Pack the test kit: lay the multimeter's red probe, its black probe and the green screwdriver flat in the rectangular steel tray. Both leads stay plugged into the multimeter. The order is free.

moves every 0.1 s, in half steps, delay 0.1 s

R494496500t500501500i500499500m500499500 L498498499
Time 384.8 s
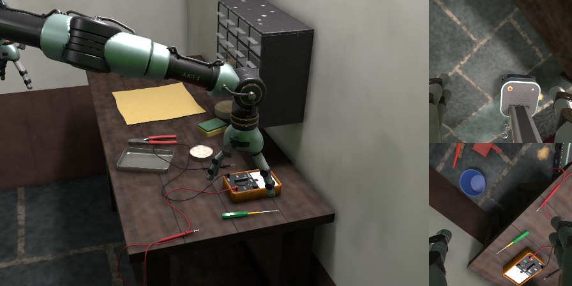C530 R517658478500600500411500546126t500425646i512574647m488574647e442576470 L318676662500600500589500454126t500575645i512426647m488426647e282639594

R495494497500502500500t500503501i500498501m500498501e497512497
R495492497499504502500t500514504i500489503m500489503e492534494
R495496503499506502500t500504501i500497501m500497501e496550501
R495498514497506503500t500515504i500489503m500489503
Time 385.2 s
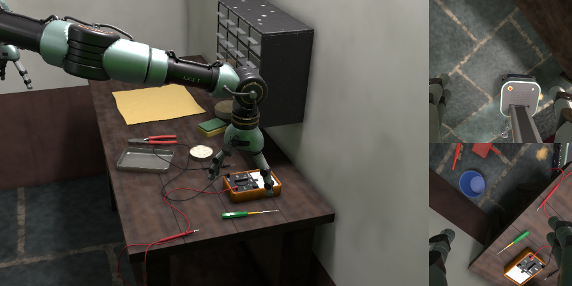C530 R518658479498600500413499549116t500434648i512567649m488567649e441582470 L318676662500600500589500454126t500575645i512426647m488426647e282640594

R495496514497506503500t500495497i500503498m500503498
R494496510497506505500t500505501i500496501m500496501
R495496512497508505500t500494496i500504497m500504497
R494494526495516503500t500500498i500500498m500500498
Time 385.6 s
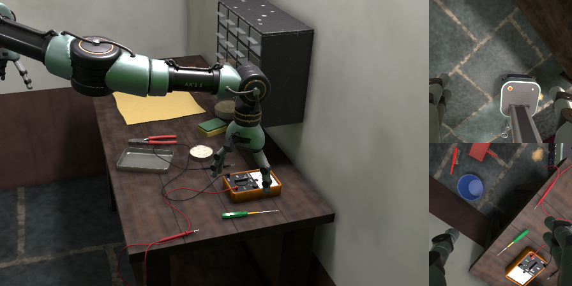C530 R518658481495600498415497553113t500436648i512565649m488565649e441589475 L318676662500600500589500454126t500575645i512426647m488426647e282639594

R495490536492526502500t500504498i500497498m500497498
R495490543492530500500t500504499i500491499m500491499
R495490545493530498500t500507500i500489500m500489500
R496490540497528497500t500509500i500489500m500489500
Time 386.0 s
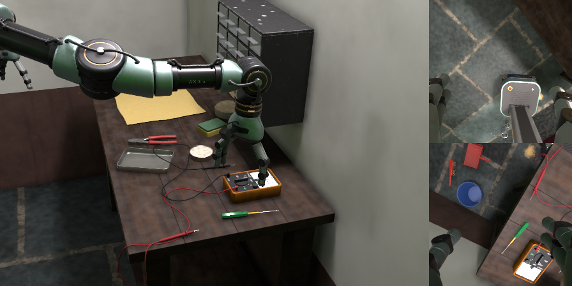C530 R518656490494600493428500569102t500439646i512558647m488558647e442592481 L318676662500600500589500454126t500575645i512426647m488426647e282639594

R494490541499530496500i500493500m500493500
R495492543500530494500t500506500i500489500m500489500
R495494543500530494500t500505500i500493500m500493500
R495494543502530493500t500506500i500488500m500488500
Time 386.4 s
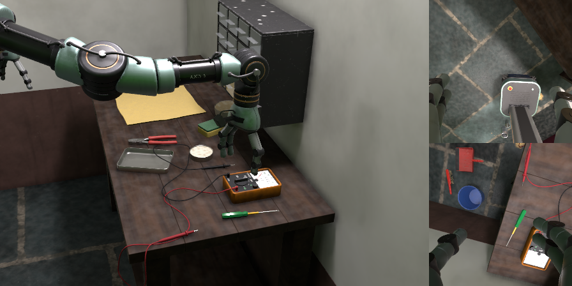C530 R518655500496600494446503584083t500447646i512547647m488547647e442594483 L318676662500600500589500454126t500575645i512426647m488426647e282639594

R495494543504528493500t500508500i500488500m500488500
R495498545502528493500t500508500i500488500m500488500
R495500545502530493500t500508500i500488500m500488500
R496504549502530493500t500508500i500489500m500489500
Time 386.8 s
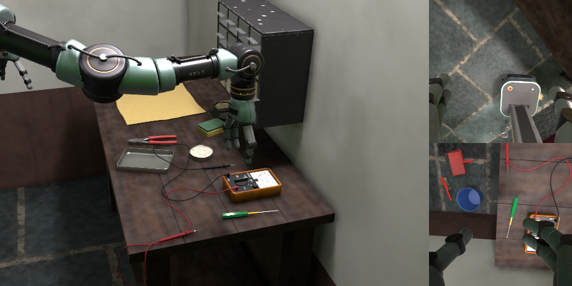C530 R518655510500600496465503594061t500456646i512534647m488534647e442596485 L318676662500600500589500454126t500575645i512426647m488426647e282639594

R498508546503528495500t500509500
R496510538503522497500t500511500i500494500m500494500
R497510528501516498500t500512500i500495500m500495500
R497504513501508498500t500507499i500497499m500497499
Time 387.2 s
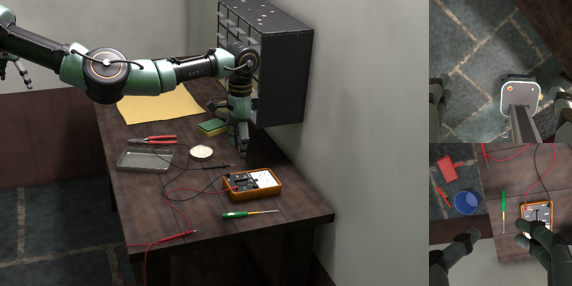C530 R518658518502600498482503598040t500468646i512526647m488526647e442600491 L318676662500600500589500454126t500575645i512426647m488426647e282639594

R495500503t500510497i500490498m500490498
Rt500504500i500499500m500499500
R495496497t500507498i500495499m500495499
Rt500515496i500490497m500490497
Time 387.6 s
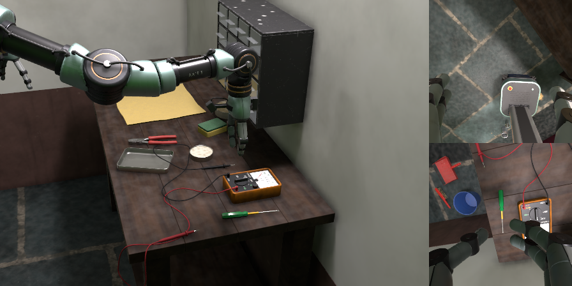C530 R518658519503600498483502599028t500476645i512521646m488521646e442600491 L318676662500600500589500454126t500575645i512426647m488426647e282639594

Rt500500501i500502501m500502501
R494496500t500496502
R491494498
hold
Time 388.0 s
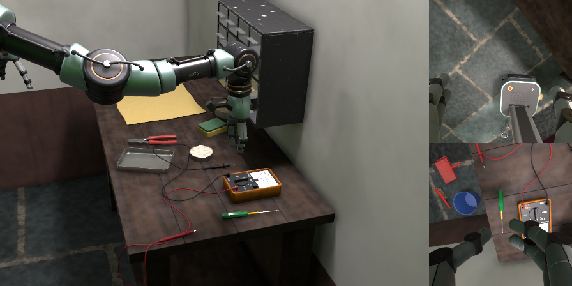C530 R517658519503600498483502599027t500477645i512521647m488521647e442600490 L318676662500600500589500454126t500575645i512426647m488426647e282639594

Ri500502500m500502500
hold
hold
R496498499
R496504499e500510506 L498506499e501508502
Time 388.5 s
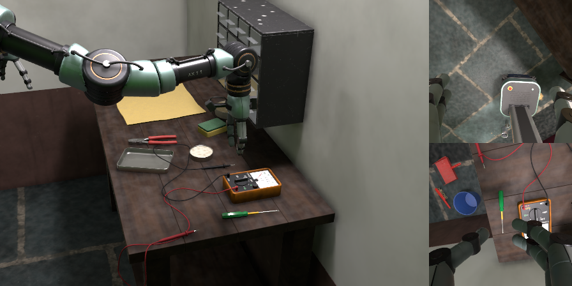C530 R517658519503600498483502599030t500476645i512523647m488523647e442600490 L318676662500600500589500454126t500575645i512426647m488426647e282639594

R496516499e502522506 L496518499e501520502
R496528499e501534504 L498530499e501532502
R496538499e499542504 L498540501e502538501
R496548499e500546506 L498550501e500542500
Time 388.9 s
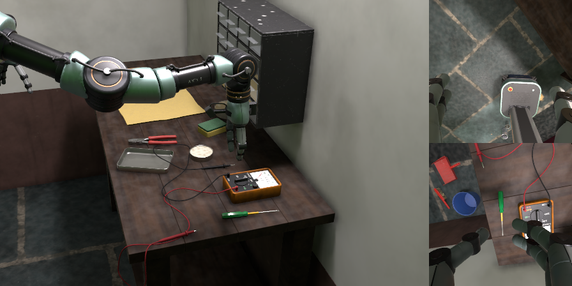C530 R517664519503600498483502599030t500476645i512523647m488523647e442606490 L318682662500600500589500454126t500575645i512426647m488426647e282646594

R495550497e500548508 L498550499e500542500
R497540497e500544506 L498542499e500540500
R497540497e500544506 L498542499e500542500
R496540499e500544506 L496542499e500542500
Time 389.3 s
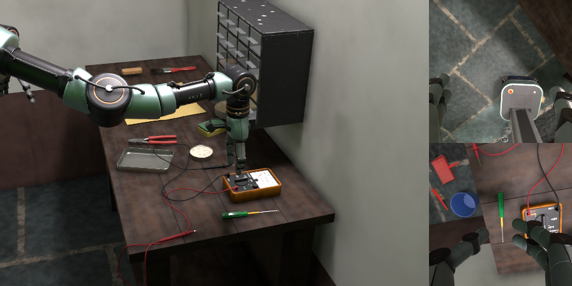C530 R517675519502600498483502599030t500476645i512523647m488523647e442616490 L318693662500600500589500454126t500575645i512426647m488426647e282655594

R496536499e501542504 L496538499e501540502
R496536499e501542504 L498538499e502540501
R496536499e501542504 L498538499e502540501
R496538499e499544504 L498540499e502540501
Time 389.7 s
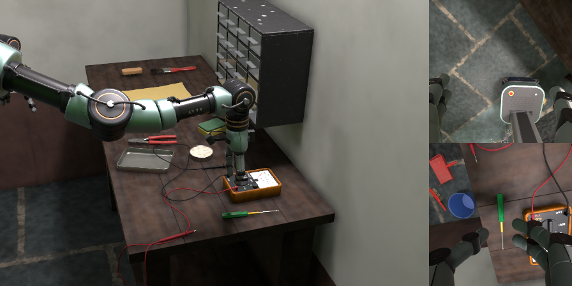C530 R517684519503600498483502599030t500476645i512523647m488523647e442625490 L318702662500600500589500454126t500575645i512426647m488426647e282664594

R496540499e499544504 L498542499e501540502
R496538499e501542504 L498540499e501540502
R496538499e501544504 L498540499e501540502
R498536499e501542504 L498538499e502540501
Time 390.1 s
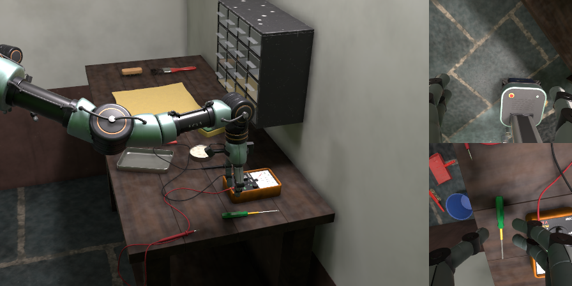C530 R517693519502600498483502599030t500476645i512523647m488523647e442634490 L318711662500600500589500454126t500575645i512426647m488426647e282673594

R498528499e501538504 L498530499e503538503
R495516497e502530501 L498518499e503530505
R495504497
hold
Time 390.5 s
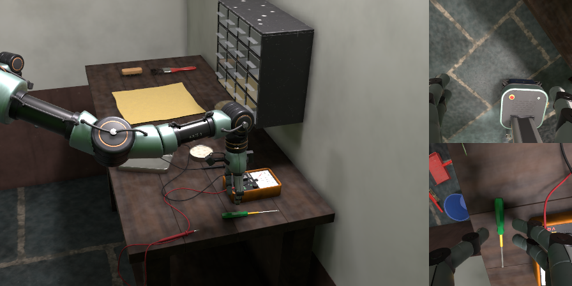C530 R517698519502600498483502599030t500476645i512523647m488523647e442640489 L318716662500600500589500454126t500575645i512426647m488426647e282680594

hold
hold
hold
R498510501i500499500m500499500 L498500501
R498524499t500501500
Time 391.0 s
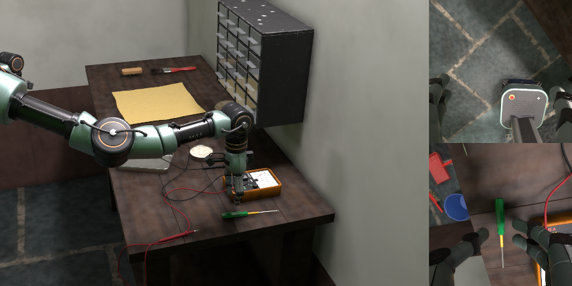C530 R517698519503600498483502599030t500476645i512523647m488523647e442640490 L317716662500600500589500454126t500575645i512426647m488426647e282680594

R498538499t500504499i500496499m500496499
R499546498499500498500t500501500i500499500m500499500
R499544498
R499536498
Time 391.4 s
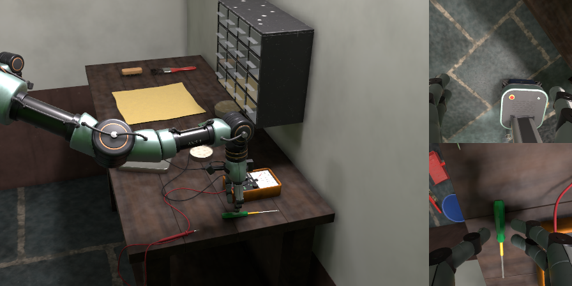C530 R518707519503600498483502599026t500478645i512521646m488521646e441644493 L318716662500600500589500454126t500575645i512426647m488426647e282680594

R498528501
R496522499
R496512499
hold
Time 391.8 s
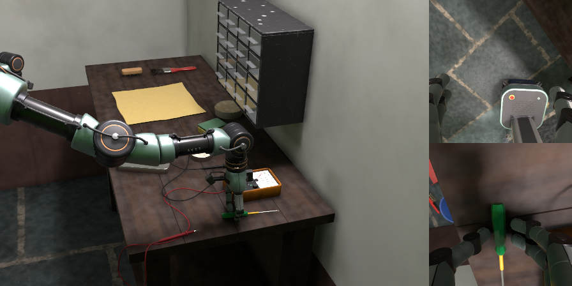C530 R518713519503600498483502599027t500478645i512521646m488521647e441645496 L317716662500600500589500454126t500575645i512426647m488426647e282679594

hold
Rt500504500i500497500m500496500
Rt500505500i500496500m500495500
Rm500495500
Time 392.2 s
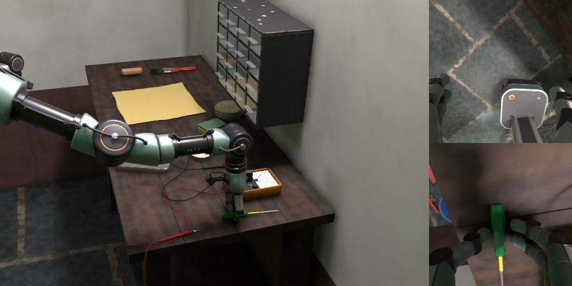C530 R518713519503600498483502599022t500480645i512520646m488519647e441645496 L317716662500600500589500454126t500575645i512426647m488426647e282680594

Rt500505500i500496500m500495500
Rt500505500i500496500m500495500
Rt500505500m500495500
Rt500500501i500496501m500499500
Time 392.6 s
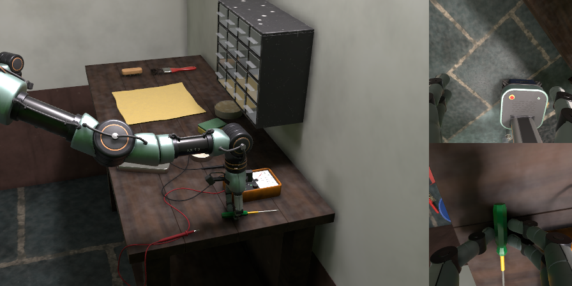C530 R518713519503600499483502599014t500485646i512517646m488516647e441645496 L317716662500600500589500454126t500575645i512426647m488426647e282680594

Rt500499500i500499501
Rt500505498i500498499m500496498
Rt500510496i500496498m500493498
Rt500512495i500493497m500491497
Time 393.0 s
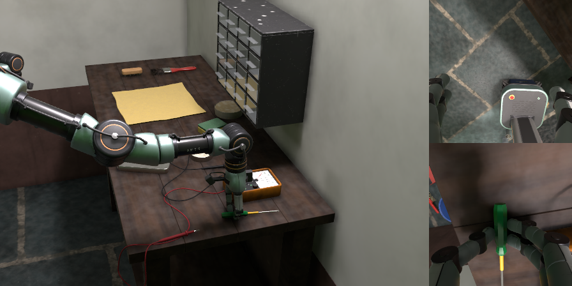C530 R518713519503600498483502599012t500486645i512516646m488515646e441645496 L317716662500600500589500454126t500575645i512426647m488426647e282680594

Ri500493498
hold
Ri500492498
hold
R497498497
R497484497
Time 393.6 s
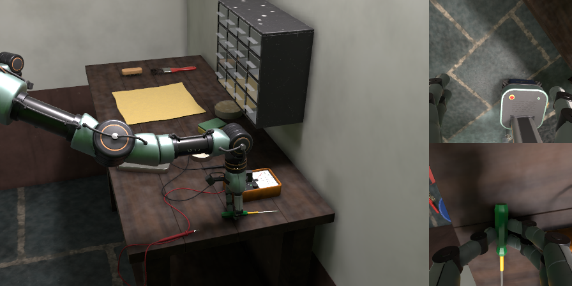C530 R518713519503600498483502599011t500487645i512516646m488515646e441645496 L317716662500600500589500454126t500575645i512426647m488426647e282680594

R496466499
R487442507500502500500
R472432520502506499500
R449440540502514499500
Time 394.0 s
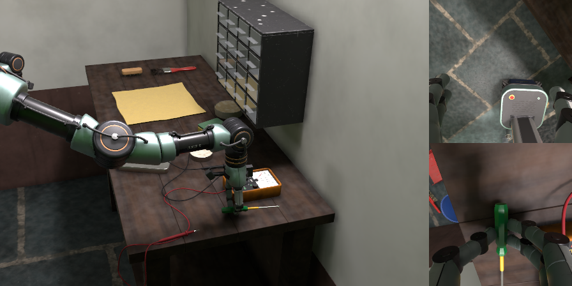C530 R517705520503600498484502599011t500487645i512516646m488515647e441643489 L318716662500600500589500454126t500575645i512426647m488426647e282680594

R430462556502520501500
R420480566505522503500
R417492569505524503500
R415498572505526503500
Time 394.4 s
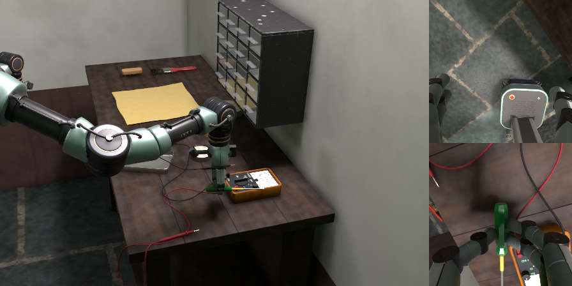C530 R502698533503600500499500600011t500487645i512516646m488515647e439643482 L317716662500600500589500454126t500575645i512426647m488426647e282680594

R417500571507526502500
R417498571507526502500 L498498499
R417498569507524502500
R419498571507524502500
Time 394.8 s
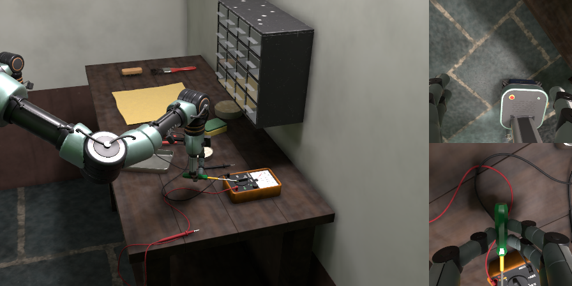C530 R485699549502600503518497598011t500487645i512516646m488515647e436649483 L318716662500600500589500454126t500575645i512426647m488426647e282680594

R417500571507526504500
R419500571507526504500
R419498569507524502500
R417498569509524504500
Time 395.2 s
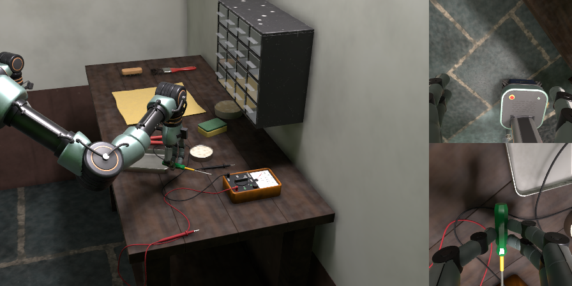C530 R468699564501600508536492593011t500487645i512516646m488515647e430661492 L318716662500600500589500454126t500575645i512426647m488426647e282680594

R419498569509524504500
R419500569510524506500
R421500568510524506500
R427502562509520504500
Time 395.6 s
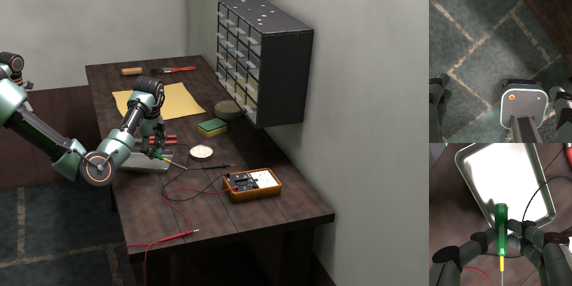C530 R450699580500599515553488584011t500487645i512516646m488515647e420672505 L317716662500600500589500454126t500575645i512426647m488426647e282680594

R436504554507516504500
R450504540507512502500
R466504528504506501500
R483502513
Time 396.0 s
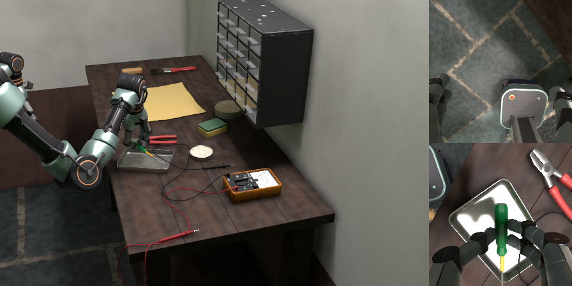C530 R438701591499598520562485577011t500487645i512516646m488515647e409679514 L317716662500600500589500454126t500575645i512426647m488426647e282680594

R494500502
hold
hold
hold
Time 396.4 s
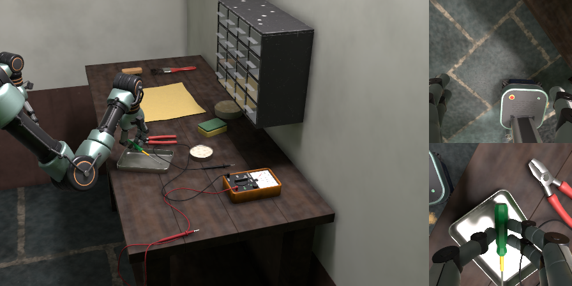C530 R437701592499598520562485577011t500487645i512516646m488515647e409679515 L317716662500600500589500454126t500575645i512426647m488426647e282680594

hold
R499498498500502500500
R501500498t500509497i500492497
hold
hold
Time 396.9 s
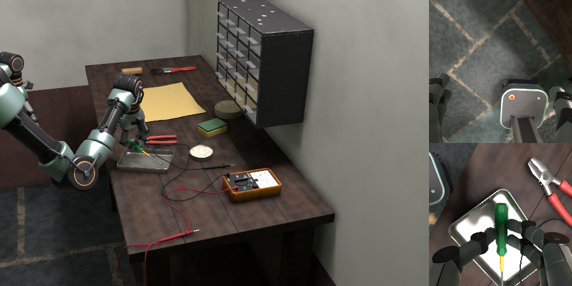C530 R437701592499598520563485576011t500487645i512516646m488515647e409679515 L317716662500600500589500454126t500575645i512426647m488426647e282680594

hold
R499502504495498497500
R500510508490496494500
R499526511484494496500
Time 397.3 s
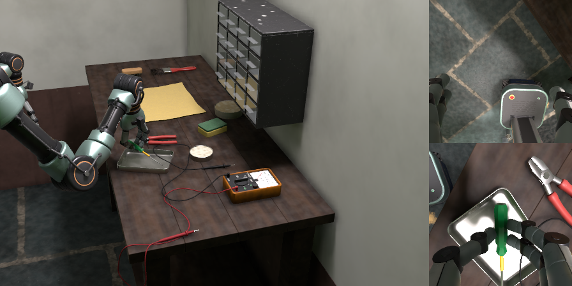C530 R438702592500598518562486577011t500487645i512515646m488514647e407679518 L317716662500600500589500454126t500575645i512426647m488426647e282680594

R498538509482496496500
R497538503487498497500
R498528501t500507497i500494498m500493498
R499514498498500499500t500502499i500498499m500498499
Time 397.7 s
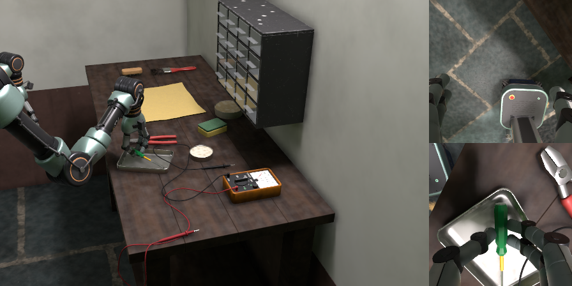C530 R438710594502600507560493580011t500487645i512515646m488514647e402681523 L317716662500600500589500454126t500575645i512426647m488426647e282680594

Rt500499500i500501500m500501500
R498498499t500498500i500502500m500502500
Rt500497500i500503500m500503500
Ri500503500m500503500
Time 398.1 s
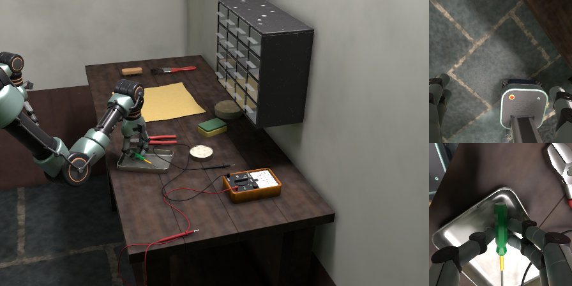C530 R438711594502600507560493580015t500484646i512517646m488516647e402681524 L317716662500600500589500454126t500575645i512426647m488426647e282680594

Rt500497500i500502500m500502500
Ri500499500
Rt500498500i500499500
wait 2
R499482498504500501500
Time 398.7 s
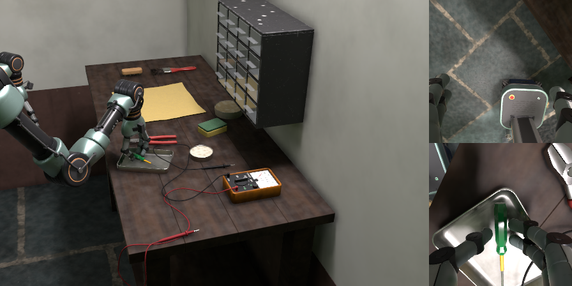C530 R438711594502600507560493580021t500481646i512518646m488518647e402681524 L317716662500600500589500454126t500575645i512426647m488426647e282680594

R499466498510500499500
R499452496516500498500
R497444495520500499500
R499450496519500501500
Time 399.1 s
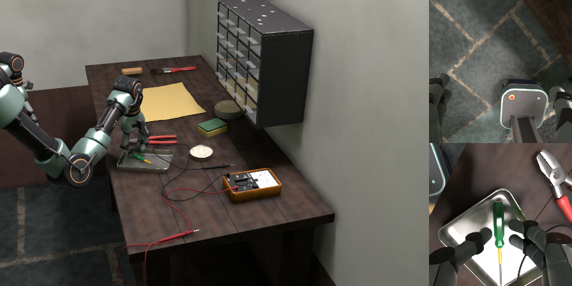C530 R438704594503599516559486579021t500480646i512518646m488518647e406680518 L317716662500600500589500454126t500575645i512426647m488426647e282680594

R499464498513500501500
R499480498
hold
hold
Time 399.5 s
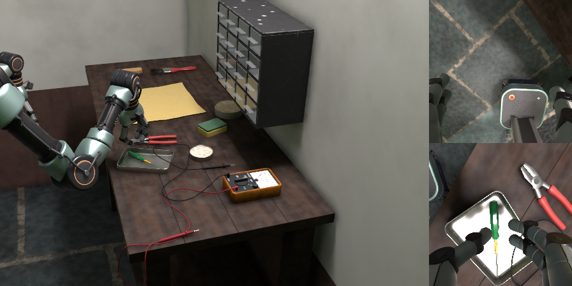C530 R438697594503597523560480578021t500480646i512518646m488518647e409679516 L317716662500600500589500454126t500575645i512426647m488426647e282680594

hold
Ri500501501
Rt500492503i500508503m500508502
Rt500474505i500525505m500526504
Rt500457503i500539503m500539503
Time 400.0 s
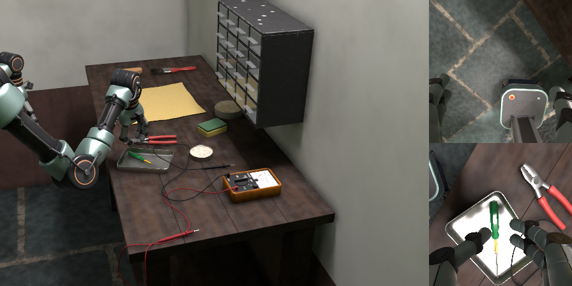C530 R438697594503597523560480578037t500472649i512526649m488526649e409679516 L317716662500600500589500454126t500575645i512426647m488426647e282680594

R498498499t500454498i500547498m500547498
Rt500467494i500535495
Rt500483495
Rm500507497
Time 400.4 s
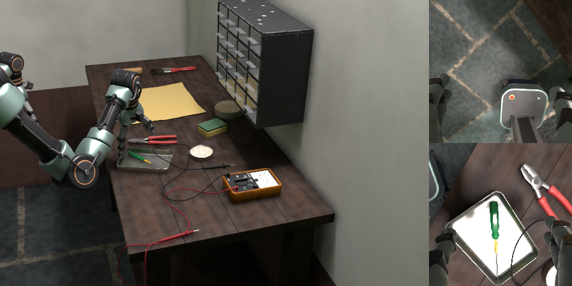C530 R438697594503597523560480578126t500427646i512572648m488571648e409679516 L317716662500600500589500454126t500575645i512426647m488426647e282680594

hold
hold
R511498495501512504500t500503500i500497500m500498500
R525498493500526506500t500504501i500497501m500497501
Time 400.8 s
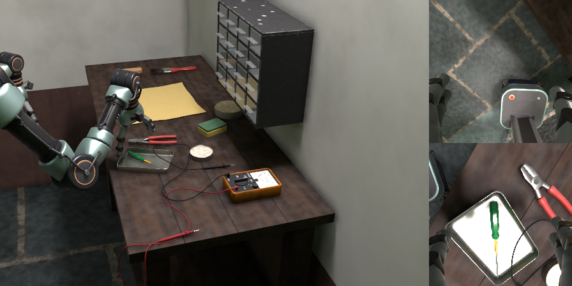C530 R438697593502597523562481576126t500426646i512573647m488573646e410678515 L317716662500600500589500454126t500575645i512426647m488426647e282680594

R537496490498540509500t500503500i500497500m500497500
R543496489497548511500t500508500i500492500m500491500
R546498486497552511500t500510499i500489499m500489499
R548496485497554511500t500510499i500490499m500489499
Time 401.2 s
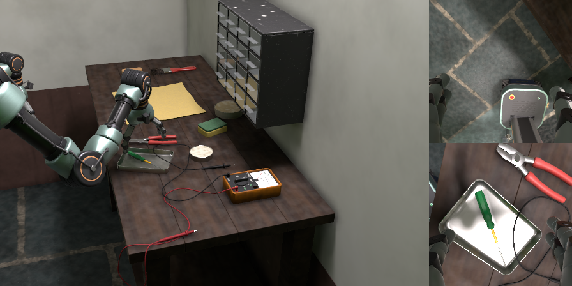C530 R448697591502598520585488551112t500435646i512564647m488564647e416674514 L317716662500600500589500454126t500575645i512426647m488426647e282680594

R546494486497554511500t500508499i500490499m500490499
R546494488496554509500t500506500m500493500
R548492487496556509500t500505500i500495500m500494500
R548488487496556509500t500506500i500491500m500490500
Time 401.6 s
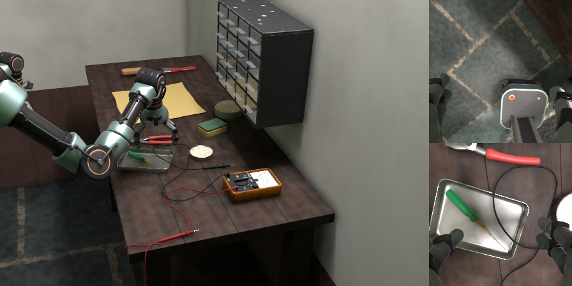C530 R458696589501599517599497513094t500443645i512555646m488554646e422670515 L317716662500600500589500454126t500575645i512426647m488426647e282680594

R552482486496558507500t500507500i500488499m500493500
R552478484496560507500t500508500i500487495m500491499
R554474484496562507500t500508500i500489492m500491494
R556470485498566507500t500508497i500491490m500491492
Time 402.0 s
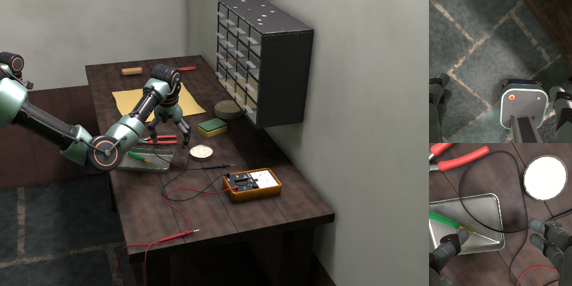C530 R470692586501599513594503467073t500452645i512540642m488543645e427663517 L317716662500600500589500454126t500575645i512426647m488426647e282680594

R556470485498564507500t500507495m500489486
R558468483496566507500t500507492i500493492
R556470483495566505500t500509489i500496495m500490493
R558470485495566503500t500511489i500493496
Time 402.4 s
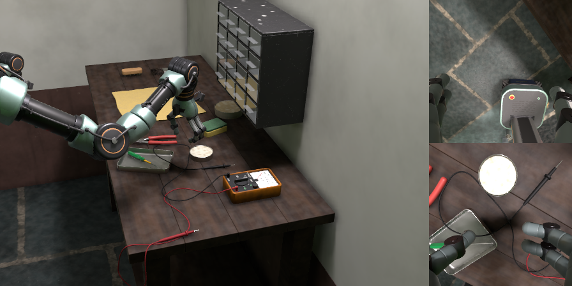C530 R483686582501600509568506427052t500462638i512531632m488531631e432655521 L317716662500600500589500454126t500575645i512426647m488426647e282680594

R554470486495564503500t500509492i500490498m500490499
R548470487495560503500t500507496i500489499m500494499
R539476490495548503500t500505499i500495500m500495500
R525484491494532502500t500505500i500495500m500495500
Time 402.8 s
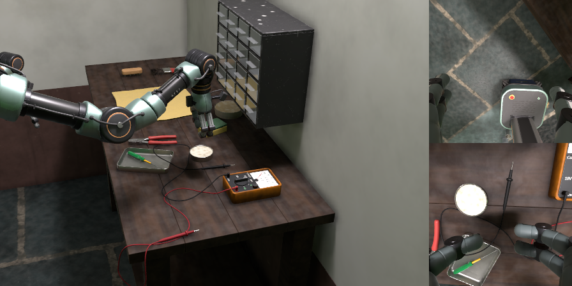C530 R494681580500600505530505405033t500472629i512522630m488523630e436646528 L318716662500600500589500454126t500575645i512426647m488426647e282680594

R511490495496516499500t500506500
Rt500504500i500499500m500500499
Rt500505499i500498499m500499499
Rt500501500i500499500m500499500
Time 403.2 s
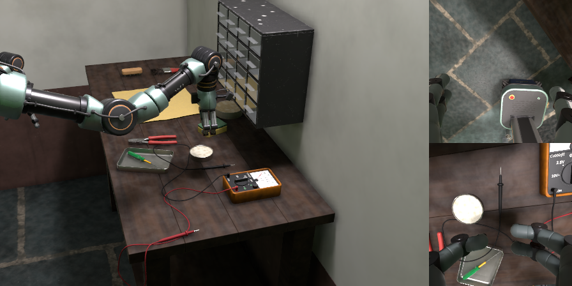C530 R496680579500600503523503403025t500478629i512520630m488520630e436644530 L317716662500600500589500454126t500575645i512426647m488426647e282680594

Rt500501499i500498499m500497500
Rt500501501i500500501m500499501
Rt500502500i500498500m500499500
R496496499t500501500i500501500m500501500
hold
Ri500501500
hold
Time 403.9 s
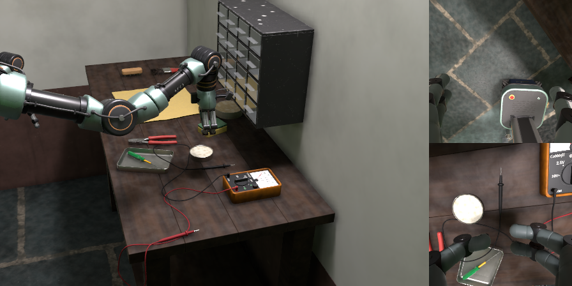C530 R496680579501600503523503403022t500480629i512519630m488519630e436644529 L317716662500600500589500454126t500575645i512426647m488426647e282680594

hold
R498502499 L498502499
R498512499e499514504 L498514499e501514502
R496528499e499530504 L498530499e501532504
R496542499e499542502 L498544499e501542502
R498550501e499544502 L498550501e500542500
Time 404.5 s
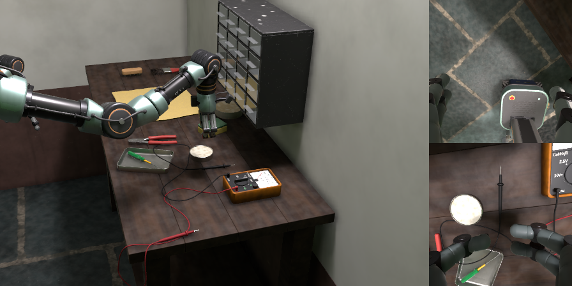C530 R496685579501600503523503403022t500480629i512519630m488519630e436650529 L317721662500600500589500454126t500575645i512426647m488426647e282685594

R498548499e499544502 L498550499e500542500
R498540499e499542502 L498542499e501540502
R497538497e501540502 L498540499e501540502
R498536499e501538502 L498536499e501538504
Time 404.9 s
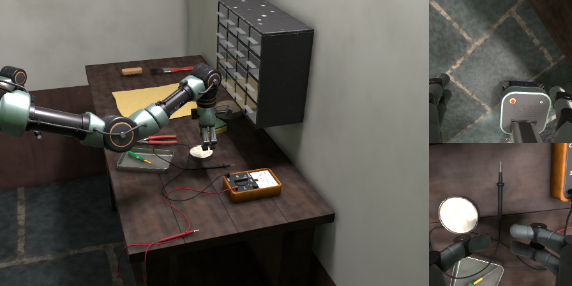C530 R496696579501600503523503403022t500480629i512519630m488519630e436660529 L317732662500600500589500454126t500575645i512426647m488426647e282695594

R496534499e501538504 L498536499e501540504
R496522499e502532506 L498524501e503536505
L498510501
R498498499
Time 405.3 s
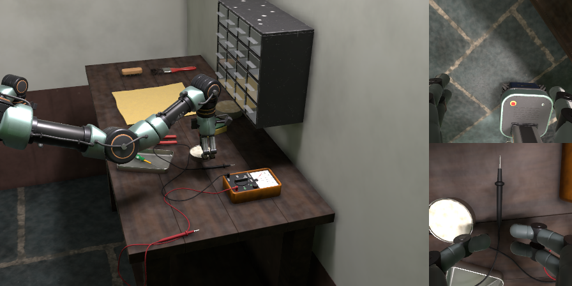C530 R496703579501600503523503403022t500480629i512519630m488519630e436667530 L317738662500600500589500454126t500575645i512426647m488426647e282702594

L498498499
hold
hold
R511506501499502498500t500501500
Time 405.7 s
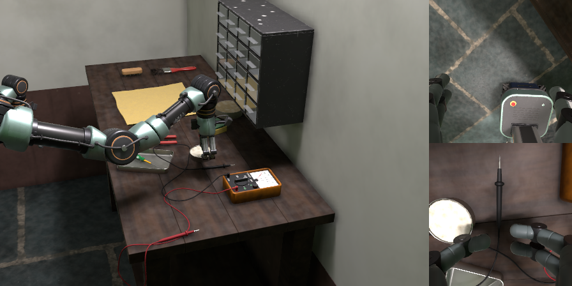C530 R496702579501600503523503403022t500480629i512519630m488519630e436666530 L317738662500600500589500454126t500575645i512426647m488426647e282702594

R524514506498506494500
R536526509498508492500t500502500i500498500m500498500
R542538510497510490500t500500501i500500501m500500501
R528546505t500501500i500499500m500499500
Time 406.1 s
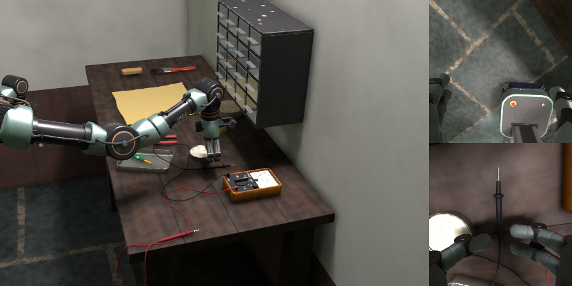C530 R502707581504600501519501402020t500481629i512518630m488518630e436661535 L317738662500600500589500454126t500575645i512426647m488426647e282702594

R509548502t500499500
R500540500498500499500
R498528499498500501500
R496512499
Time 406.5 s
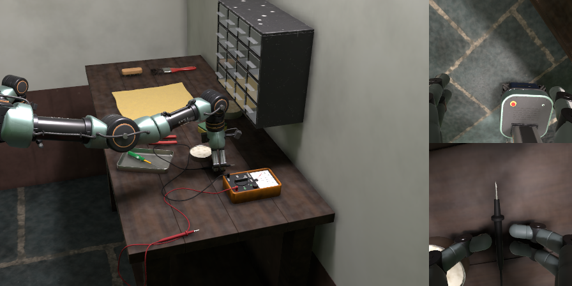C530 R506717582506600500517499401021t500481629i512518630m488518630e435658538 L317738662500600500589500454126t500575645i512426647m488426647e282702594

Rt500500501m500500501
hold
Rt500504501i500496500m500497501
Ri500495500m500496501
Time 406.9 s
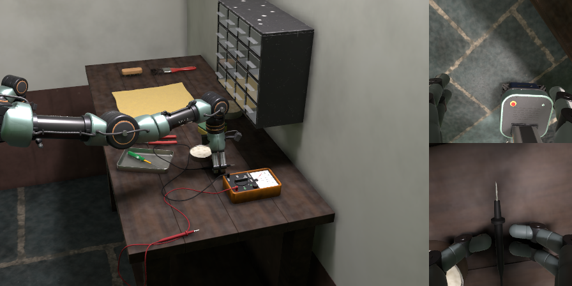C530 R506718582506600500517499401019t500481629i512517630m488517630e435658538 L317738662500600500589500454126t500575645i512426647m488426647e282702594

Rt500504500
Rt500503500i500495500m500496501
Rt500503501i500495500m500496501
Ri500495500m500496501
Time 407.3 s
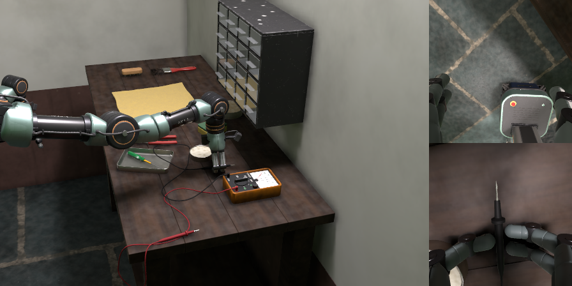C530 R505718581506600500517499401009t500486629i512512631m488512630e435658538 L317738662500600500589500454126t500575645i512426647m488426647e282702594

Rt500503501i500495500m500496501
Rt500499500i500499500m500496501
Rt500500499m500501500
Rt500502498i500498498m500499499
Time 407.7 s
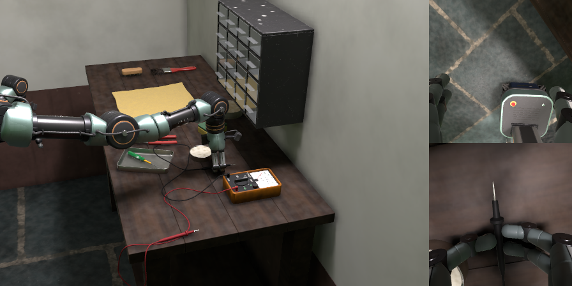C530 R505718581506600500517499401006t500486629i512509631m488510630e435658538 L317738662500600500589500454126t500575645i512426647m488426647e282702594

hold
hold
hold
R495486497t500504499i500496499m500498500
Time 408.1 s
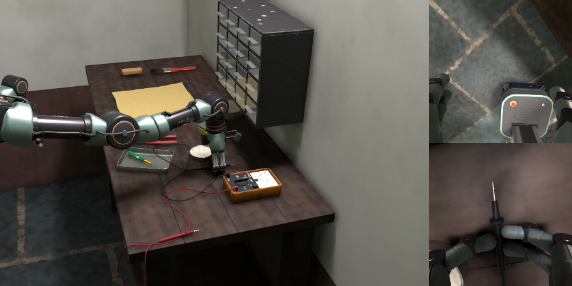C530 R505718581506600500517499401006t500487628i512509630m488510629e435658538 L317738662500600500589500454126t500575645i512426647m488426647e282702594

R495468495501500498500t500505498i500496498m500497499
R495444487502494499500m500496499
R491430473501482502500t500505498i500496498
R493428450501464504500
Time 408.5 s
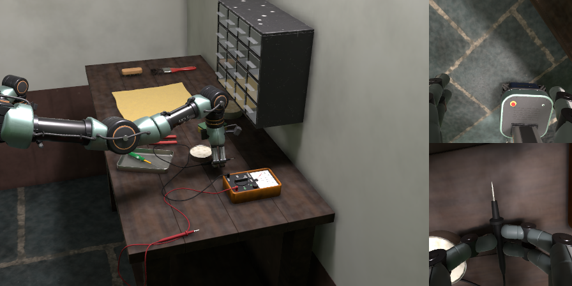C530 R505708579506600501523499403004t500488628i512509630m488510630e436661534 L317738662500600500589500454126t500575645i512426647m488426647e282702594

R494440429502446506500i500495498m500496498
R496456420501436504500
R494472421502434501500
R492484423502434499500
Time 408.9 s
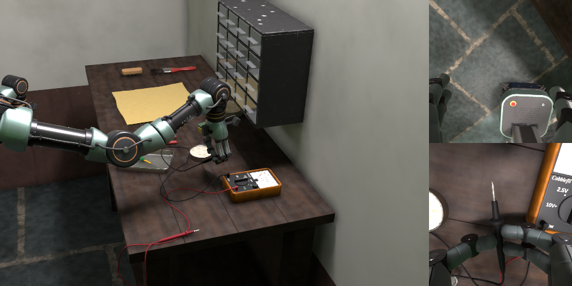C530 R504698563503600504563501422004t500488629i512508630m488510630e440665517 L317738662500600500589500454126t500575645i512426647m488426647e282702594

R491490426499434498500
R490494424499434498500
R491496426498436499500
R494496431498438499500
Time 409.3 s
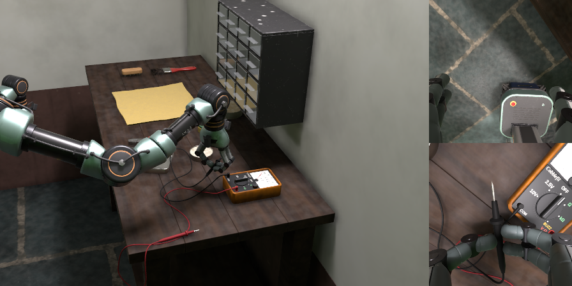C530 R503697548503600504592499461004t500488629i512508630m488510630e442664497 L317738662500600500589500454126t500575645i512426647m488426647e282702594

R494494437498444501500
R494494452498458501500
R493496467498470501500
R495498483498484501500
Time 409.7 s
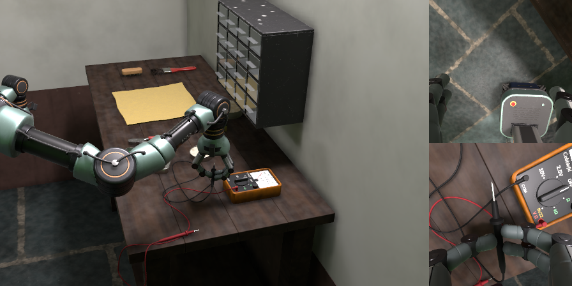C530 R502697537502600503600498494004t500488629i512508630m488510630e442657484 L317738662500600500589500454126t500575645i512426647m488426647e282702594

hold
hold
R496496499
hold
R495492497 L498492499
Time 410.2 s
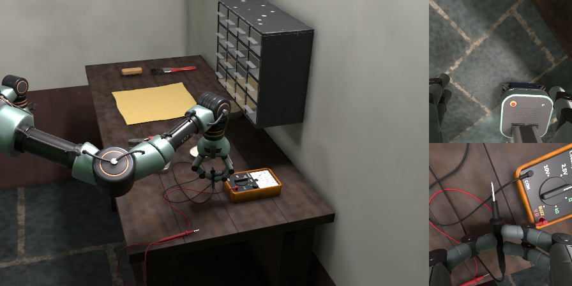C530 R502697537502600503600498496004t500488629i512508630m488510630e442657484 L317738662500600500589500454126t500575645i512426647m488426647e282702594

R498482499e499490504 L498484499e501486502
R498472499e500478506 L498474499e500472500
R498462499e499466504 L498464499e500462500
R495454497e501462504 L498456499e501458502
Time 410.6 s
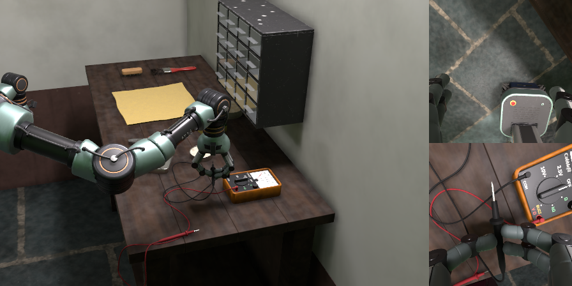C530 R502693537502600503600498496004t500488629i512508630m488510630e443652484 L317734662500600500589500454126t500575645i512426647m488426647e282697594

R495446497e502460506 L498448499e503456503
R498448499e502460506 L498450499e503456503
R498450499e502460506 L498450501e503454503
R496458499e499462504 L498458501e501456502
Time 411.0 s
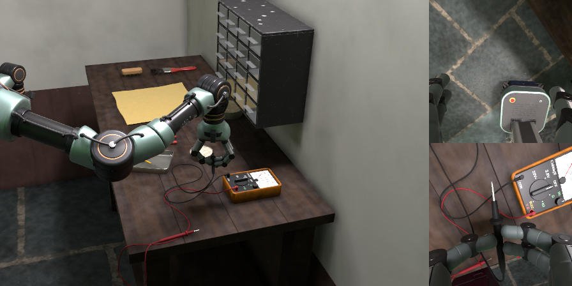C530 R502682537502600503600498496004t500488629i512508630m488510630e443642484 L317724662500600500589500454126t500575645i512426647m488426647e282687595

R496458499e499462504 L498460499e501458502
R496456499e499462504 L498458499e500458500
R497454497e501460504 L498454499e501456502
R497454497e501460504 L498454499e502456501
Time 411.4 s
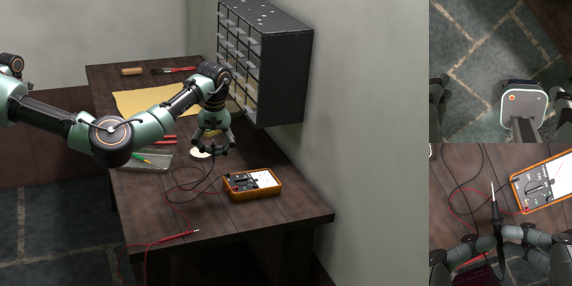C530 R502673537502600503600498496004t500488629i512508630m488510630e443633484 L318715662500600500589500454126t500575645i512426647m488426647e282678595

R496456499e499460504 L498458499e501456502
R496456499i500496498m500495497e499462504 L498460501e501456502
R496454499e499462504 L498456499e501456502
R497454497e501460504 L498454499e501456502
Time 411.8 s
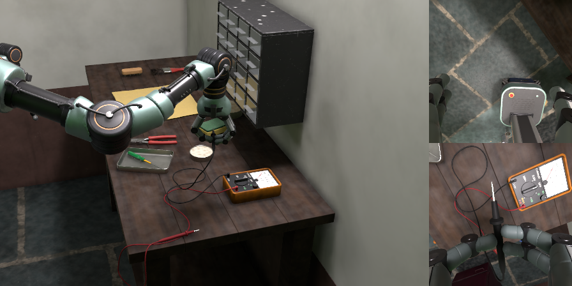C530 R502664537502600503600498496004t500488629i512508630m488509630e443624484 L318705662500600500589500454126t500575645i512426647m488426647e282669595

R495456497e499462504 L498458499e501458502
R495458497e499464504 L498460499e501458502
R496456499e500464506 L498458499e501458502
R498456499e500462506 L498458499e501458502
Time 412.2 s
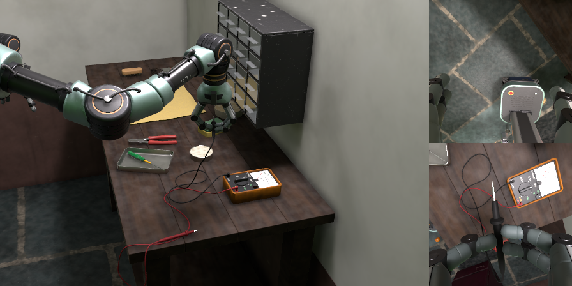C530 R502655537502600503600498496004t500488629i512508630m488509630e443615484 L318696662500600500589500454126t500575645i512426647m488426647e282660595

R496456499e499462504 L498458501e501458502
R495456497e499462504 L498458501e501456502
R495460497e499462504 L498460499e501458502
R497468497e499466502 L496468499e499460498
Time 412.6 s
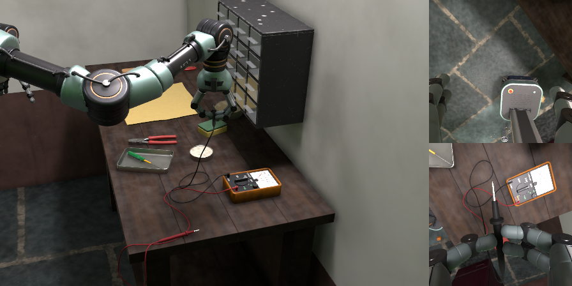C530 R502646537502600503600498496004t500488629i512508630m488509630e443606484 L318687662500600500589500454126t500575645i512426647m488426647e282651595

R498476499e499474504 L496478499e500468500
R496486499 L498488499
hold
hold
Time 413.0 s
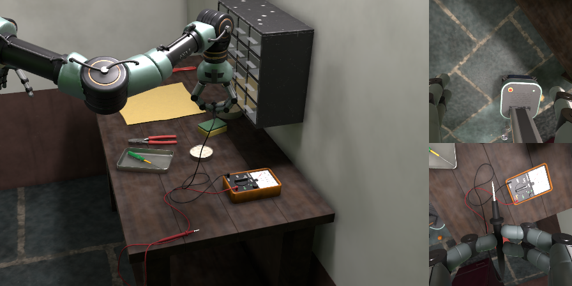C530 R502642537502600503600498496004t500488629i512508630m488509630e442602484 L318684662500600500589500454126t500575645i512426647m488426647e282647594

hold
hold
R494510508500492500500
R491526521500480500500
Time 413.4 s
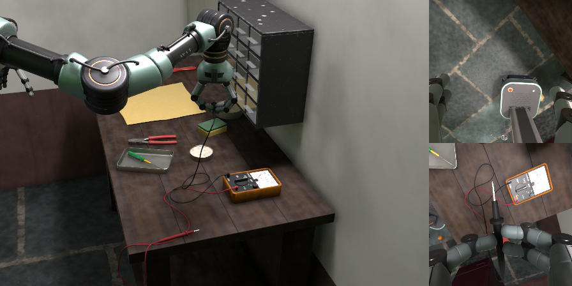C530 R502642537502600503600498497004t500488629i512508630m488509630e442603485 L318684662500600500589500454126t500575645i512426647m488426647e282647594

R489544536498468501500
R489556546498460499500
R486570557498450499500
R485576562498446499500
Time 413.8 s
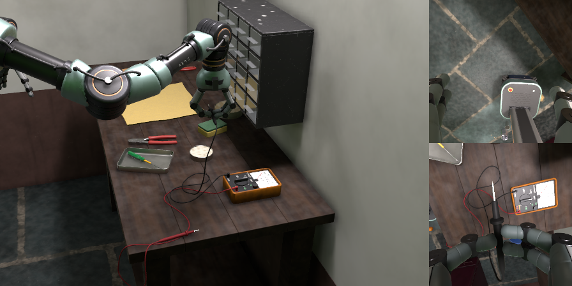C530 R501654545501600502598499522004t500488629i512508630m488509630e440614495 L318684662500600500589500454126t500575645i512426647m488426647e282647594

R482584567498442499500
R482582565498442499500
R475578562498446499500
R462578562498448499500
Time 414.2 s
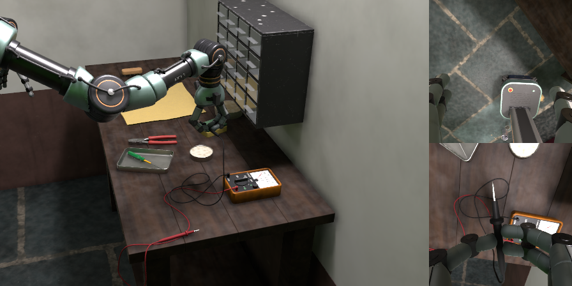C530 R498672560500600500579500561004t500488629i512508630m488509630e434623512 L318684662500600500589500454126t500575645i512426647m488426647e282647594

R446572553499456498500
R431566545499466496500
R419558538499474496500
R410552534497478497500
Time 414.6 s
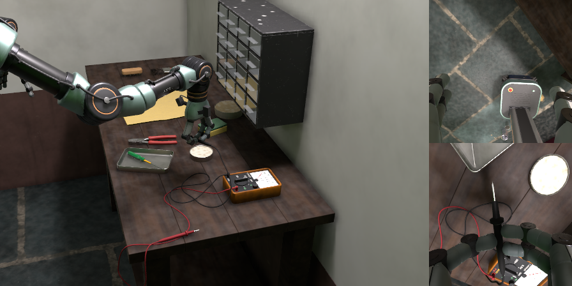C530 R486688571502600499558500582004t500488629i512508630m488509630e426633516 L318684662500600500589500454126t500575645i512426647m488426647e282647594

R405546533497482495500
R401540532498488494500
R398530529498498494500
R397520527497504495500
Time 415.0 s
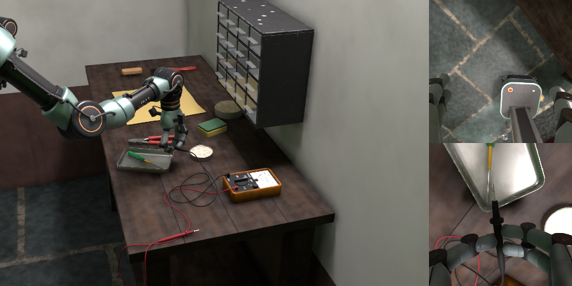C530 R465698579506600498548499588004t500488629i512508630m488509630e412644516 L318684662500600500589500454126t500575645i512426647m488426647e282647594

R403510525497508497500
R412506521499510496500
R432504516499508496500
R453502510499506496500 L498498499
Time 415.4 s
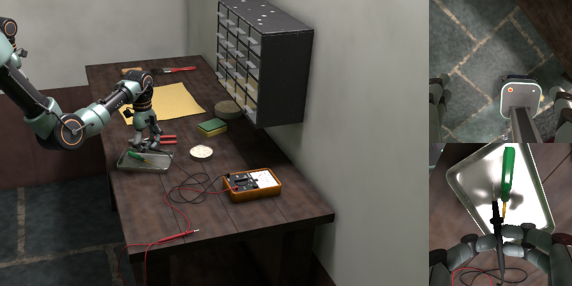C530 R446701584509599496553499585004t500488629i512508630m488509630e399651518 L317684662500600500589500454126t500575645i512426647m488426647e282647594

R478500504
R492498500
hold
hold
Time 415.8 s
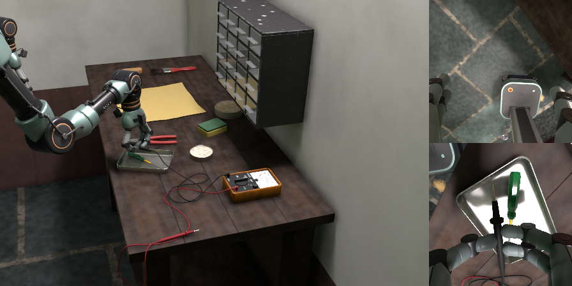C530 R441701585510599495555499584004t500488629i512508630m488509630e396652519 L317684662500600500589500454126t500575645i512426647m488426647e282647594

hold
hold
R503510497498496499500
R509524494498494499500
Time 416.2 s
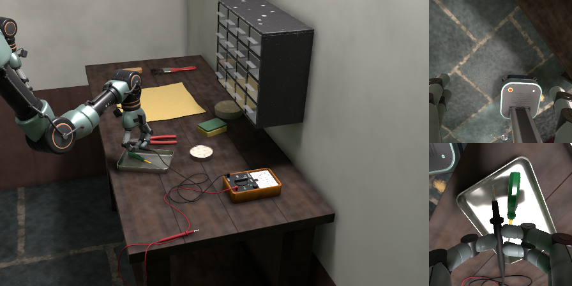C530 R442702585511599494554499584004t500488629i512508630m488509630e396652519 L317684662500600500589500454126t500575645i512426647m488426647e282647594

R507538494498494499500
R503544495
R496538499499498498500
R490526503t500504498i500497499m500497498
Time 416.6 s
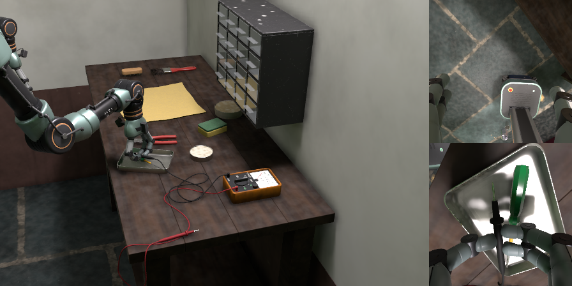C530 R443711584512599493551500586004t500488629i512508630m488509630e395652519 L317684662500600500589500454126t500575645i512426647m488426647e282647594

R492512502t500501500i500499500m500499500
Rt500499500i500501500m500501500
Rt500498500i500503500m500502500
Rt500497499i500504500m500503499
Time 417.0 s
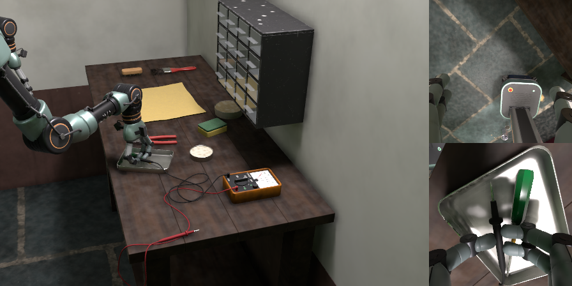C530 R442713585512599494551499586007t500486630i512509630m488510630e394652520 L317684662500600500589500454126t500575645i512426647m488426647e282647594

Rt500497500i500505501m500504500
Rt500497499
Rt500499500i500505502
Ri500505502
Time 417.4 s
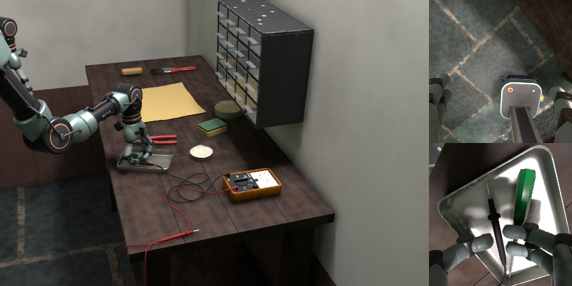C530 R442713585512599494551499586013t500483629i512511629m488514630e394653520 L317684662500600500589500454126t500575645i512426647m488426647e282647594

hold
Ri500504502
hold
hold
R499484498i500503502
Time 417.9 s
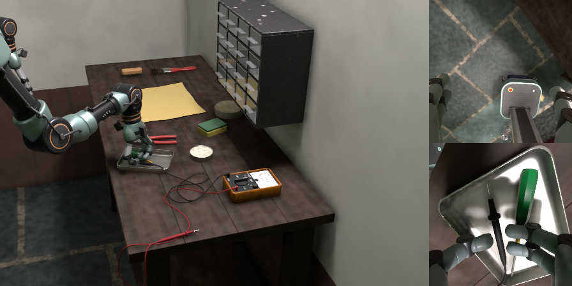C530 R442713585512599494551499586014t500483629i512513630m488514630e394653520 L317684662500600500589500454126t500575645i512426647m488426647e282647594

R501466496
R507452480500508500500i500502500
R514448459501520502500i500500499m500501500
R525462436501538502500
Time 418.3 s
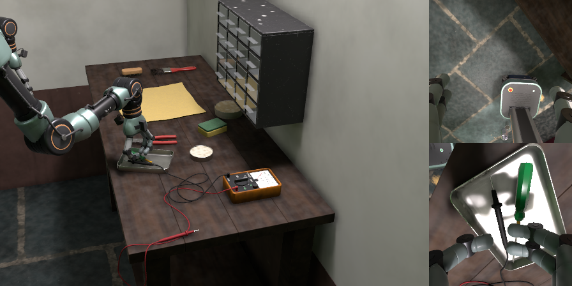C530 R444704581511599493557499582015t500483629i512516631m488514630e397652515 L317684662500600500589500454126t500575645i512426647m488426647e282647594

R533478419501552502500m500502500
R534490410501560504500m500501501
R534496415499562502500t500499500i500501500m500502501
R534498415498562501500
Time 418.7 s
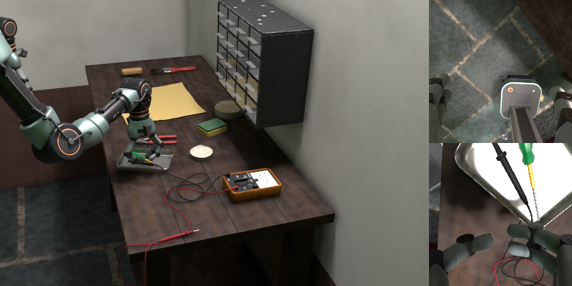C530 R451702562506599490586500552016t500483629i512516631m488516631e408648499 L317684662500600500589500454126t500575645i512426647m488426647e282647594

R532498417498560501500m500501500
R534496415496562501500
R534498415496562501500i500501500m500501500
R532498415496562499500
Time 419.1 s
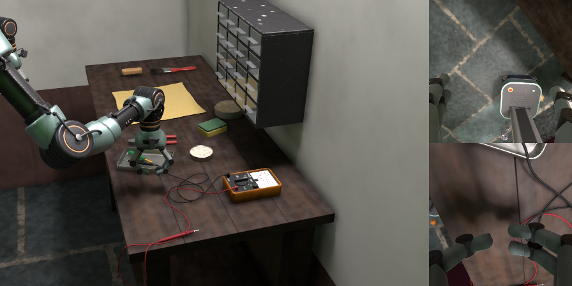C530 R458702545500599486600501509018t500482629i512517631m488517631e418639484 L317684662500600500589500454126t500575645i512426647m488426647e282647594

R533498413493562498500t500499501
R532496417493560498500
R532496417493560498500t500499500i500501500m500501500
R533496413491562496500
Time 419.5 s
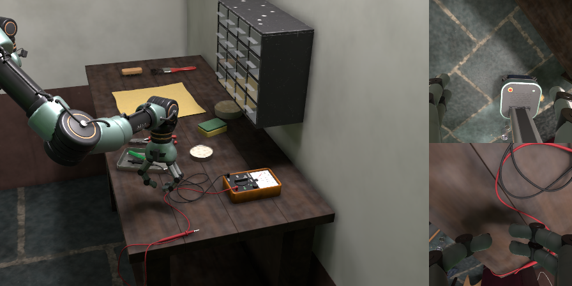C530 R466702526494598482593499463019t500481630i512518631m488518631e426625472 L318684662500600500589500454126t500575645i512426647m488426647e282647594

R531498413491562496500t500499500
R532498415490562494500
R532496417490558494500
R528496425488552495500
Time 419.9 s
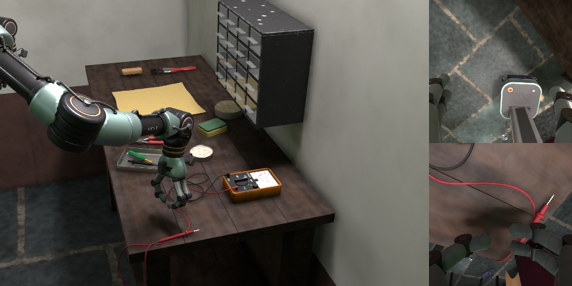C530 R473702508488597479567492426021t500481630i512518631m488518631e431613465 L318684662500600500589500454126t500575645i512426647m488426647e282647594

R522496434489546497500t500499500i500501500m500501500
R516496450493536496500
R511496464495524495500
R505498480498514499500
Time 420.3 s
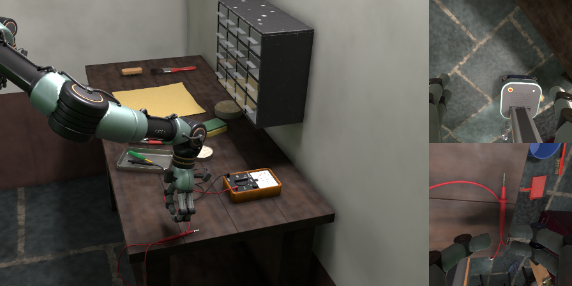C530 R477702497485596477544486411022t500480630i512519631m488519631e433608464 L318684662500600500589500454126t500575645i512426647m488426647e282647594

R500496492
hold
hold
R498508499505498495500
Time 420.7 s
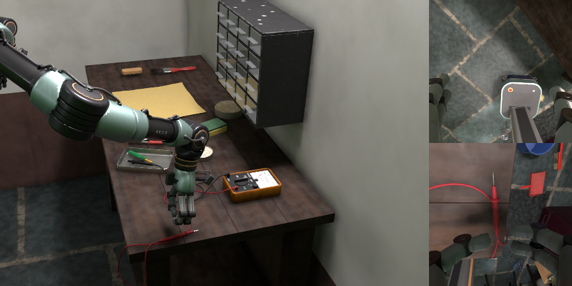C530 R478701496484596477542486410022t500480630i512519631m488519631e433607464 L318684662500600500589500454126t500575645i512426647m488426647e282647594

R497520497510498489500
R496530493514498484500m500499500
R496538493518498483500
R495540495518498483500
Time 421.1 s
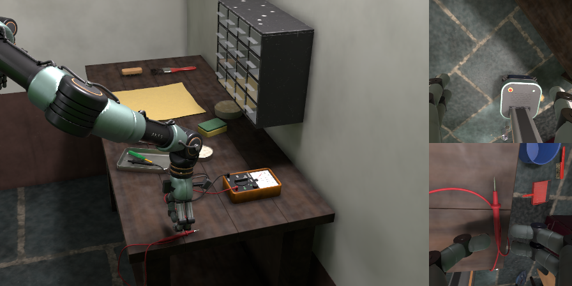C530 R478708495494599486542490410022t500480630i512519631m488519631e432603461 L318684662500600500589500454126t500575645i512426647m488426647e282647594

R495540495516498483500
R497534497512500489500
R498528499t500501500
R498514501
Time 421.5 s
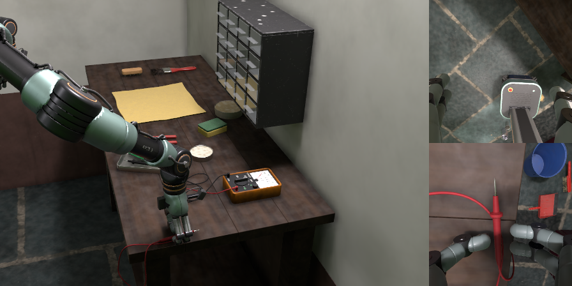C530 R478716495502600495541494409022t500480630i512519631m488518631e429607458 L317684662500600500589500454126t500575645i512426647m488426647e282647594

R498504499
hold
Rt500504500i500495500m500496500
Rt500505500m500495500
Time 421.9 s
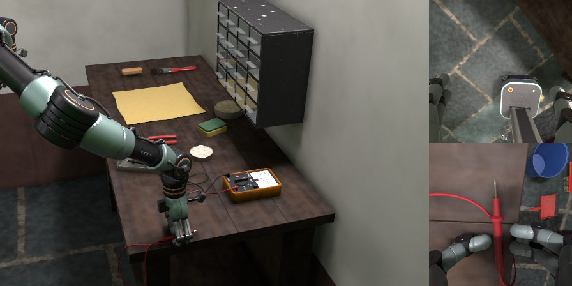C530 R478717495502600495541494409020t500481630i512519631m488518631e428609458 L318684662500600500589500454126t500575645i512426647m488426647e282647594

Ri500495500m500495500
Rt500503500i500495500m500495500
Rt500503500i500495500m500495500
Rt500503500i500495500m500495500
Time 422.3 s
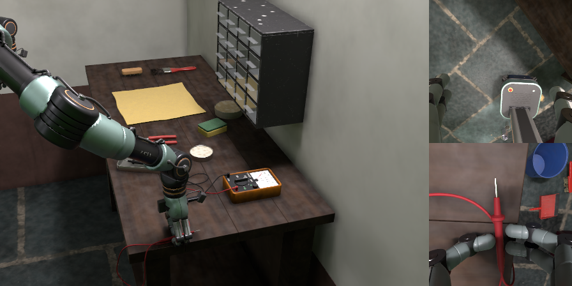C530 R478717495502600495541494409009t500486630i512512631m488512631e428609458 L318684662500600500589500454126t500575645i512426647m488426647e282647594

Rt500504500i500494500m500495500
Rt500499500i500494500m500500499
Rt500501499i500499499m500498499
Rt500503497i500498497m500497497
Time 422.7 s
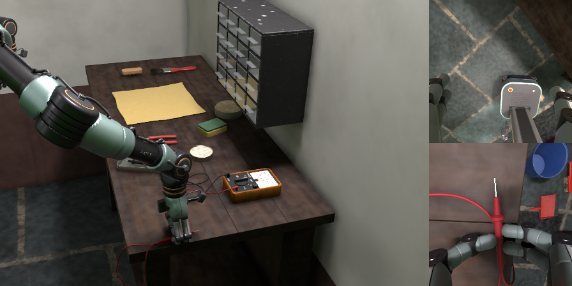C530 R478717495502600495541494409006t500486630i512508632m488510631e428609458 L318684662500600500589500454126t500575645i512426647m488426647e282647594

Ri500500498m500497498
Rt500504498i500498499m500496499
Rm500497499
Ri500497499
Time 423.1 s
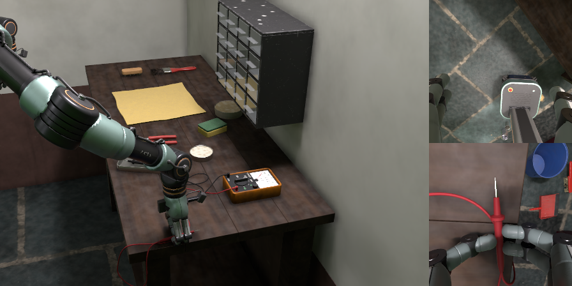C530 R478717495502600495541494409005t500487629i512509631m488509631e428609458 L318684662500600500589500454126t500575645i512426647m488426647e282647594

hold
hold
hold
hold
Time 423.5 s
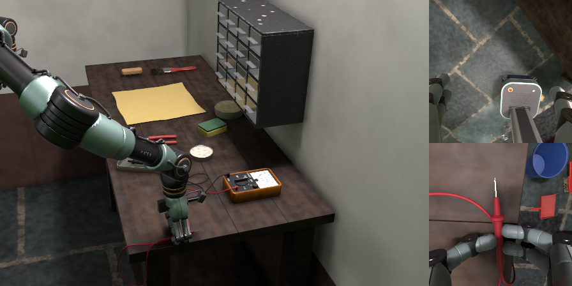C530 R478717495502600495541494409005t500487629i512509631m488509631e428609458 L318684662500600500589500454126t500575645i512426647m488426647e282647594

hold
hold
R498482501500498500500t500504498i500497498m500496498
R497468505497496503500t500505498i500496498
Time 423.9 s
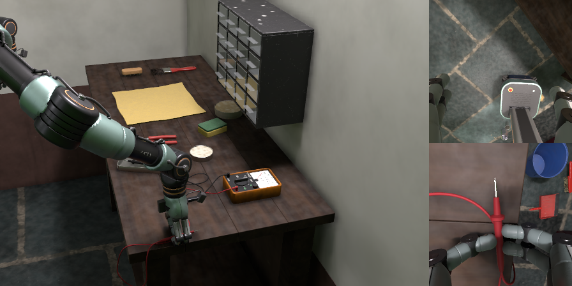C530 R478716495502600495542494409005t500487629i512509631m488509631e429607458 L318684662500600500589500454126t500575645i512426647m488426647e282647594

R492458517491490506500
R489456528488482511500m500495498
R491460527488482511500t500505497
R493472520490488511500
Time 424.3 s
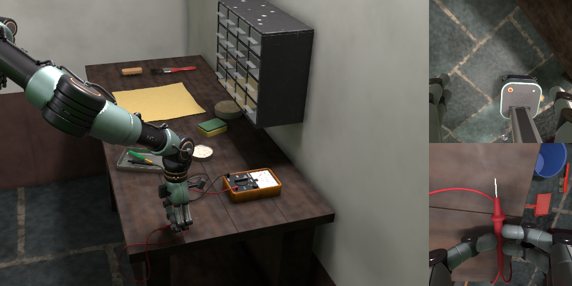C530 R477708500497599487552491415004t500488629i512509631m488509631e432604461 L318684662500600500589500454126t500575645i512426647m488426647e282647594

R494484508493494506500
R496492501
hold
hold
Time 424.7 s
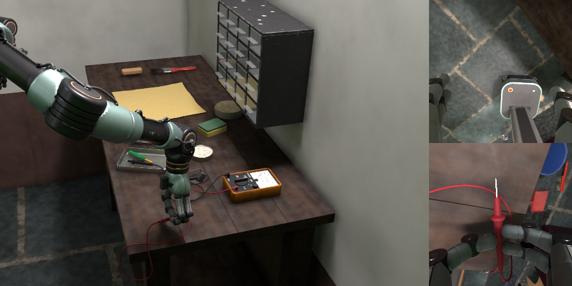C530 R476706501494599484554490417004t500488629i512509631m488509631e432606462 L318684662500600500589500454126t500575645i512426647m488426647e282647594

R493486512499494502500
R490474525497486503500
R485464545497476505500
R479460561499466504500
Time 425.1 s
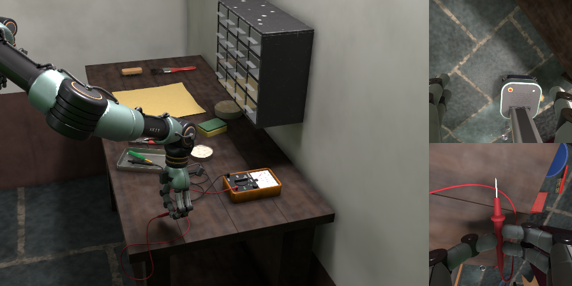C530 R475702507494598482563490423004t500488629i512509631m488509631e432607463 L318684662500600500589500454126t500575645i512426647m488426647e282647594

R471468580501454504500
R469480593503444505500
R466492600503440505500
R467498604503438503500
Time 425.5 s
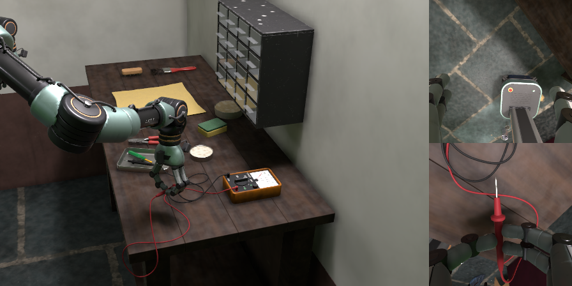C530 R469697526497598482588494453004t500488629i512509631m488509631e428622471 L318684662500600500589500454126t500575645i512426647m488426647e282647594

R465502604503438503500
R465502604503438503500
R465502602502438501500
R465502604502436501500
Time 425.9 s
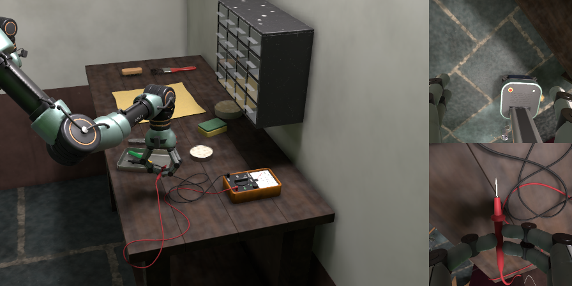C530 R462698549503599484600497497004t500488629i512509631m488509631e419640490 L318684662500600500589500454126t500575645i512426647m488426647e282647594

R467502602501438502500
R467502602498438501500
R466502600498438501500
R466502600498440501500
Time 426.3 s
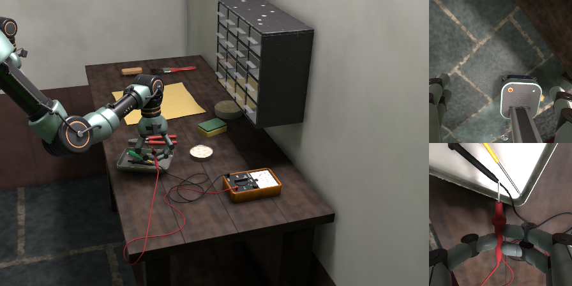C530 R456700570508599486591499542004t500487630i512510631m488506630e408647512 L318684662500600500589500454126t500575645i512426647m488426647e282647594

R471506594498448501500i500494497
R476510581498462501500
R483514560499476498500
R488512540501486498500
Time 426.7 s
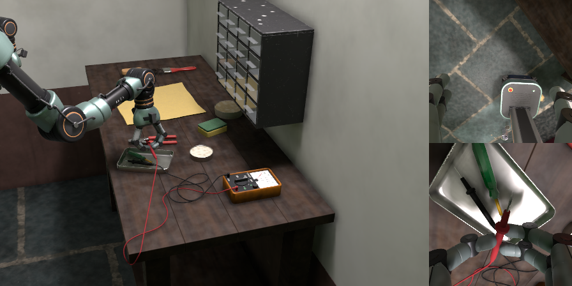C530 R451702588512598486574500567004t500487630i512510632m488506630e401647528 L317684662500600500589500454126t500575645i512426647m488426647e282647594

R494506516502494499500
R499500502
R499500496
hold
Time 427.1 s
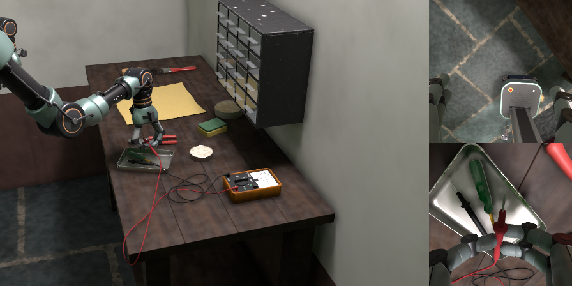C530 R450703591512598487572500569003t500488629i512509631m488507630e400647530 L317684662500600500589500454126t500575645i512426647m488426647e282647594

hold
hold
R501498496
hold
hold
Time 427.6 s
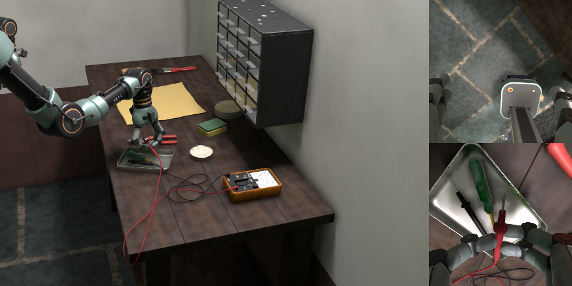C530 R450703590512598487573500569003t500488629i512509631m488507630e400647530 L317684662500600500589500454126t500575645i512426647m488426647e282647594

R499498498
hold
Rt500505499m500496498
hold
hold
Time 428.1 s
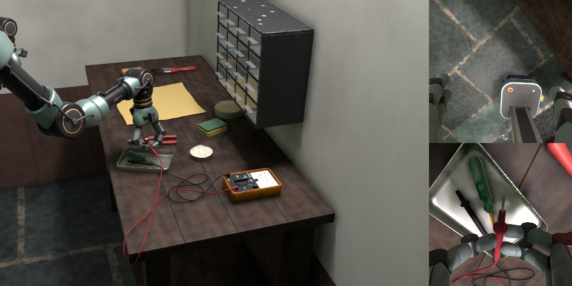C530 R450703590512598488573500569003t500488630i512509631m488507630e401647530 L317684662500600500589500454126t500575645i512426647m488426647e282647594

hold
R498498499499498498500
R498500499498496492500
R496504501496494485500
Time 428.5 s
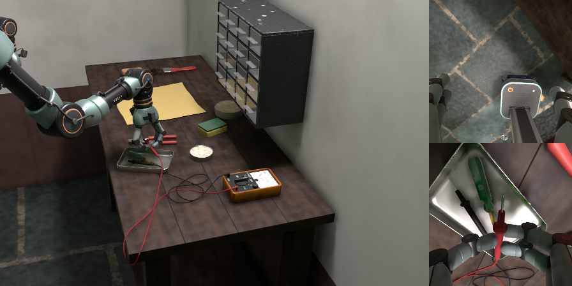C530 R451703590513598487572499569003t500488630i512509631m488507631e400647530 L317684662500600500589500454126t500575645i512426647m488426647e282647594

R497506503494492477500
R497506503493490475500
R494508502491490473500
R497508503491490473500
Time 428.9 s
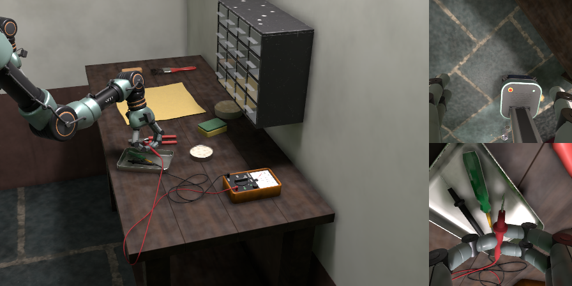C530 R451705591530594484567491574003t500488630i512509631m488507631e392650531 L317684662500600500589500454126t500575645i512426647m488426647e282647594

R499510502491490475500
R497514503491490475500
R495516503491492475500
R495520503492494479500
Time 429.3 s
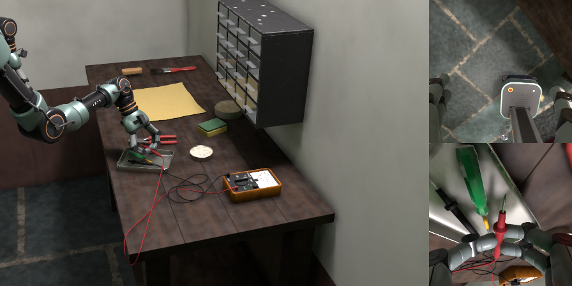C530 R451708591548586481559485579003t500488630i512509631m488507631e384651533 L317684662500600500589500454126t500575645i512426647m488426647e282647594

R493518504495496487500
R489512507
R493506504
hold
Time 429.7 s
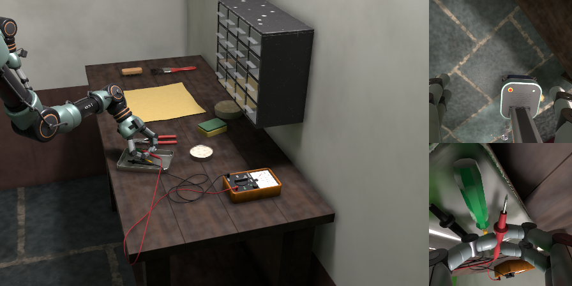C530 R449712593555581479556483581003t500488630i512510631m488506631e382651535 L317684662500600500589500454126t500575645i512426647m488426647e282647594

hold
hold
Rt500505497m500496496
hold
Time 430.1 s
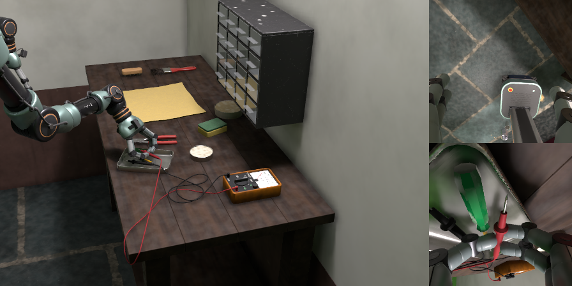C530 R449712593555581479556483581003t500488630i512510631m488507631e382651535 L317684662500600500589500454126t500575645i512426647m488426647e282647594

hold
hold
hold
hold
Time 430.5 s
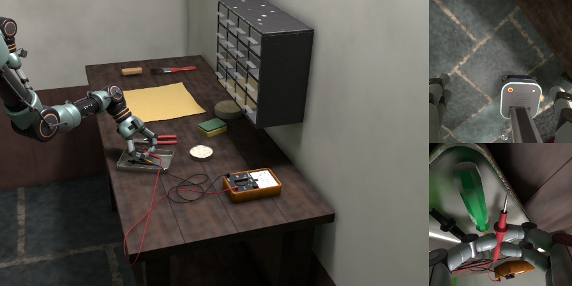C530 R449712593555581479556483581003t500488630i512510631m488507630e382651535 L317684662500600500589500454126t500575645i512426647m488426647e282647594

R499496498
R501490498502504506500
R505484497504510514500
R512480499505518519500
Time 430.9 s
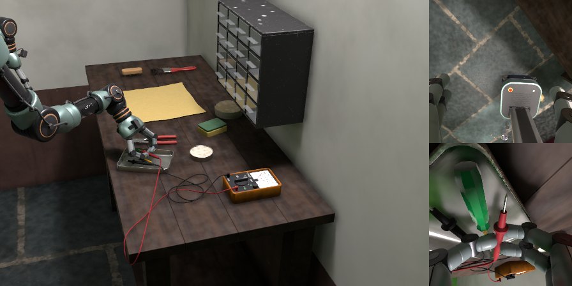C530 R449711593552583478558484580003t500488630i512510631m488507630e384650535 L317684662500600500589500454126t500575645i512426647m488426647e282647594

R515484502506526521500
R517486508505532519500
R517488508505534517500
R517490508504534515500
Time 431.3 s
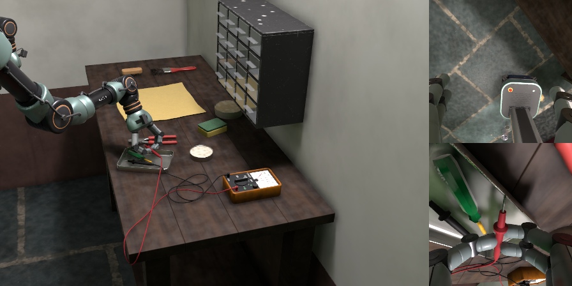C530 R452708594535590473575491566003t500488630i512509631m488507630e394644542 L317684662500600500589500454126t500575645i512426647m488426647e282647594

R515490511502534516500
R514492515501526512500
R509494520502516506500
R506496521501508502500
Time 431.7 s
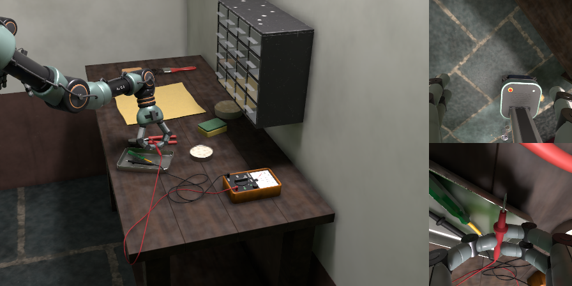C530 R456707597519593468588498548003t500488630i512510631m488507630e403632551 L317684662500600500589500454126t500575645i512426647m488426647e282647594

R504494522501504502500
R503494518502502499500
R500494515
hold
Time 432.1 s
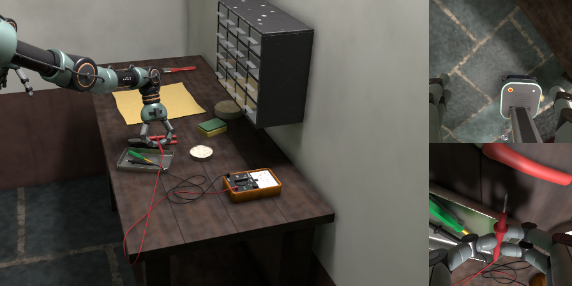C530 R457707601517593468590498544003t500488630i512509631m488507630e406621559 L317684662500600500589500454126t500575645i512426647m488426647e282647594

R496496501
R495500495499492498500
R493496489501488496500
R489498482500486494500
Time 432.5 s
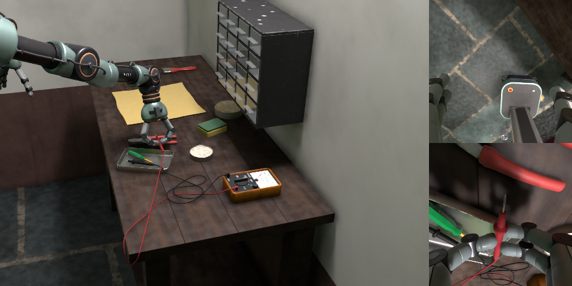C530 R457707602520593469588498548003t500488630i512509631m488507630e404626556 L317684662500600500589500454126t500575645i512426647m488426647e282647594

R487498481498482494500
R484500477497472490500
R480500472496464486500
R479500468494464485500
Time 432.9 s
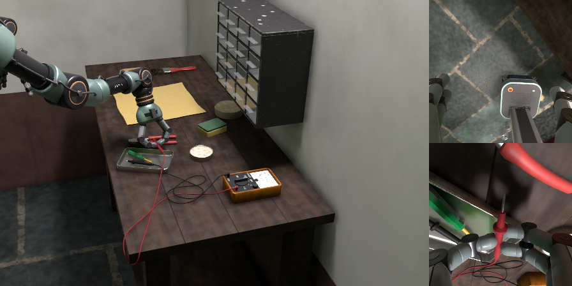C530 R454707599530591473578493562003t500488630i512509631m488507630e395641545 L317684662500600500589500454126t500575645i512426647m488426647e282647594

R480502472494466485500
R486502477495472487500
R490500484496480491500
R496500491497490495500
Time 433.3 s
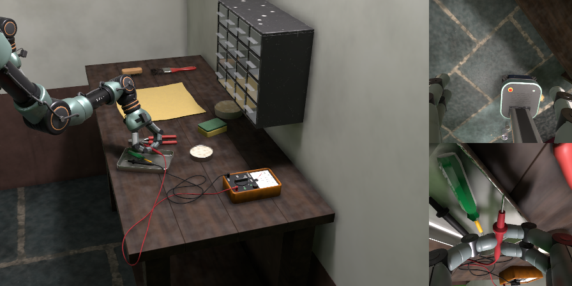C530 R451708593545587478561489579003t500488630i512509631m488507630e387649536 L317684662500600500589500454126t500575645i512426647m488426647e282647594

hold
hold
hold
R499506496502498493500
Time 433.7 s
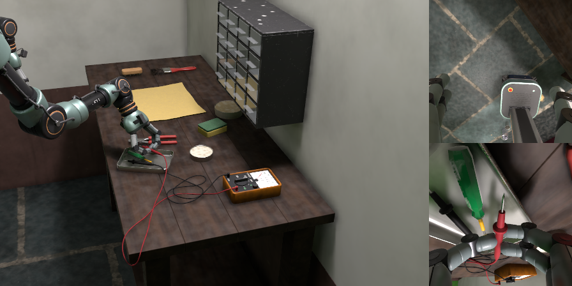C530 R451708593547586478558489580003t500488630i512509631m488507630e386649535 L317684662500600500589500454126t500575645i512426647m488426647e282647594

R498514494506494484500
R497518497506494484500
R494516502503496489500t500503498i500496497m500497498
R494510502503498495500t500501499i500498499m500499499
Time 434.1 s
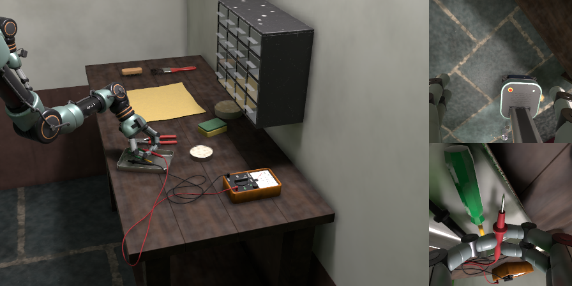C530 R451711593555582483554481582003t500488630i512509631m488507630e382651533 L317684662500600500589500454126t500575645i512426647m488426647e282647594

Rt500499500i500501500m500501500
Rt500498500i500503500m500502500
Rt500497500i500504500m500504500
Rt500496500i500505500m500505500
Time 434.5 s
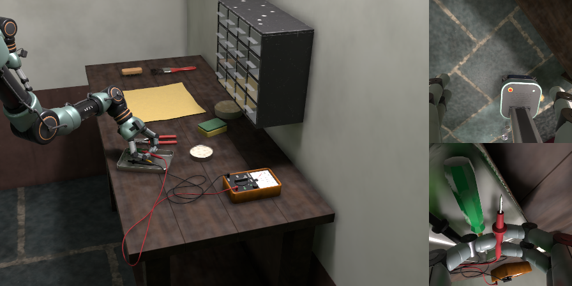C530 R451712593556581484554479582007t500486630i512511631m488508630e382652532 L317684662500600500589500454126t500575645i512426647m488426647e282647594

Rt500496500i500505500m500506501
Ri500503500
Rm500503500
Rm500502500
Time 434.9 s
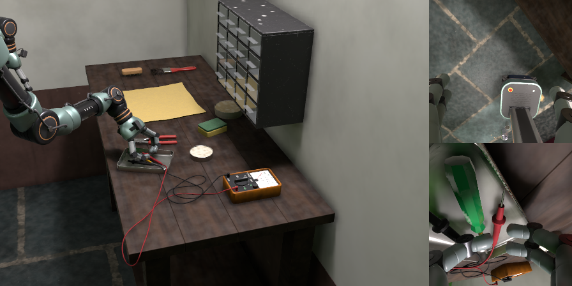C530 R451712593556581484554479582016t500482630i512516631m488514631e382652532 L317684662500600500589500454126t500575645i512426647m488426647e282647594

hold
hold
hold
R499480498t500502499
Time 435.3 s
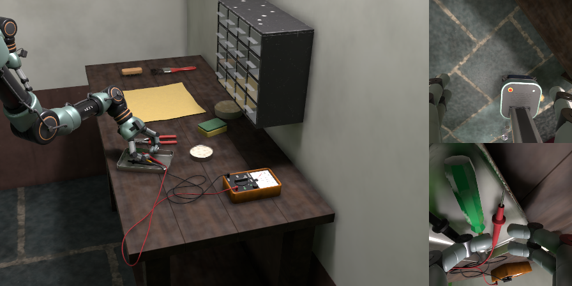C530 R451712593556581484554480582017t500481630i512516631m488515630e382652532 L317684662500600500589500454126t500575645i512426647m488426647e282647594

R499462498t500499499i500503499m500503500
R496450499502500508500
R491444498505500519500t500497500i500504500m500504500
R489444499509500525500t500496500i500504500m500505500
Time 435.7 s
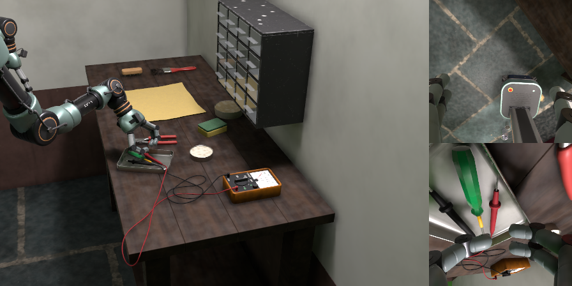C530 R450703593551585485555481582021t500481629i512518630m488518631e383652531 L317684662500600500589500454126t500575645i512426647m488426647e282647594

R485450500510500529500
R484454500510500530500t500494500i500506500m500506500
R480456503512500530500t500497500i500503500m500503500
R478458502512500530500t500492502i500508500m500507500
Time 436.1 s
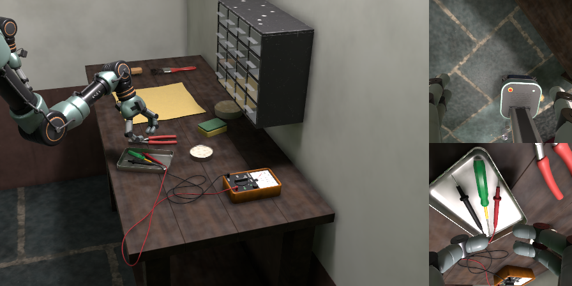C530 R446693594531595493558487580031t500475629i512523631m488524631e390651529 L317684662500600500589500454126t500575645i512426647m488426647e282647594

R476458502512500530500t500497500i500503500m500502500
R476460502512500530500t500491502i500509502m500509502
R476462502512498530500t500498499i500502500m500502500
R480468501510498524500t500494503i500508504m500508504
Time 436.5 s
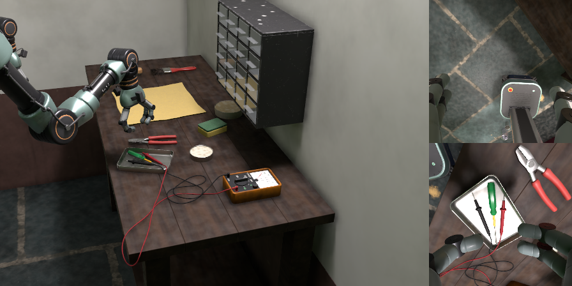C530 R440685595510599502560493580045t500468630i512530632m488530632e398649527 L317684662500600500589500454126t500575645i512426647m488426647e282647594

R484474500507500519500t500496503
R489486499503500512500t500496503
hold
hold
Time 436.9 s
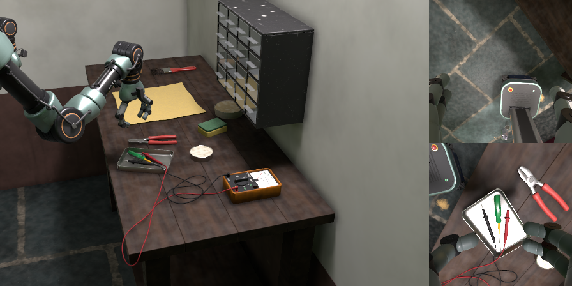C530 R438682595501600505560495580054t500464633i512535635m488535635e401648526 L317684662500600500589500454126t500575645i512426647m488426647e282647594

hold
hold
hold
hold
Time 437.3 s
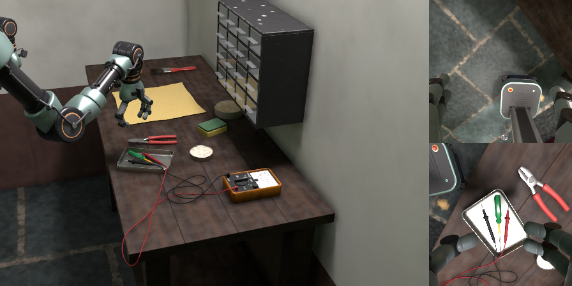C530 R438682595501600505560495580054t500464633i512535635m488535635e401648526 L317684662500600500589500454126t500575645i512426647m488426647e282647594

hold
hold
hold
hold
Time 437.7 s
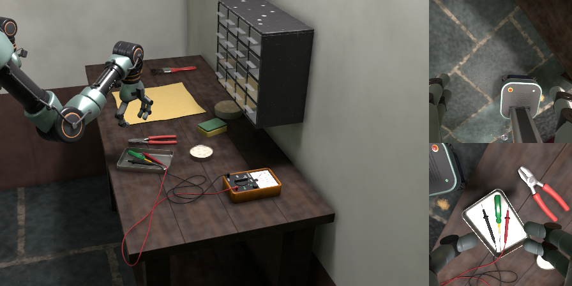C530 R438682595501600505560495580054t500464633i512535635m488535635e401648526 L317684662500600500589500454126t500575645i512426647m488426647e282647594

done
